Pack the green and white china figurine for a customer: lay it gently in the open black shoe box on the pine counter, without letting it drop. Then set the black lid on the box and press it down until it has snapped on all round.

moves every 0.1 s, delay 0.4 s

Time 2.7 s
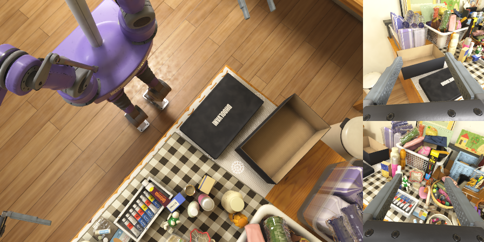C580 R410704207593529476479487403080e401666312 L562711374534523409408489463080e453664388

hold
R502502500
R506506501
R513513502501501501500
R521521503502501503500
R528529504503501503500
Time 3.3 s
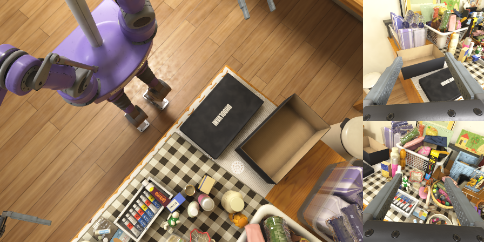C580 R410705207593529476479487403080e401666312 L562711374534523409408489463080e453664388

R533534505503502503500
R534535505503502504500
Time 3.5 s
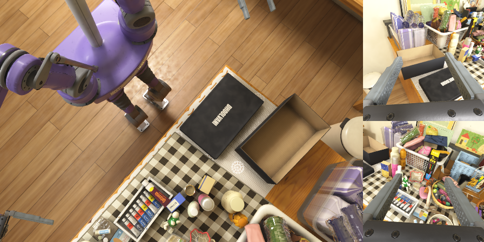C580 R413707208592529475478488403080e402666313 L562711374534523409408489463080e453664388

R534536506503502504500
R535536505503502504500
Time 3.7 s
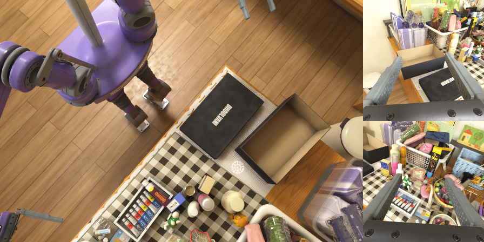C580 R419713209592532475478489403080e404666314 L562711374534523409408489463080e453664388

R535536505502502504500
R535535505503502504500
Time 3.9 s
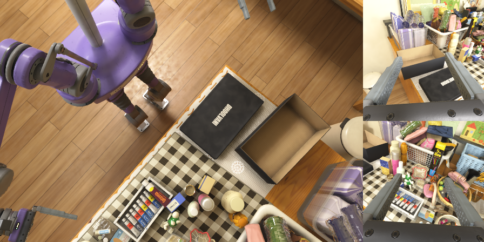C580 R426721210590535475476491403080e406665316 L562711374534523409408489463080e453664388

R534536505503502504500
R534536505503502504500
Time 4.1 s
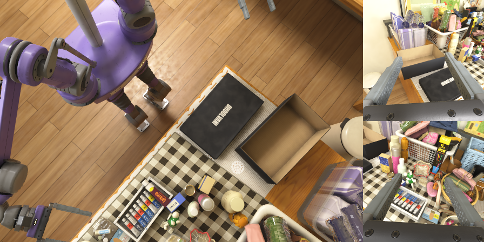C580 R434729211589538474475492403080e407665317 L562711374534523409408489463080e453664388

R534536505503502504500
R535535506503502503500
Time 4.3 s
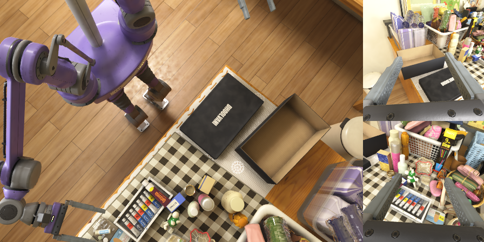C580 R442737212587541474474494404080e408665317 L562711374534523409408489463080e453664388

R535535506503502503500
R534536504503502504500
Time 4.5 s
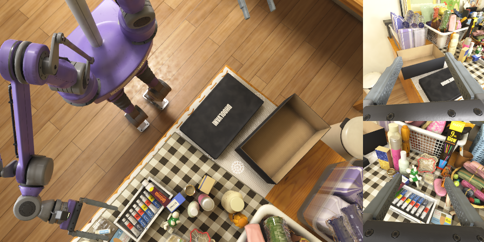C580 R449745213586544473473495404080e409666315 L562711374534523409408489463080e453664388

R534536502503502504500
R532533499503502504500
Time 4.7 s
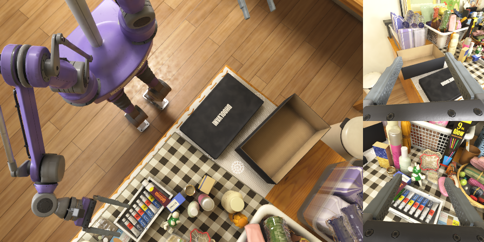C580 R457753214585546473471497404080e410666313 L562711374534523409408489463080e453664388

R528529497502502503500
R521522496502501502500
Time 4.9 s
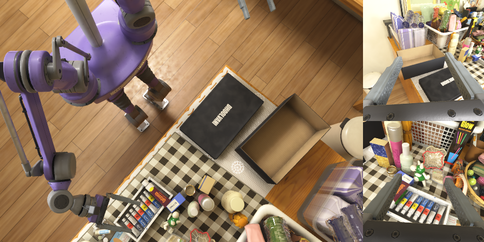C580 R465761215583549473470498405080e411668309 L562711374534523409408489463080e453664388

R513514496501501502500
R506507498
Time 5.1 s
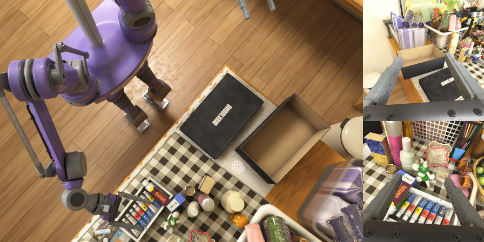C580 R472768215581552473468499405080e414670304 L562711374534523409408489463080e453664388

R502503500
hold
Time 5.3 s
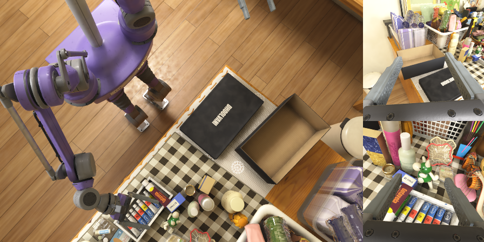C580 R477773214580553473468500405080e416672300 L562711374534523409408489463080e453664388

hold
R500500499
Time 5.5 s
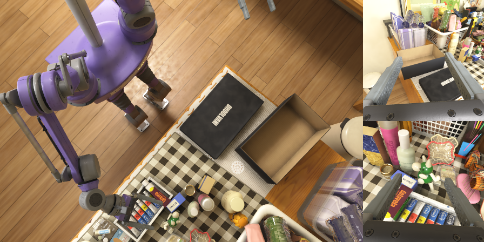C580 R479775214579554472467500406080e417673299 L562711374534523409408489463080e453664388

R504502498500499500500
R509506497
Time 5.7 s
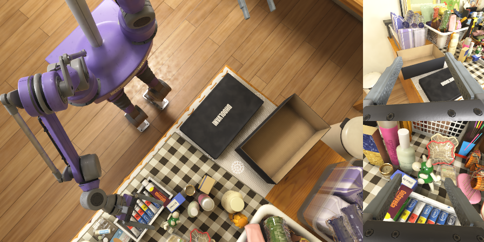C580 R479775214579554472467500406080e417673299 L562711374534523409408489463080e453664388

R517512495501498500500
R522517492501497500500
R524518492500497500500
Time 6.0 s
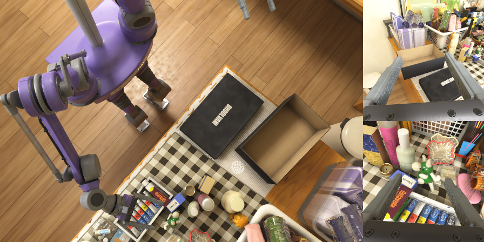C580 R479776213579554472467500405080e417673298 L562711374534523409408489463080e453664388

R523517493500497500500
R520514494
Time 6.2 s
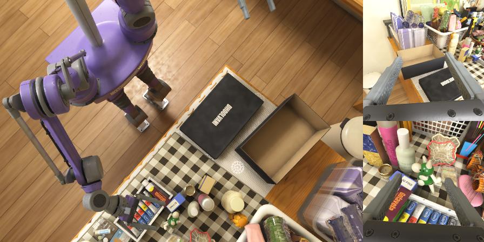C580 R483778212580554474469500405080e418675295 L562711374534523409408489463080e453664388

R516511495
R511507497
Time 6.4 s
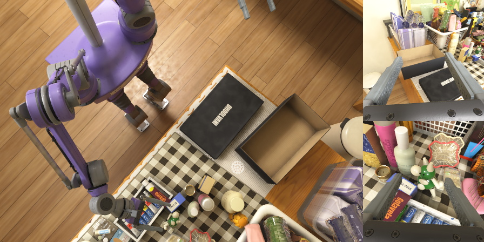C580 R487781211580554475470500404080e420677293 L562711374534523409408489463080e453664388

R507504498
R503502499
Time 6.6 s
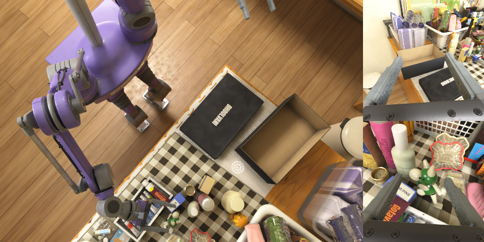C580 R493785209581554477472501404080e423681288 L562711374534523409408489463080e453664388

hold
hold
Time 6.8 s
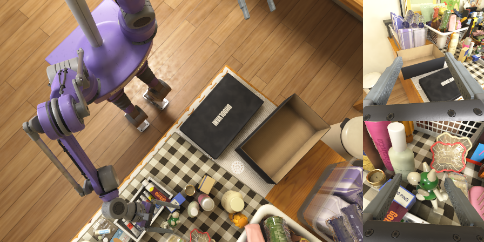C580 R495787208581554477472501404080e425683286 L562711374534523409408489463080e453664388

R500500500499500500495
hold
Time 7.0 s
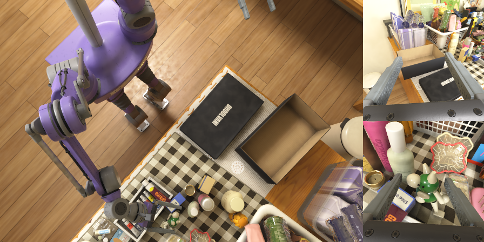C580 R496788208581554477472501404080e425683286 L562711374534523409408489463080e453664388

R500500500500500500500
R500500500500500500495
hold
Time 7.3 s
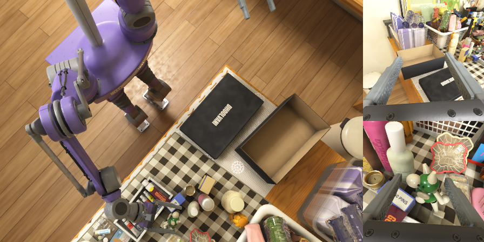C580 R496788208581554477472500404080e425683286 L562711374534523409408489463080e453664388

R500500500500500500495
hold
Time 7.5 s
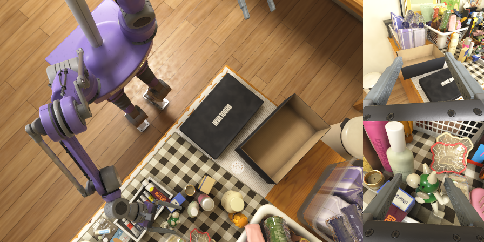C580 R496788208581554477472500404075e425683286 L562711374534523409408489463080e453664388

R500500500500500500495
hold
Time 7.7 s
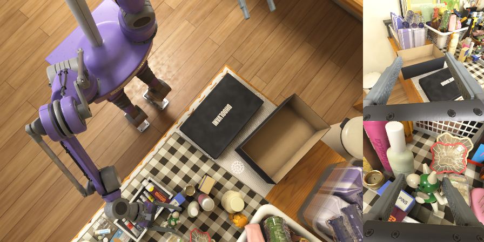C580 R496788208581554477472500404070e425683286 L562711374534523409408489463080e453664388

R500500500500500500495
hold
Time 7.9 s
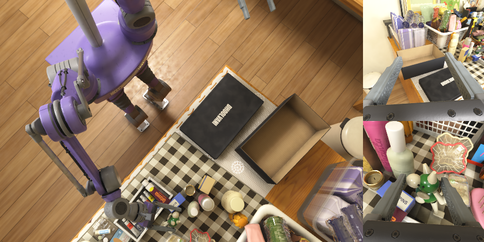C580 R496788208581554477472500404065e425683286 L562711374534523409408489463080e453664388

R500500500500500500495
hold
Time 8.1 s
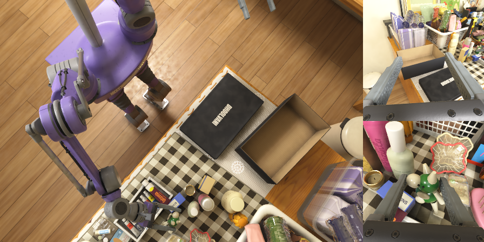C580 R496788208581554477472500404060e425683286 L562711374534523409408489463080e453664388

R500500500500500500495
hold
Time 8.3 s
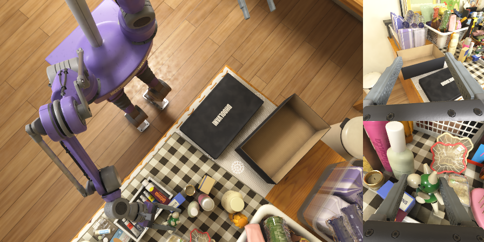C580 R496788208581554477472500404056e425683286 L562711374534523409408489463080e453664388

hold
R499496500
R499492500
R498484501
R497476502499499500500
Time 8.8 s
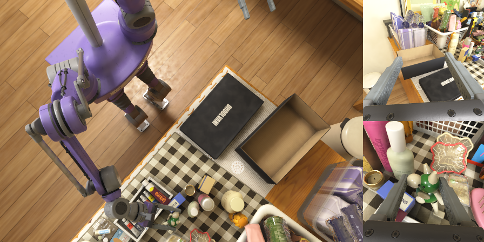C580 R496788208581554477472500404056e425683286 L562711374534523409408489463080e453664388

R498468502497496502500
R500462502494493503500
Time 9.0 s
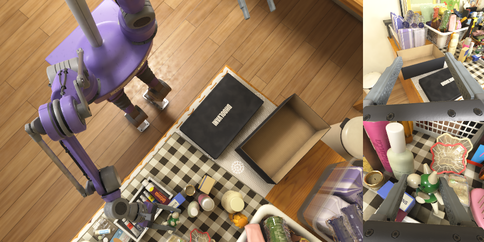C580 R496787208581554477472500404056e425683286 L562711374534523409408489463080e453664388

R502456502491489505500
R503452503489486506500
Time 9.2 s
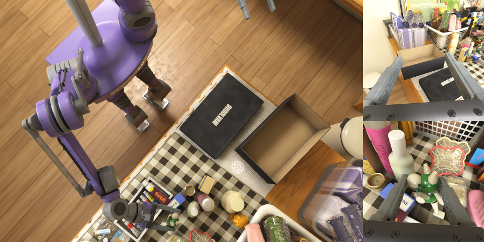C580 R495781208581555477473499404056e423680290 L562711374534523409408489463080e453664388

R505451504487484507500
R508452505486483507500
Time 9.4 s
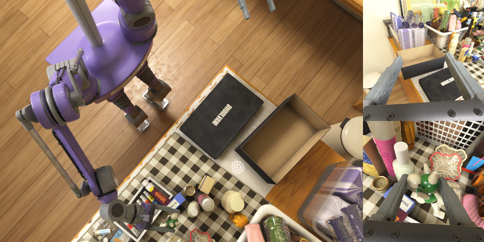C580 R495773209580556479478495403056e421676295 L562711374534523409408489463080e453664388

R514456509486483508500
R520462514486483508500
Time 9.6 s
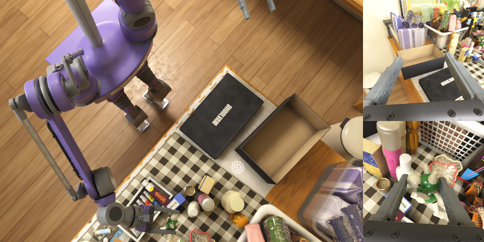C580 R496762209579559483489486402056e419672301 L562711374534523409408489463080e453664388

R527471520486483507500
R533480525486483507500
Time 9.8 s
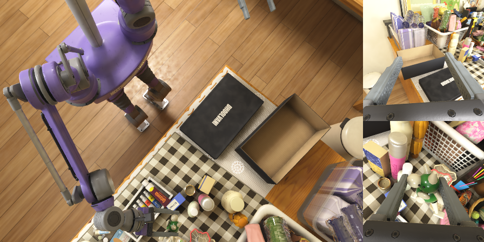C580 R498752210578562487503475403056e418670306 L562711374534523409408489463080e453664388

R537488529486483508500
R539493531486483508500
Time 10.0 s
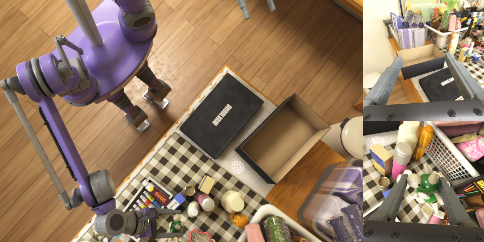C580 R502743213575566490517466408056e417669310 L562711374534523409408489463080e453664388

R540497531486483508500
R540500531486483508500
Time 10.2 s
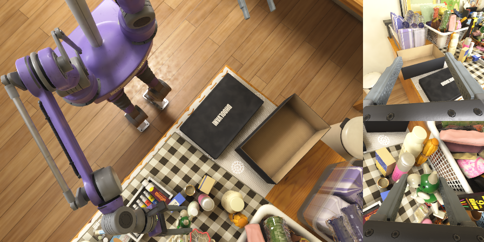C580 R509739218572569492531458415056e418668312 L562711374534523409408489463080e453664388

R540501531486483507500
R540501531486483507500 L500501500500500500460
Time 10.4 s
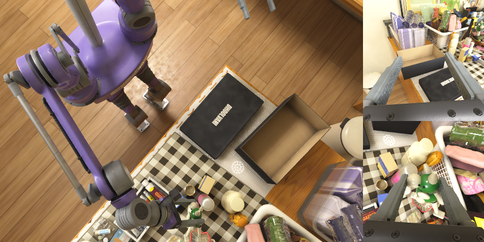C580 R517737225568573494544452425056e419668314 L562711374534523409408489463080e453664388

R539501532487483508500 L501504499501500501460
R540501531487483508500 L501509496501500502460
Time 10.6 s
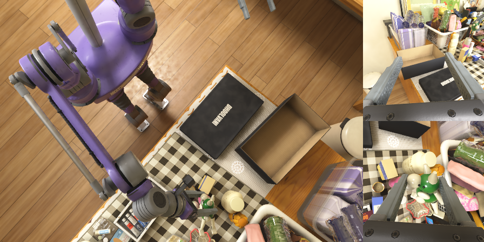C580 R526737232564576495557448437056e421668314 L562711374534523409408489463080e453664388

R540502531486483508500 L502518493502501503460
R540503531486483508500 L504526490504501505460
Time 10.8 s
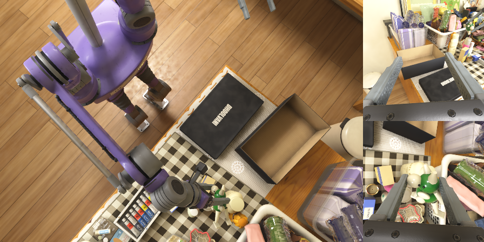C580 R535738239561579494567445450056e424669314 L562711374534523409408489463080e453664388

R539505531486483508500 L505532488505501507460
R539507531486483507500 L505537486505501507464
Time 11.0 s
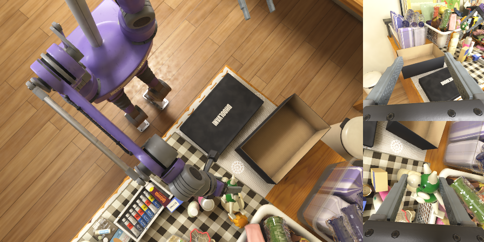C580 R544738246556582494576445465056e428671313 L563713373534524409408488463063e454664389

R539507530486483507500 L505539485505501507500
R540507530486484508500 L505539485506501508500
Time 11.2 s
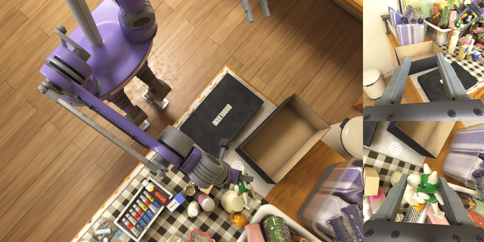C580 R553738252552585492583448481056e433673313 L563719371532528409408486463036e456664390

R539508530486484508500 L506538486506500508500
R538511529486483508500 L505538486506500507500
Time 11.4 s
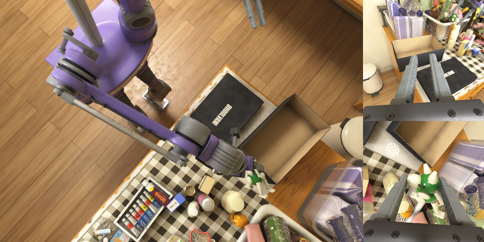C580 R561740259548587489588452498056e439675313 L564727368529532410409482464007e459664392

R534517526487483508500 L505538486506501507500
R531523522487483508500 L505538485506501507500
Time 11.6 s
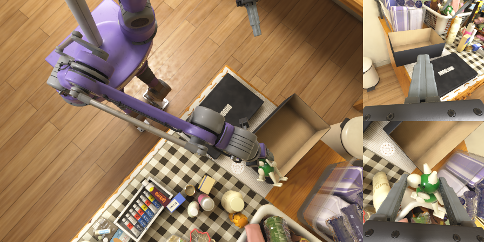C580 R570742266544589486590458514056e446680313 L566735364527538411409478464000e464664393

R526533518486483508500 L505538485506501508500
R521539514486483507500 L505538486506501508500
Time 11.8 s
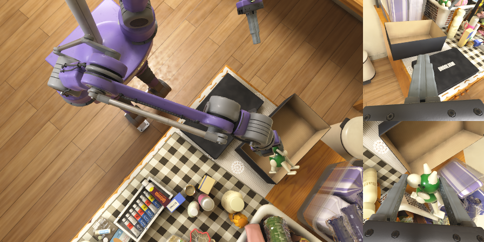C580 R578744272540590482589466530056e454685315 L567744361524543413411475463000e468664395

R516539511488485507500 L504534488505501507500
R513534509489487506500 L503529489504501505500
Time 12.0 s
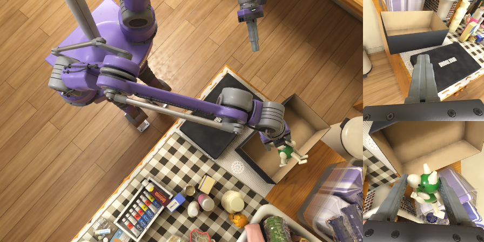C580 R585749277537590478586475544056e461691316 L568752358521548415412472462000e474665395

R510524506492491504500 L502520492503500504500
R506515504496494503500 L501512496502500502500
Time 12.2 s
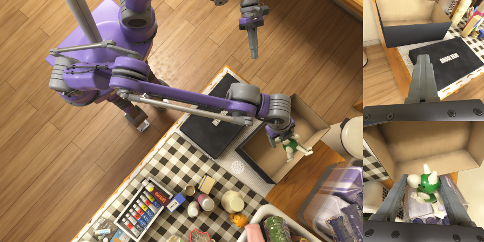C580 R590758280535590473581486557056e466696318 L569761355518552417413468462000e481666395

L500505498501500501500
R500501501
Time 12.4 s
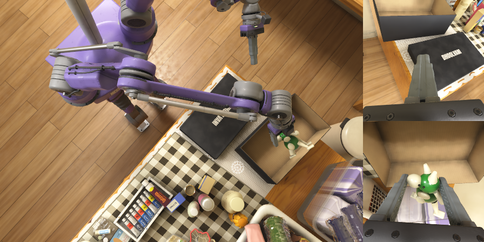C580 R593765282534589469575495566056e470701320 L570767352515555418414466461000e487668395

hold
R500500500 L500500501
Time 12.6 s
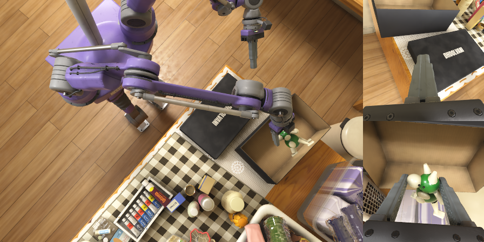C580 R595769283533588467572499569056e472703320 L570770351514557419415465461000e489669395

R500500500499500500500
hold
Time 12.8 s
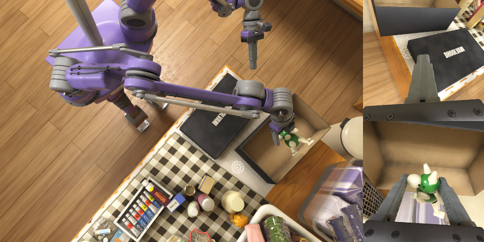C580 R595769283533589467572499570056e472704320 L570770351514557419415464461000e489669395

R500502500
R500506499
R501514499
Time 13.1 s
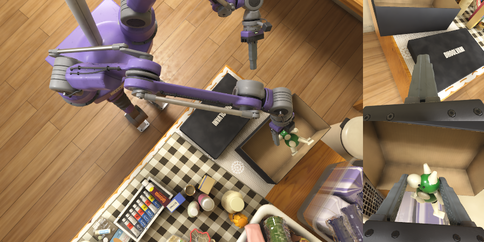C580 R595770283533589467572499570056e472704320 L570770351514557419415464461000e489669395

R502524499
R503531498
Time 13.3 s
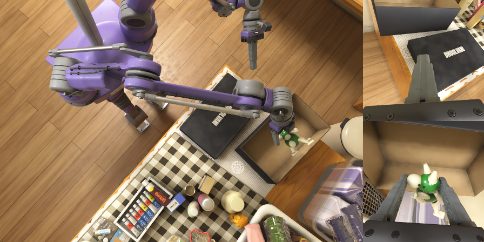C580 R595770283533588467572500570056e472704320 L570770351514557419415464461000e489669395

R503534497
R503535497
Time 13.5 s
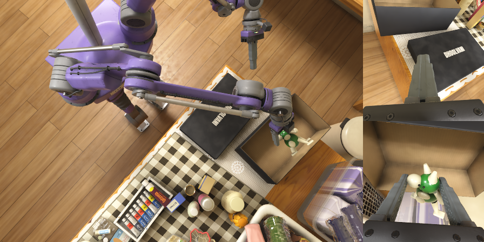C580 R595772283533588467572500570056e472705320 L570770351514557419415464461000e489669395

R502535497
R502531498
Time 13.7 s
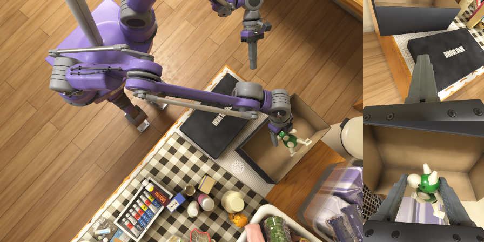C580 R595778283533588467572500570056e474707320 L570770351514557419415464461000e489669395

R501525499
R501518500
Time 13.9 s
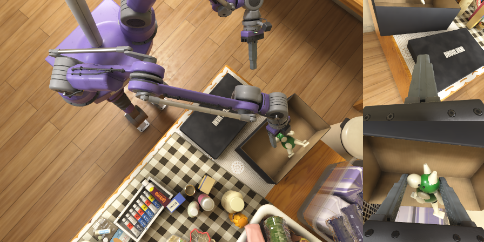C580 R596786282533588467572500570056e475710319 L570770351514557419415464461000e489669395

R500510500
R500505500
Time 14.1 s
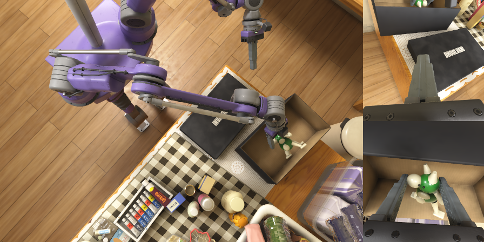C580 R597793282533588467572500570056e477714319 L570770351514557419415464461000e489669395

hold
hold
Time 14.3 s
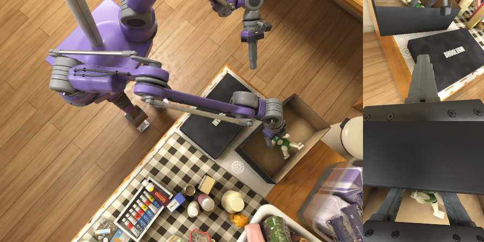C580 R597798281533588467572500570056e478716319 L570770351514557419415464461000e489669395

hold
R500500500
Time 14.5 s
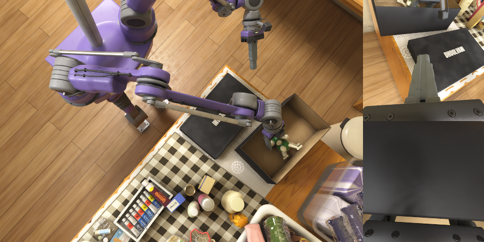C580 R597800281533588467572500570056e478716319 L570770351514557419415464461000e489669395

R500501500
R500503500
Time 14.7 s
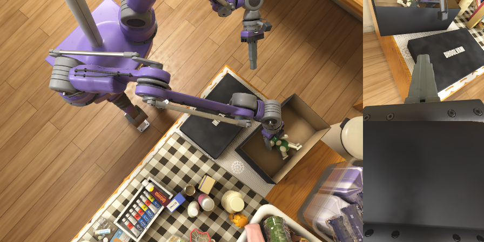C580 R597800281533588467572500570056e478716319 L570770351514557419415464461000e489669395

R500504500
R500504500
R500504500
R500505500
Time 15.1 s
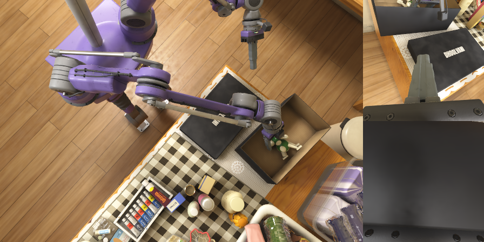C580 R597801281533588467572500570056e478717319 L570770351514557419415464461000e489669395

R500500500
hold
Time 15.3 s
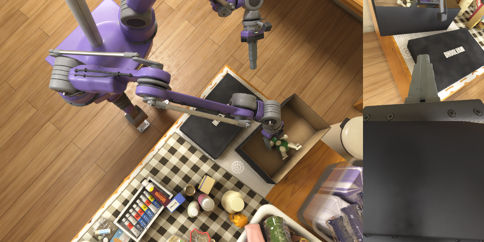C580 R597802281533588467572500570056e478717319 L570770351514557419415464461000e489669395

hold
hold
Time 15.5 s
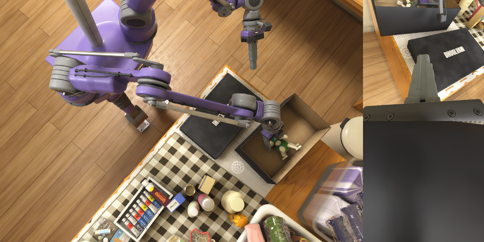C580 R597802281533588466572500570056e478717319 L570770351514557419415464461000e489669395

hold
hold
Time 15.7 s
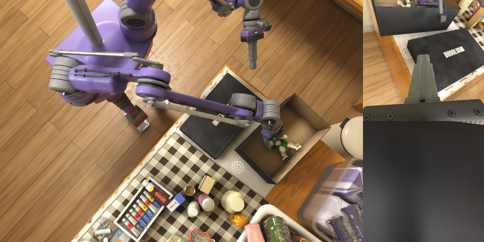C580 R597802281533588467572500570056e478717319 L570770351514557419415464461000e489669395

R500500500500500500521
hold
hold
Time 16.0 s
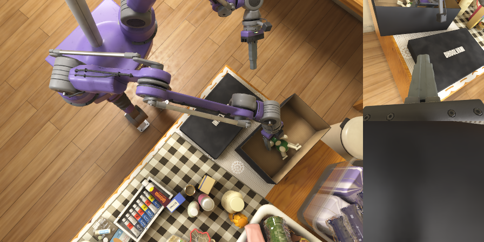C580 R597802281533588467572500570056e478717319 L570770351514557419415464461000e489669395

hold
hold
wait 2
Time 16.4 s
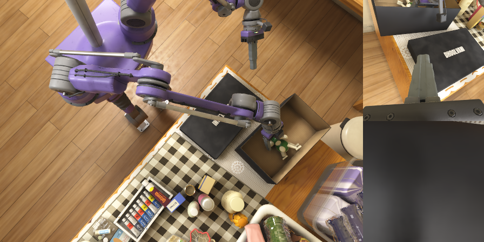C580 R597802281533588467572500570066e478717319 L570770351514557419415464461000e489669395

hold
R499498502
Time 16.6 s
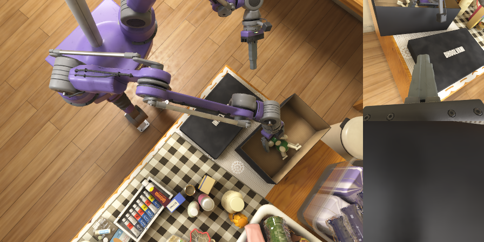C580 R597802281533588467572500570077e478717319 L570770351514557419415464461000e489669395

R499495504
R498490506
R497483507
R497472506
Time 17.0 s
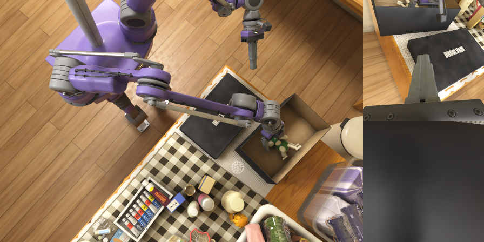C580 R597802281533588467572500570077e478717319 L570770351514557419415464461000e489669395

R498463504
R499456502
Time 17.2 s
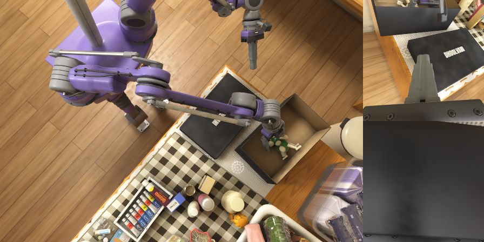C580 R597800283533588467572500570077e478715319 L570770351514557419415464461000e489669395

R499453500501502500460
R494455499505506499460
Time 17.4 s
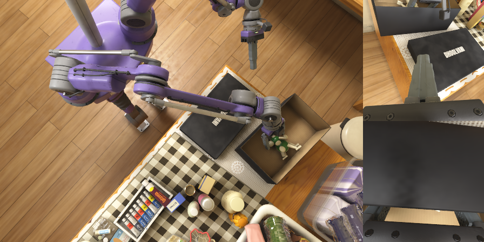C580 R596794284533588467572500570077e476712320 L570770351514557419415464461000e489669395

R487459499509512498460
R479465499514520497460
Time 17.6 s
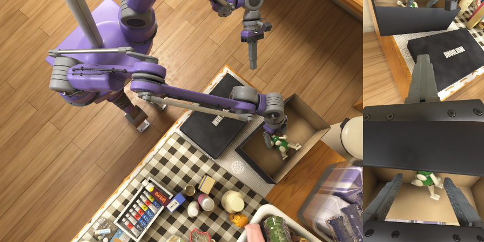C580 R596785285533588467572500570077e474708320 L570770351514557419415464461000e489669395

R472471499519526496460
R466480498521529495462
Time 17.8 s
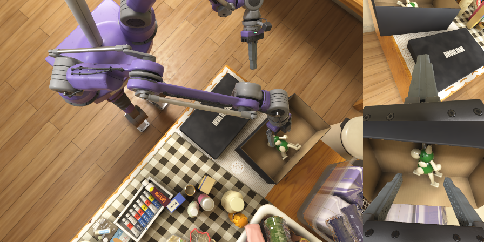C580 R595775285532589468574497567065e473705320 L570770351514557419415464461000e489669395

R462488498522529495500
R460494498522530495500
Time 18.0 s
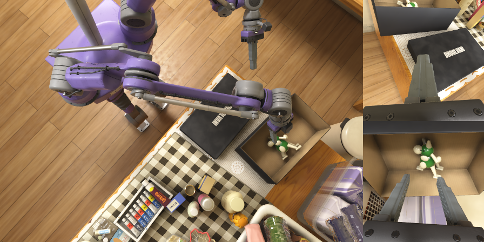C580 R590767285530592473583489555038e469700319 L570770351514557419415464461000e489669395

R459498498522530496500
R458500499523530496500
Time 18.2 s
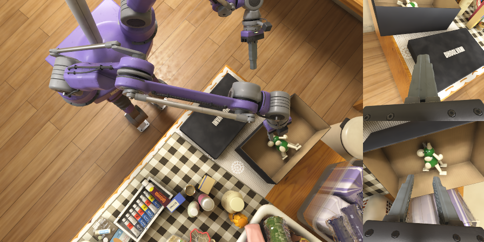C580 R583762284528594481592479533020e464694318 L570770351514557419415464461000e489669395

R458500498523530496500
R459499497522529496500
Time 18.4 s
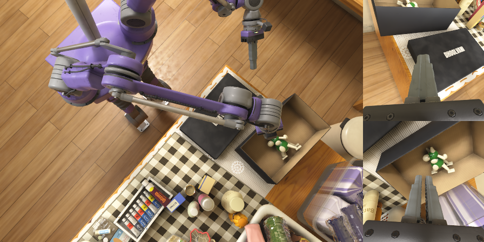C580 R574760284529595491596472507000e456687316 L570770351514557419415464461000e489669395

R459499497522529496500
R459499497522530496500
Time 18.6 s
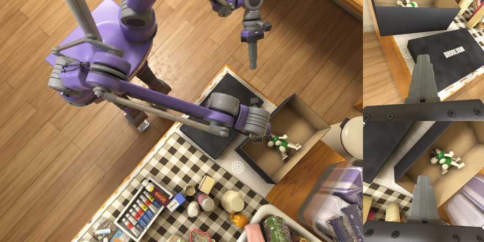C580 R565760284531595500593470480000e448681315 L570770351513557419415464461000e489669395

R459499497522530496500
R460499497522530495500
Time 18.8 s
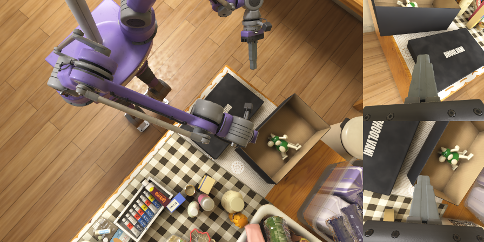C580 R556760283535593509585472455000e440676315 L570770351513557419415464461000e489669395

R461500496522530495500
R462504495522529496500
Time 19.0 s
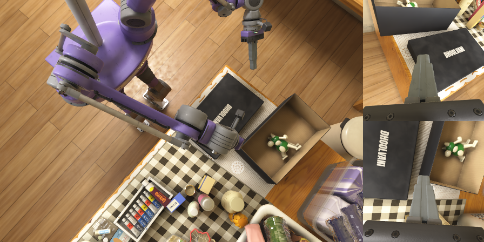C580 R547760282541590515571479433000e432671316 L570770351513557419415464461000e489669395

R463509495522529496500
R464514495522530496500
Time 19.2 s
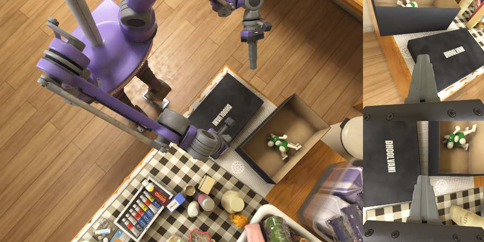C580 R538760282549585520553489416000e425668318 L570770351513557419415464461000e489669395

R465517495522529496500
R467517495521527496500
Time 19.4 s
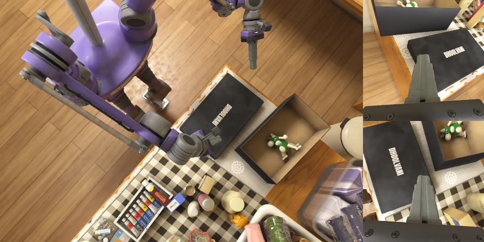C580 R529760281557579522532503405000e419666321 L570770351514557419415464461000e489669395

R470515495518525497500
R478511496513518498500
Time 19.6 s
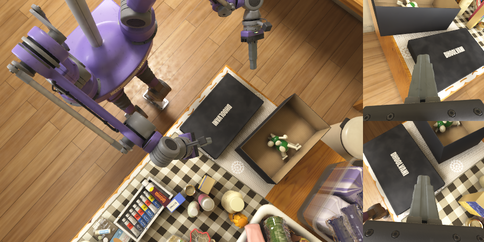C580 R521763280564574521510518402000e415665323 L570770351513557419415464461000e489669395

R487507497508511499500
R495504498
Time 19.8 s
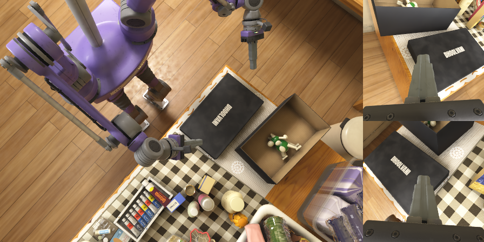C580 R514767279571568518491534406000e413665324 L570770351514557419415464461000e489669395

R499502500501501500500
hold
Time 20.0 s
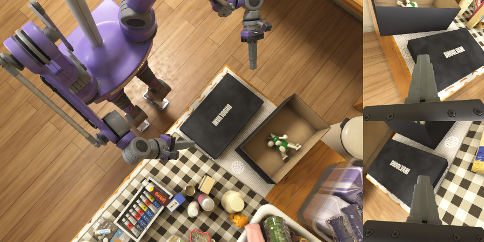C580 R509769278575565514478544413000e412664325 L570770351514557419415464461000e489669395

R500500500
R500501500 L500501500
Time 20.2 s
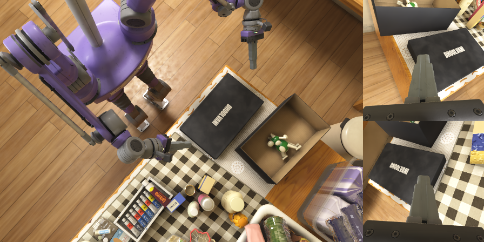C580 R507770277576564513475547415000e412664325 L570770351514557419415464461000e489669395

R502506499 L501506498
R504513498 L502513496
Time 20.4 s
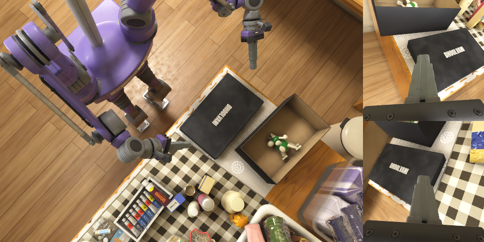C580 R507770277576564513475547416000e412664325 L570770351514557419415464461000e489669395

R508525497 L505525493
R511535496 L506535490
R511539496 L506539489
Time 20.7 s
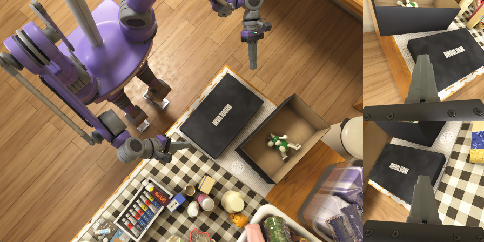C580 R507771277576564513475547416000e413665324 L570771351514557419415464461000e490669395

R510539497 L505539490
R507536500 L502535493
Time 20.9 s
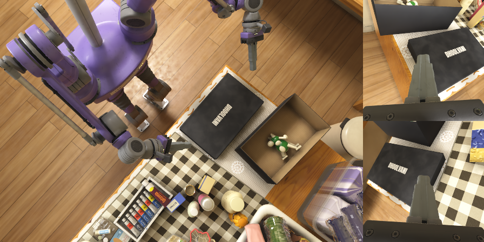C580 R508775277576564513475547415000e417666319 L571774350514557419415464461000e495672395

R504531502 L500531496
R503524503 L497525496
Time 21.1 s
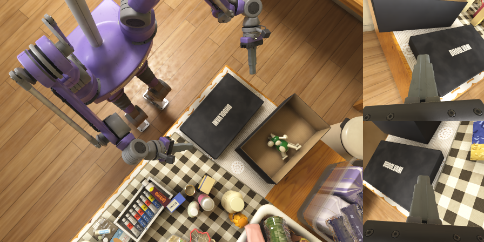C580 R511783276576564513475547415000e425670311 L572783347514557419415464461000e503676394

R504518504 L496518495
R505511506 L495510494
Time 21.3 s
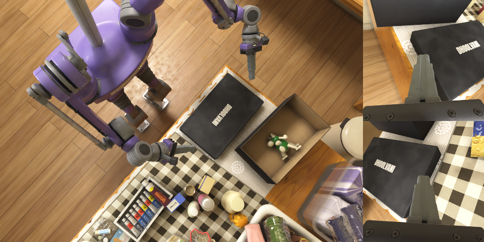C580 R513791276576564513475547416000e432675305 L573791345514557419415464461000e510681393

R505504507 L494504494
R504501506 L495501495
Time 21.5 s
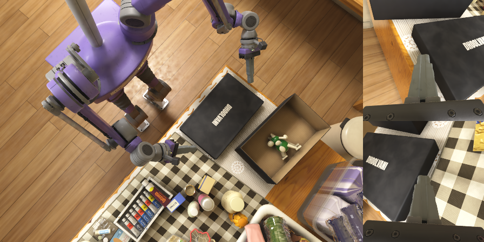C580 R514798276576564513475547415000e436679301 L573798344514557419415464461000e515685392

R503500504 L497500497
L497500497
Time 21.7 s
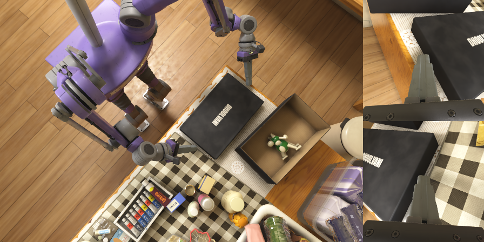C580 R515801277576564513475547415000e437680300 L572800343514557419415464461000e516686392

R502500502500500500500
hold
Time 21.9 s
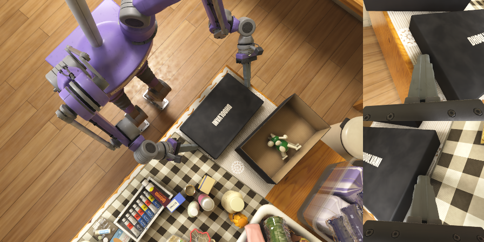C580 R516802278576564513475547415000e439681300 L571801342514557419415465460000e516687391

hold
R502499502 L498499498
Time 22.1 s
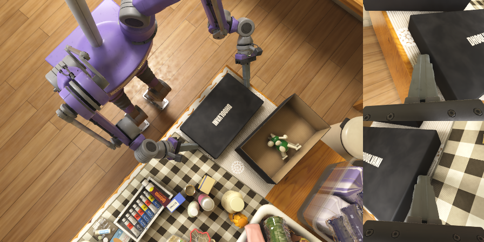C580 R516802279576564513475547415000e439681300 L571801342514557419415465460000e516686391

R502498502 L498498498
R502494502 L498494498
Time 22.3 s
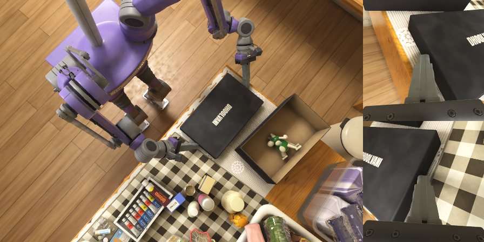C580 R516802279576564512474547415000e439681300 L571801342514557419415465460000e516686391

R501490502 L498490498
R502484502 L499484497
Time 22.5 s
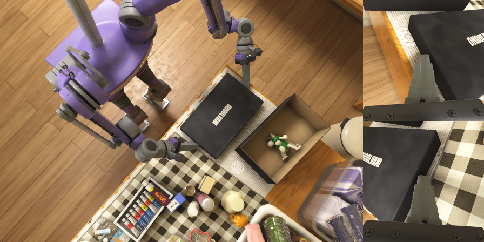C580 R516802279576564512474547415000e439681300 L570801342514557419415465460000e516686391

R503476501 L499476497
R503467501 L500467497
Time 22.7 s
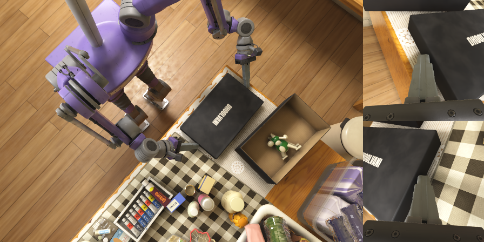C580 R516801279576564512474546415000e438680301 L570800342514557419415465460000e515686391

R503459501 L500459497
R506455501 L503455496
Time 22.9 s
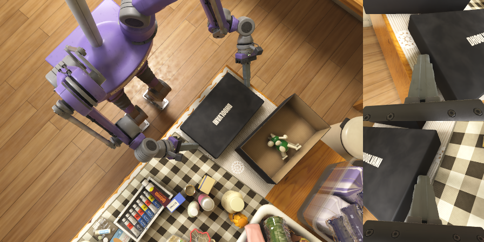C580 R516798279575564512474546415000e436677303 L571797342514557419415465460000e512683391

R509455499501500500500 L506455494
R515459496 L513460491499501501500
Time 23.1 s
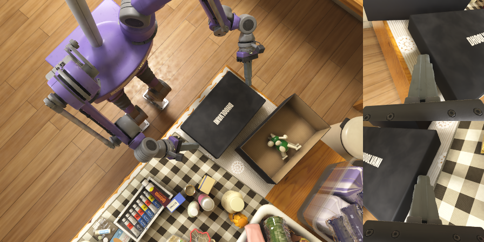C580 R517791279575565512474546415000e430673308 L571791341514558420415465460000e506679391

R523465493500501500500 L522466487499502501500
R531474490 L531475483499502501500
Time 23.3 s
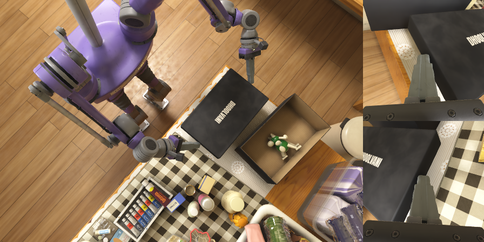C580 R518781278575565512474546415000e423669315 L572781341514558420415465460000e498674392

R537483487501501500500 L538484480499502501500
R541490484501502500500 L543491478500503501500
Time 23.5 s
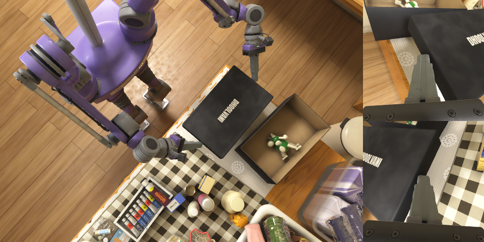C580 R520772277575565512473547416000e418666320 L575772340514558420415465460000e493671392

R542495483501502500500 L545496478500503502500
R542498483501502500500 L546499479
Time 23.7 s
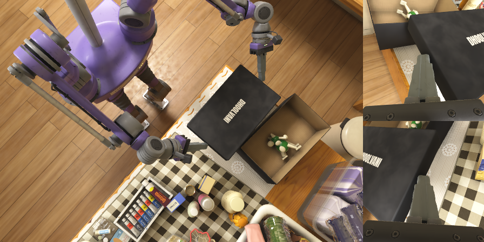C580 R526766275574566511472546416000e418666320 L581767337512558420415464461000e493671392

R541499482501502501500 L547500479499502501500
R540498482 L547500480500502501500
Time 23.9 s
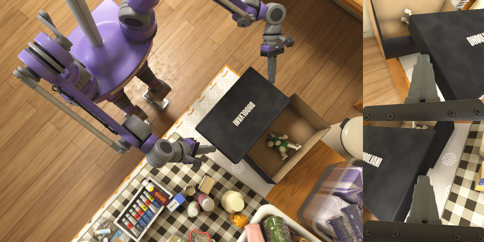C580 R534764271574566510470546416000e422668318 L590765332510559420415464463000e499674391

R540499481500502501500 L546501481500502501500
R538501483 L542502481500502501500
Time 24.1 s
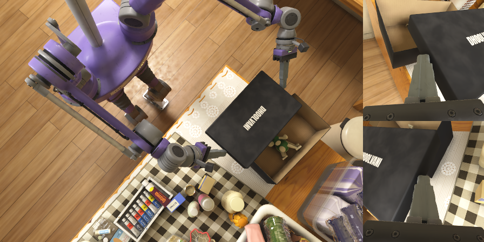C580 R543764267574567510469547417000e428670314 L600765328508559419415462464000e506679389

R536503488500502500500 L536504481
R531505492500502500500 L529506482500501500500
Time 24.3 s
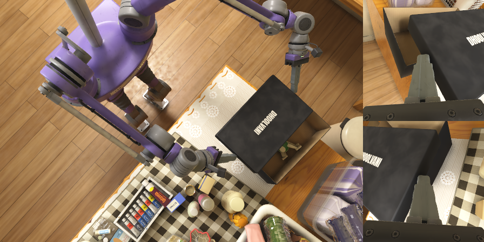C580 R552764263573567510468547418000e433674310 L611765324506559419414462465000e514686387

R526506494 L522506485
R520505497500501500500 L514505489
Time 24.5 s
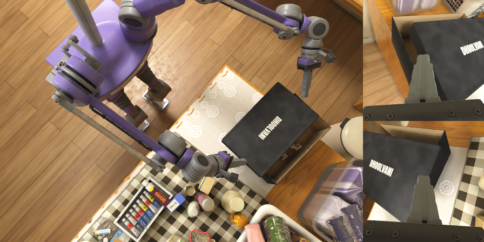C580 R559764260573568509466547418000e436675309 L618765320505559419414461467000e518689387

R513503499 L508504492500500500500
R507502500 L503502495
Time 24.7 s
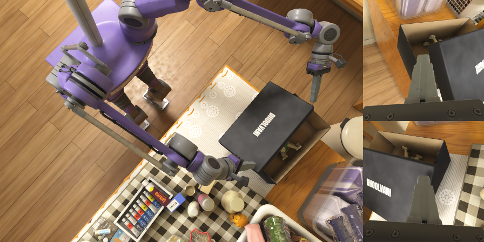C580 R568765258573568508465547419000e444681305 L626767315503559420414461468000e527701384

L501500498
hold
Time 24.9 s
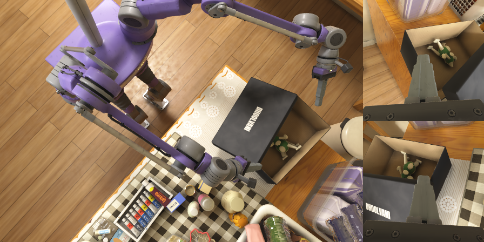C580 R573766257573568507464547419000e447684304 L630768313503559420414461468000e529705383

hold
hold
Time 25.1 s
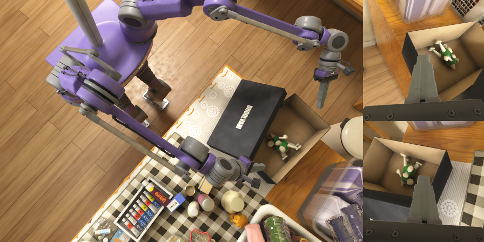C580 R574767257573568507464547419000e448685303 L631769311502560420414460468000e530707383

R497500500499500499500 L497500503499499500500
R493500500498499497500 L493500507498498498500
R486500499495497494500 L486500515497497496500
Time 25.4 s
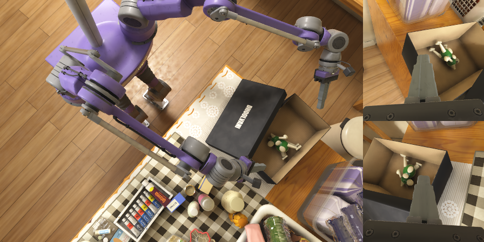C580 R574767257573568507464547419000e448685303 L631768311503559420414460468000e530707383

R480500498493496491500 L480500521497496495500
R474500499492495488500 L475500525496494493500
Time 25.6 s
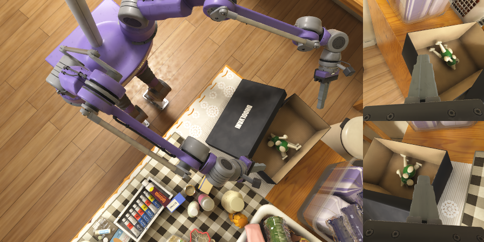C580 R574767257573568507464546419000e448685304 L630769312503559419414460468000e530706383

R472500499490495487500 L471500528495494492500
R471502500490495487500 L470501530495494492500
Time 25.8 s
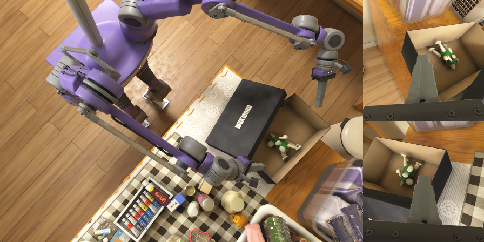C580 R571767257576565506468545417000e446683304 L628769315507557418414462467000e527701384

R472504502490494487500 L470503528495493492500
R474507504490494487500 L469507526495493492500
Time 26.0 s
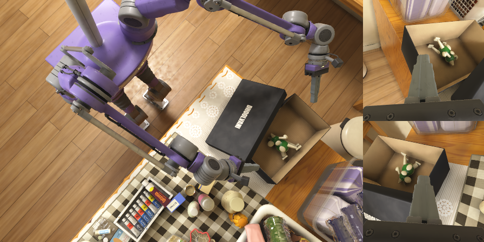C580 R566767256581558505475542413000e442681304 L622769320513554417413465464000e521693386

R475509505490494487500 L468509524496494492500
R476512508490494487500 L467511523496494493500
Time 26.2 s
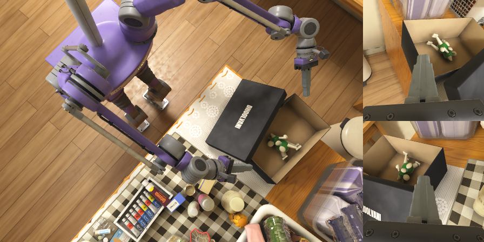C580 R559767256586550504482537409000e439679305 L616769327521549416413469461000e516687389

R477514509490494487500 L467513522495494493500
R479513509491495488500 L470512520495494493500
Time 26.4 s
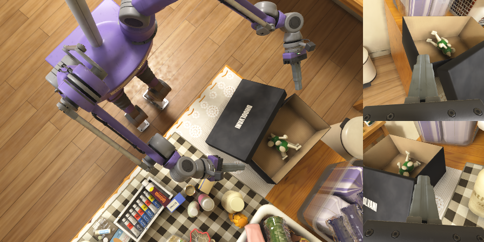C580 R553769257591542504490532406000e438679303 L609770333528544415414473457000e511683391

R483510508492496490500 L475510517496495494500
R488507506494497493500 L482507512498497496500
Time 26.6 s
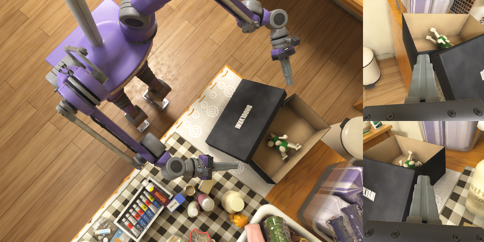C580 R548771259594532505497525403000e439681301 L602772338535540415414477454000e509680392

R492505504496498496500 L489505507499499498500
L495503503
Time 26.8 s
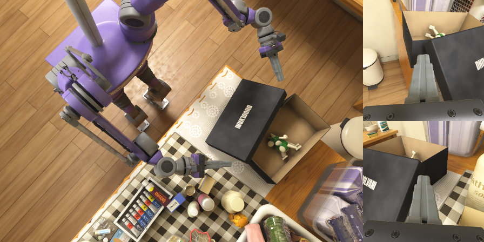C580 R543774261597524507503518402000e441684297 L595775342541534416415480451000e509680393

L499501501500500500500
hold
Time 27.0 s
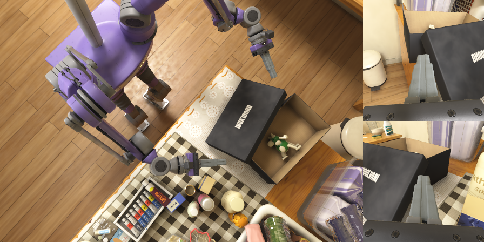C580 R540776262598518508506513401000e443686295 L591777345545531416416482449000e509681394

hold
R501504501 L499504499
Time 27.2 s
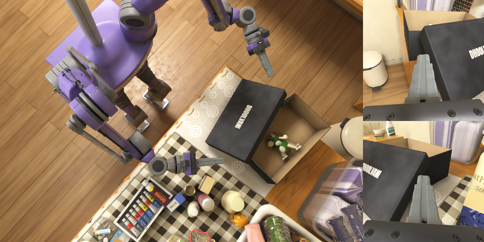C580 R539776263598517508506511401000e443687294 L589777346545530416416482448000e510681394

R502510503 L499509497
R503517506 L498517494
R505521508 L496522493
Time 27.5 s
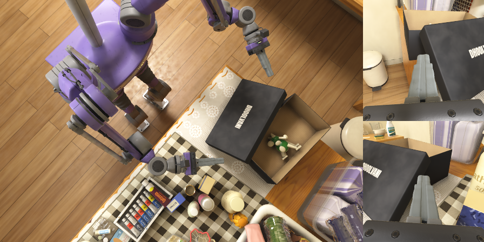C580 R539776263598517508507511401000e443687294 L589777346545530416416482448000e510681394

R506519509 L495519492
R506514509 L495513491
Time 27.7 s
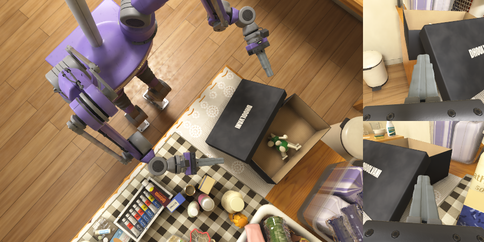C580 R540777263598517508507511401000e444688293 L589778346545530416416482448000e512682394

R505508509 L495507491
R504503509 L495502492
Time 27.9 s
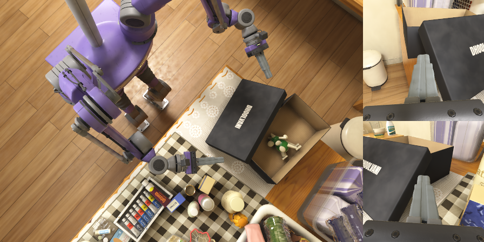C580 R540782265598517508506511401000e447692291 L588783344545530416416482448000e515686393

R503500506 L496500494
R503499505 L496500495
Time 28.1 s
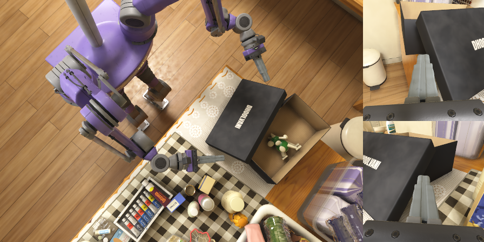C580 R542785267598517508506511401000e450695291 L587786343545530416416482448000e517688392

L497500495
hold
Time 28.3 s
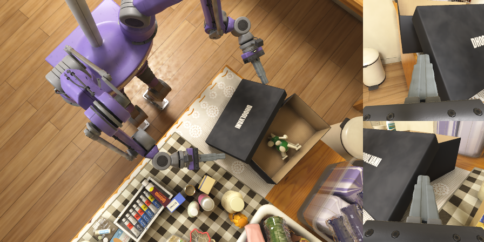C580 R543787268598517508506511401000e451695291 L586787341545530416416482448000e518688391

R502500504
hold
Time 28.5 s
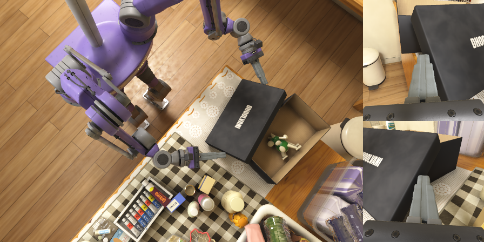C580 R543787269598517508506511401000e451695292 L586787340546530417417482448000e517688390

hold
R503498504 L498498496
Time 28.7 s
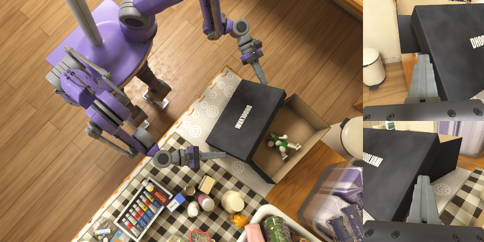C580 R543787269598517507505511401000e451695292 L586787340546530417417482447000e517688390

R503496505 L497496496
R503493505 L497493496
R503490505 L497490496
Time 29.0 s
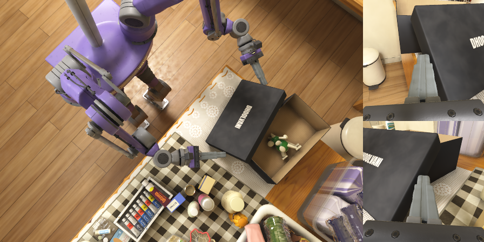C580 R543787269598517507505511401000e451695292 L586787340546530417417482447000e517688390

R503488505502499502500 L499488495501502502500
R503486504503499504500 L500486494502502504500
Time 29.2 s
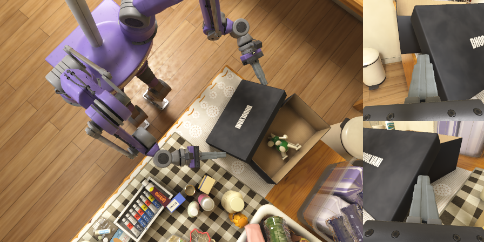C580 R543786269598517507505511401000e450694292 L586787340546530417417482447000e517687390

R504485504505499507500 L501485493504503508500
R504485504507500510500 L502484492506503511500
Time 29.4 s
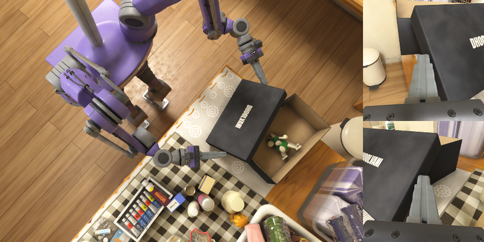C580 R543785269598517507505511401000e450693293 L586785340546530417417482447000e516686390

R504484505508501512500 L503484492507503512500
R505484505509501513500 L504484491508504513500
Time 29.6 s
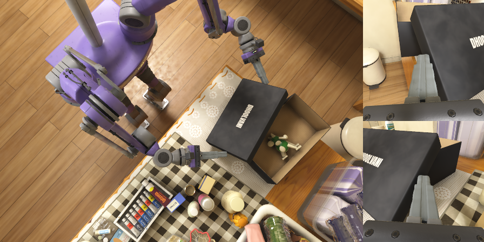C580 R544782269598519507505513401000e448691294 L586783340545533417417482447000e513684390

R505485504510501513500 L504483491508504514500
R505485504510501513500 L504483491508504514500
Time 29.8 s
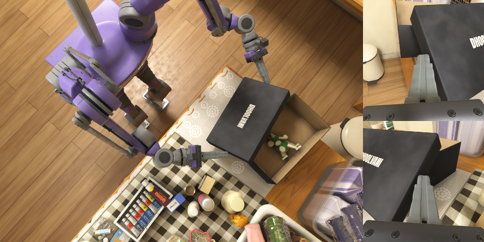C580 R544779269597525507503517402000e445686297 L587780339542539418418478447000e508680391

R505484504510501513500 L504484491508503514500
R505484505510500513500 L504484491508503514500
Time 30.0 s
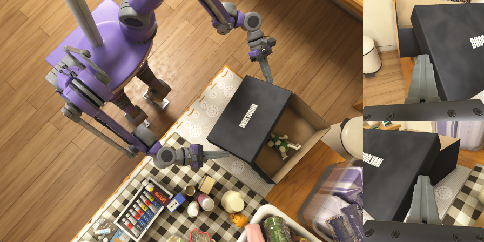C580 R544775269594533507499523403000e441681301 L588776338537547420419474447000e502676391

R504486505509500512500 L503485492507503513500
R504488505508501510500 L502487492506503511500
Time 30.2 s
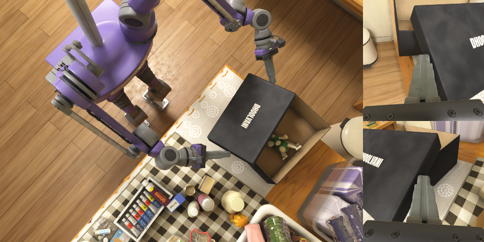C580 R545771269589544509494531405000e435675307 L590772337529558424421469447000e496673391

R504492504506500507500 L500491493504503508500
R503495504504499504500 L499494494502502505500
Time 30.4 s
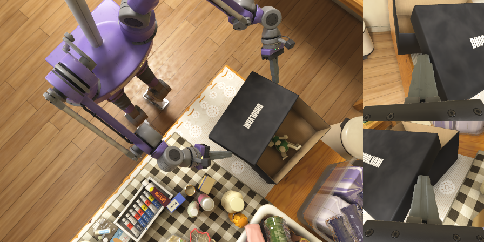C580 R545768269585552511489537408000e432673310 L592768336522566428424465445000e495672391

R503497504
hold
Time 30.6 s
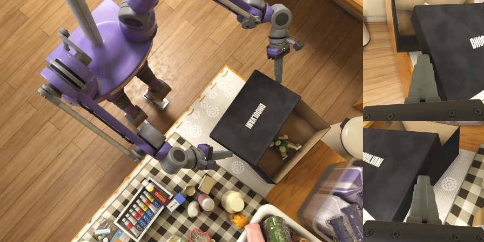C580 R546765269580558513485541410000e430672312 L593766335515571431426462444000e495672390

hold
hold
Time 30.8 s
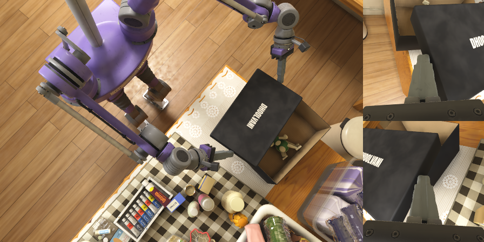C580 R546764269578561514483542411000e430672312 L594764335512573433427461444000e495673390

R504500504 L498500494
R506500503501500500500 L501500493499502501500
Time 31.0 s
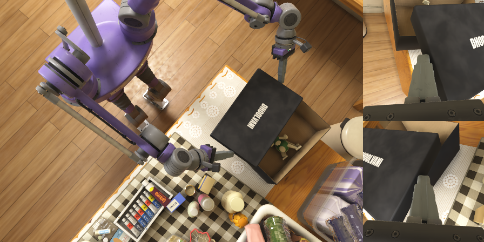C580 R546764269578561514483543411000e429671312 L594764335512573433427461443000e496673390

R509500502501501500500 L506500490499503502500
R514500500501501500500 L513501486499503502500
R519501497501501500500 L519502482499504502500
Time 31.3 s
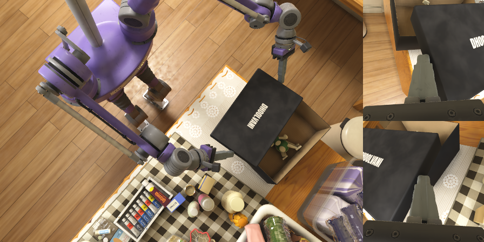C580 R546764268578561514483543411000e430672312 L594764335512573433427461443000e496673390

R522501496501502501500 L522502480499505502500
R523501495501503501500 L524502479499505502500
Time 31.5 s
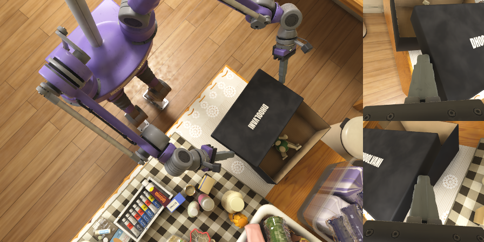C580 R547764268578561513481543411000e430672312 L596764334511574433427460444000e498674389

R523500496501503500500 L525502479499505502500
R523500495501503500500 L525502479499505502500
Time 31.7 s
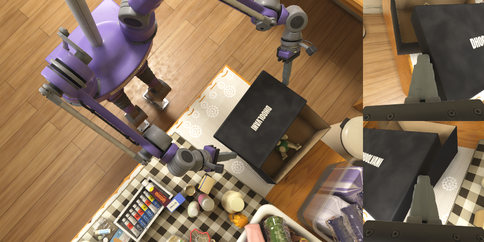C580 R550764266578561512480543412000e432673311 L600765331509574433426460446000e502677388

R524501495501503501500 L525501479499504502500
R523501496501502501500 L524502479499504502500
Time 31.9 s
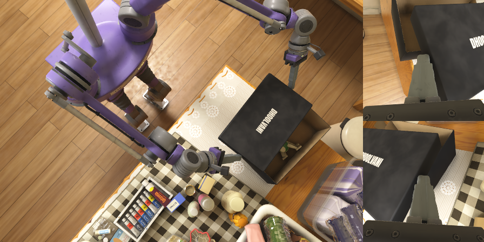C580 R555764264578562510477542412000e434674310 L606765328506574433425459448000e508681387

R522501496501502500500 L522503480499504501500
R520502497501502500500 L520503481499504501500
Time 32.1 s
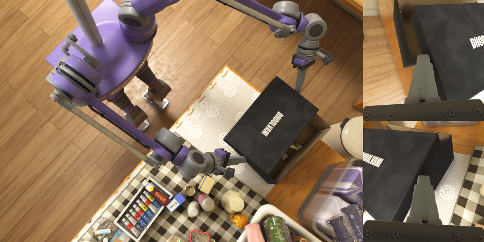C580 R559764262578563508474543413000e437676309 L612766324504574433424459450000e514686385

R519503497501502500500 L518504482499504502500
R518504498501502500500 L515504483498504502500
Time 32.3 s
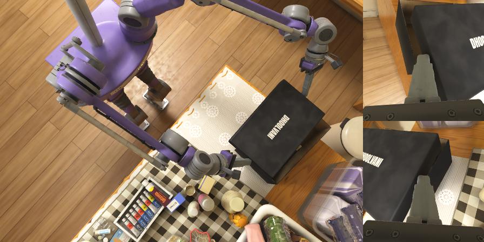C580 R563764260577564506471542414000e439678307 L618766321501574433423458452000e520692384

R516504499501501500500 L512504485498503501500
R512503501501501500500 L508503487499503501500
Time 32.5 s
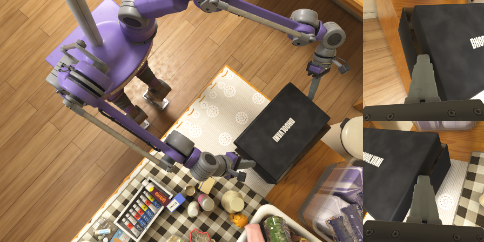C580 R566765259577564504470542415000e441679307 L622767318500575433422458453000e522695383

R508502502 L504502490
R507501503 L501501493
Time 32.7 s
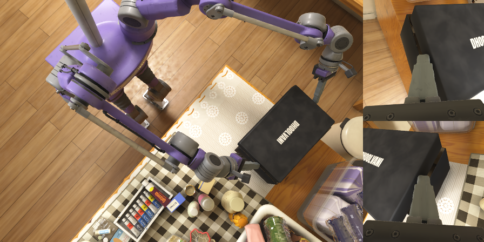C580 R570766257577564502467542415000e444681306 L628768315497574433422457455000e529706381

L498500494
hold
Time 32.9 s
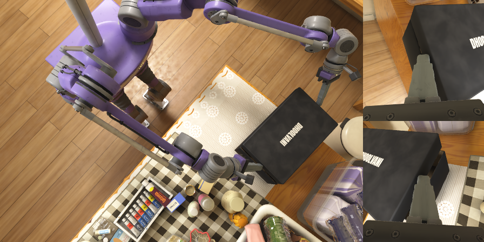C580 R572766256576565502466542416000e445682305 L630769314497574433421457456000e531709381

hold
R503501504
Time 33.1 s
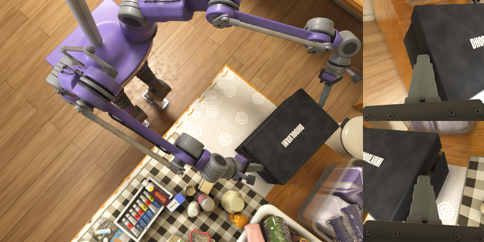C580 R573767256576565501466542416000e446683305 L632769313496574433421457456000e534714380

R503502503502499500500 L496501496
R503504503 L496503496
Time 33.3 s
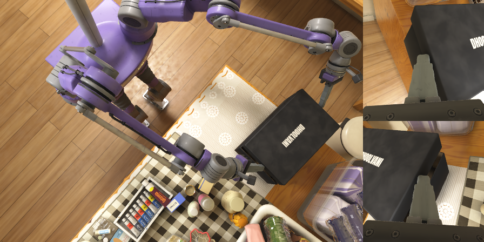C580 R573767256576565501466542416000e446683305 L632769313496574433421457456000e534715380

R502506503 L497504496500501501500
R502508503 L497505496
R502507502 L496505496
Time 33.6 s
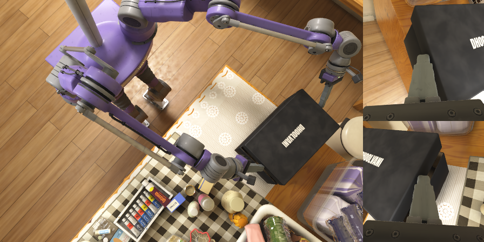C580 R573767256576565502466543416000e446683304 L632770313496574433421457456000e534715380

R501505502 L495505496
R499503503 L494503496
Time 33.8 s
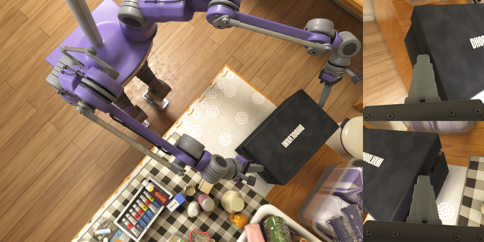C580 R573768256576565502466543417000e447684304 L632771313496575434421457456000e534715380

R498502503 L493501497
R498502503 L493500497
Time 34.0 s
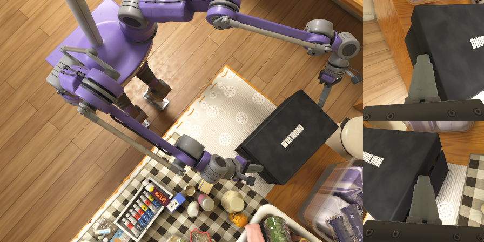C580 R573770255576565502466543417000e447684304 L632772313496575434421457456000e534715380

R499504503501499499500 L493502496499501500500
R500506503 L495504496
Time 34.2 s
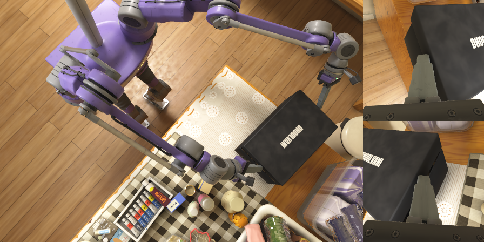C580 R572770255576565502466543417000e447684304 L631773313496575434421457456000e533714380

R501508503500499498500 L496505496499501499500
R503510504500499498500 L497506496498501499500
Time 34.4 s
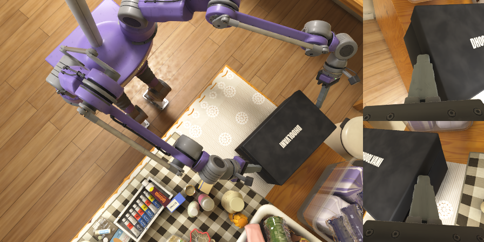C580 R571771255576565502466543417000e447684304 L630773313496575434421457456000e533713380

R503512504500499498500 L496507496498501499500
R504515504 L497507495499501499500
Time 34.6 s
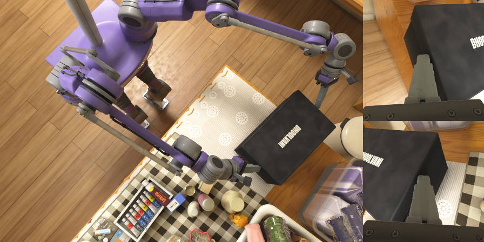C580 R571772255577564502466543417000e447684303 L630774313497575434421458456000e532712380

R505515504500499499500 L498507495499501499500
R505511504500499498500 L498507496
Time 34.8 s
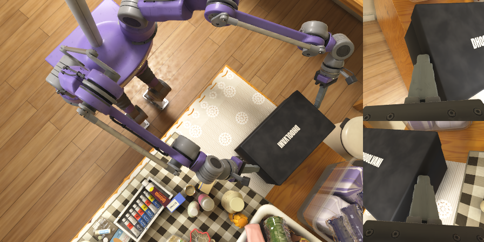C580 R570773255578562502467544416000e447684303 L630775313498574433420459456000e532711380

R504508504 L497506497498501500500
R503507504 L497505496
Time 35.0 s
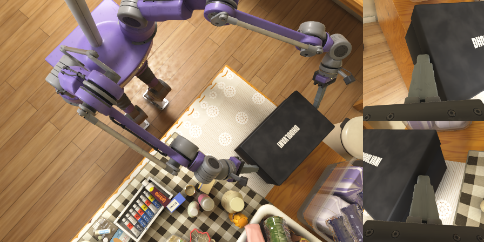C580 R570776255579562502468544416000e448686302 L630777313500574433420460456000e531710380

R503505504500499500500 L498504496
hold
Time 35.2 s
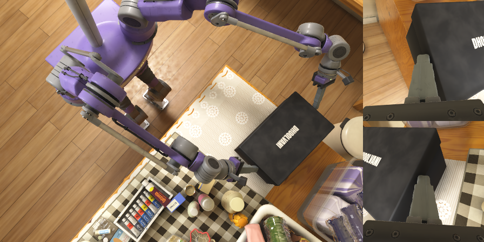C580 R570778255579561501468544416000e448686302 L630778313500574433419460456000e531710380

hold
hold
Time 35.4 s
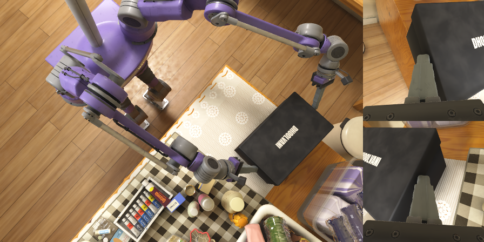C580 R570780255580560501468544416000e449687301 L630780313500573432419460457000e532711380

R501500503 L499500498
R500499501 L501499500
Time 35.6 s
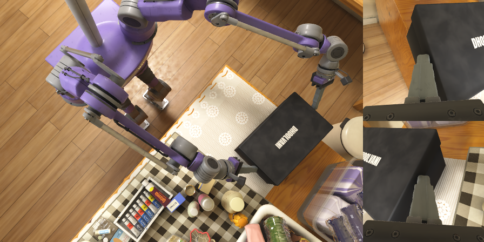C580 R570780255580561501468543416000e450687301 L631780313500573432419460457000e532711380

R498495498 L503495502
R496490496 L504489504
R497482498 L502482503500500500500
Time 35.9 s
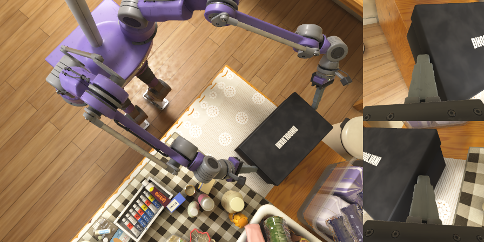C580 R570780255579561501468543416000e450687301 L631780313500573432419460457000e532711380

R502478502 L498478499
R510482510 L490482491
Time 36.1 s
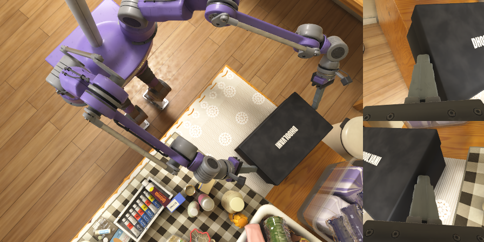C580 R570780255580561502469544416000e449687301 L631780313500573432419460457000e533712381

R518489517 L484490484
R521496520 L481497481
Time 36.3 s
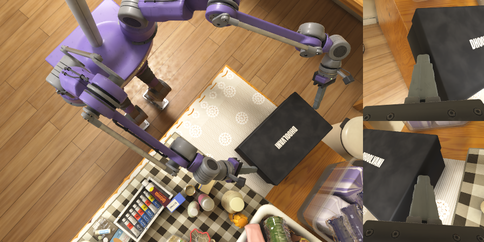C580 R569777254580561502469544416000e447685302 L632777314499573432419460458000e532712381

R521501519 L481501481
R516505515 L485505485
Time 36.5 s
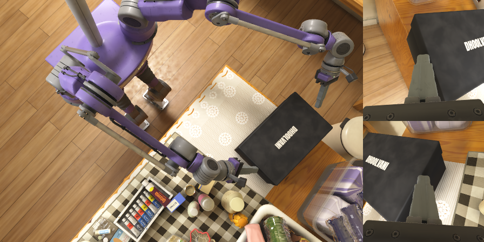C580 R570772255580561502469544416000e447684303 L631772313500573432419460458000e531709381

R511507511 L489507489
R506507506 L494507494
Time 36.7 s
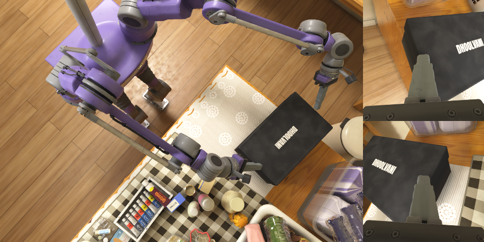C580 R575770259580561502469544416000e448684305 L627771309500573432419460458000e528705379

R503506503 L497506498
R501506501 L499505499
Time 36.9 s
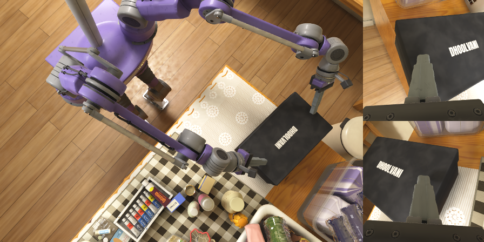C580 R579771263580561502469544416000e450686306 L623771306500573432419460458000e526702378

R500506501 L500505500
L500506499
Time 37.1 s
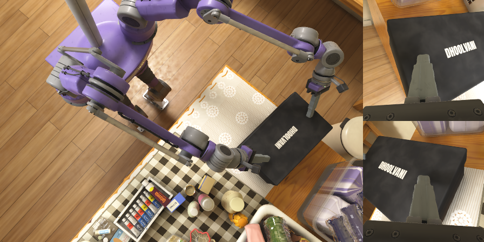C580 R581772265580560502469544416000e451686306 L621772304500573432419460458000e525702377

R501505501
L500505500
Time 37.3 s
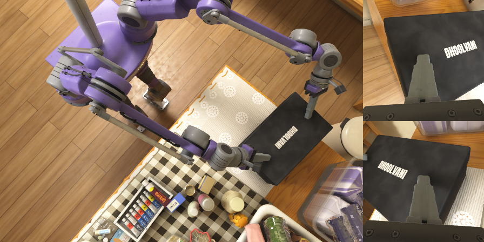C580 R581773265580560502469544416000e452687305 L621774303500573432419460457000e525702377

hold
hold
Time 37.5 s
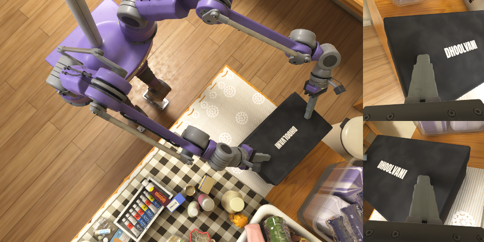C580 R581774265580560502469544416000e452687305 L620774303500573431419460458000e525702377

hold
R500501500 L500501500
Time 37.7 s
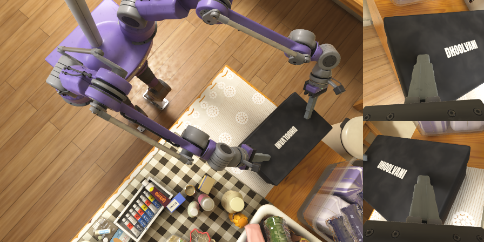C580 R581774265580560502469544416000e452687305 L620774303500573431419460458000e525702377

R500497500 L499497500
R498489501 L498489502
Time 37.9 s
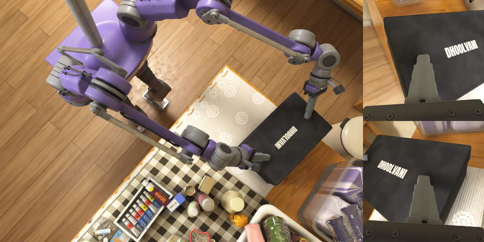C580 R581774266580560502469544416000e452687305 L620774303500572431419460458000e525702377

R495480503500500500540 L497480505501500500540
R490475506500500500540 L495474511500500500540
R484474507500500500540 L493473516500500500540
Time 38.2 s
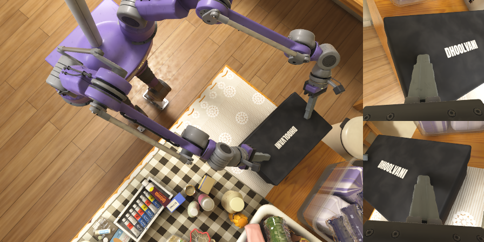C580 R581774266580560502469544416000e452687306 L620774303500573431419460458000e525701377

R476474509500500500540 L492475524500500500540
R469476511500500500540 L490477531500500500540
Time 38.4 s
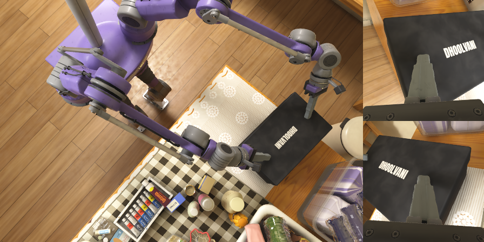C580 R581771266580560502469544416000e450685307 L620771304500573432419460458000e524699378

R465477512500500500539 L488477535500500500538
R464478512 L488478536
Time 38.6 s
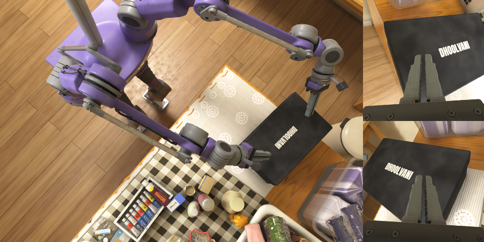C580 R578765267580560502469544416019e445681309 L619765307500573432419460458020e521695379

R467481511 L489480533
R472484510 L491484528
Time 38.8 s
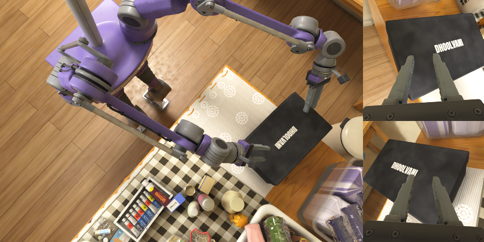C580 R574761269580560502469544416041e442678310 L618761311500573432419460457042e520693381

R481489507 L494489520
R489493504 L497493512
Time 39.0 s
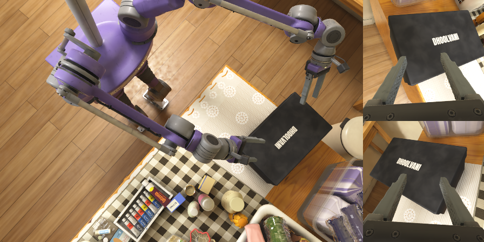C580 R564755272580560502469544416077e431671316 L614755320500573432419460457078e514686386

R495497501 L499497505
hold
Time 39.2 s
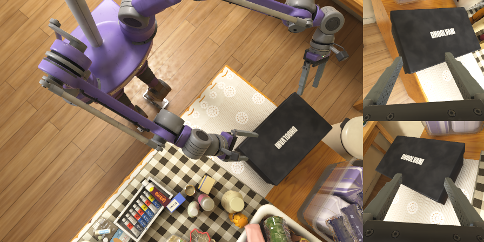C580 R557751275580560502469544416080e425668319 L612751327500573432419460457080e511683388

hold
hold
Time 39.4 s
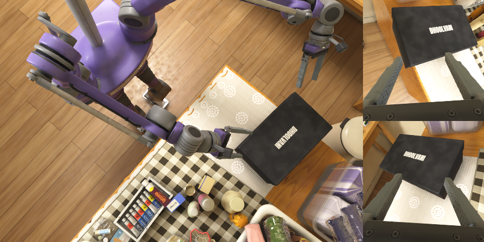C580 R554748276580560502469544416080e422667320 L611748331500573432419460457080e510682389

hold
hold
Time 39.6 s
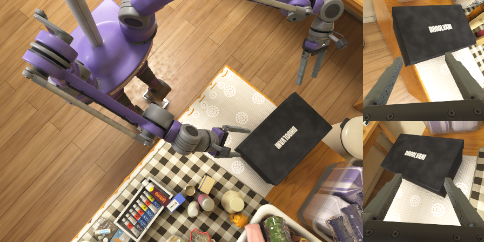C580 R553748276580560502469544416080e422667321 L611748332500573432419460457080e510681389

hold
hold
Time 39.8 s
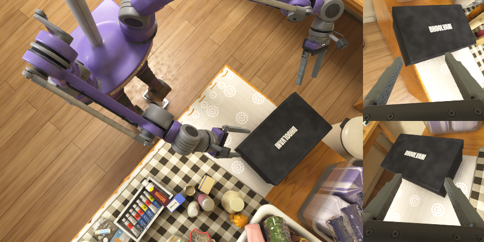C580 R553748276580560502469544416080e422667321 L611748332500573432419460457080e510682389

hold
hold
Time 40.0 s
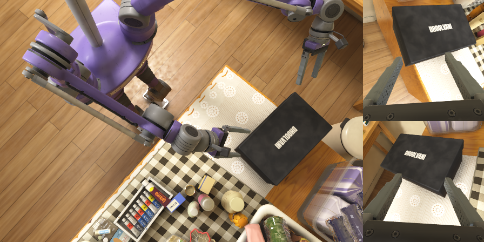C580 R553748276580560502469544416080e422667321 L611748332500573432419460457080e510682389

hold
hold
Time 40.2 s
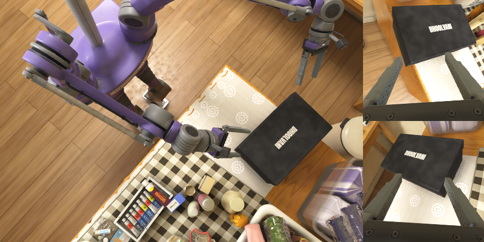C580 R553748276580560502469544416080e422667321 L611748332500573432419460457080e510682389

hold
hold
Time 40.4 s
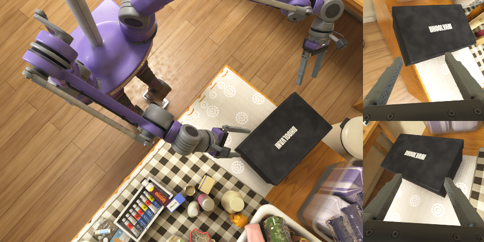C580 R553748276580560502469544416080e422667321 L611748332500573432419460457080e510682389

done
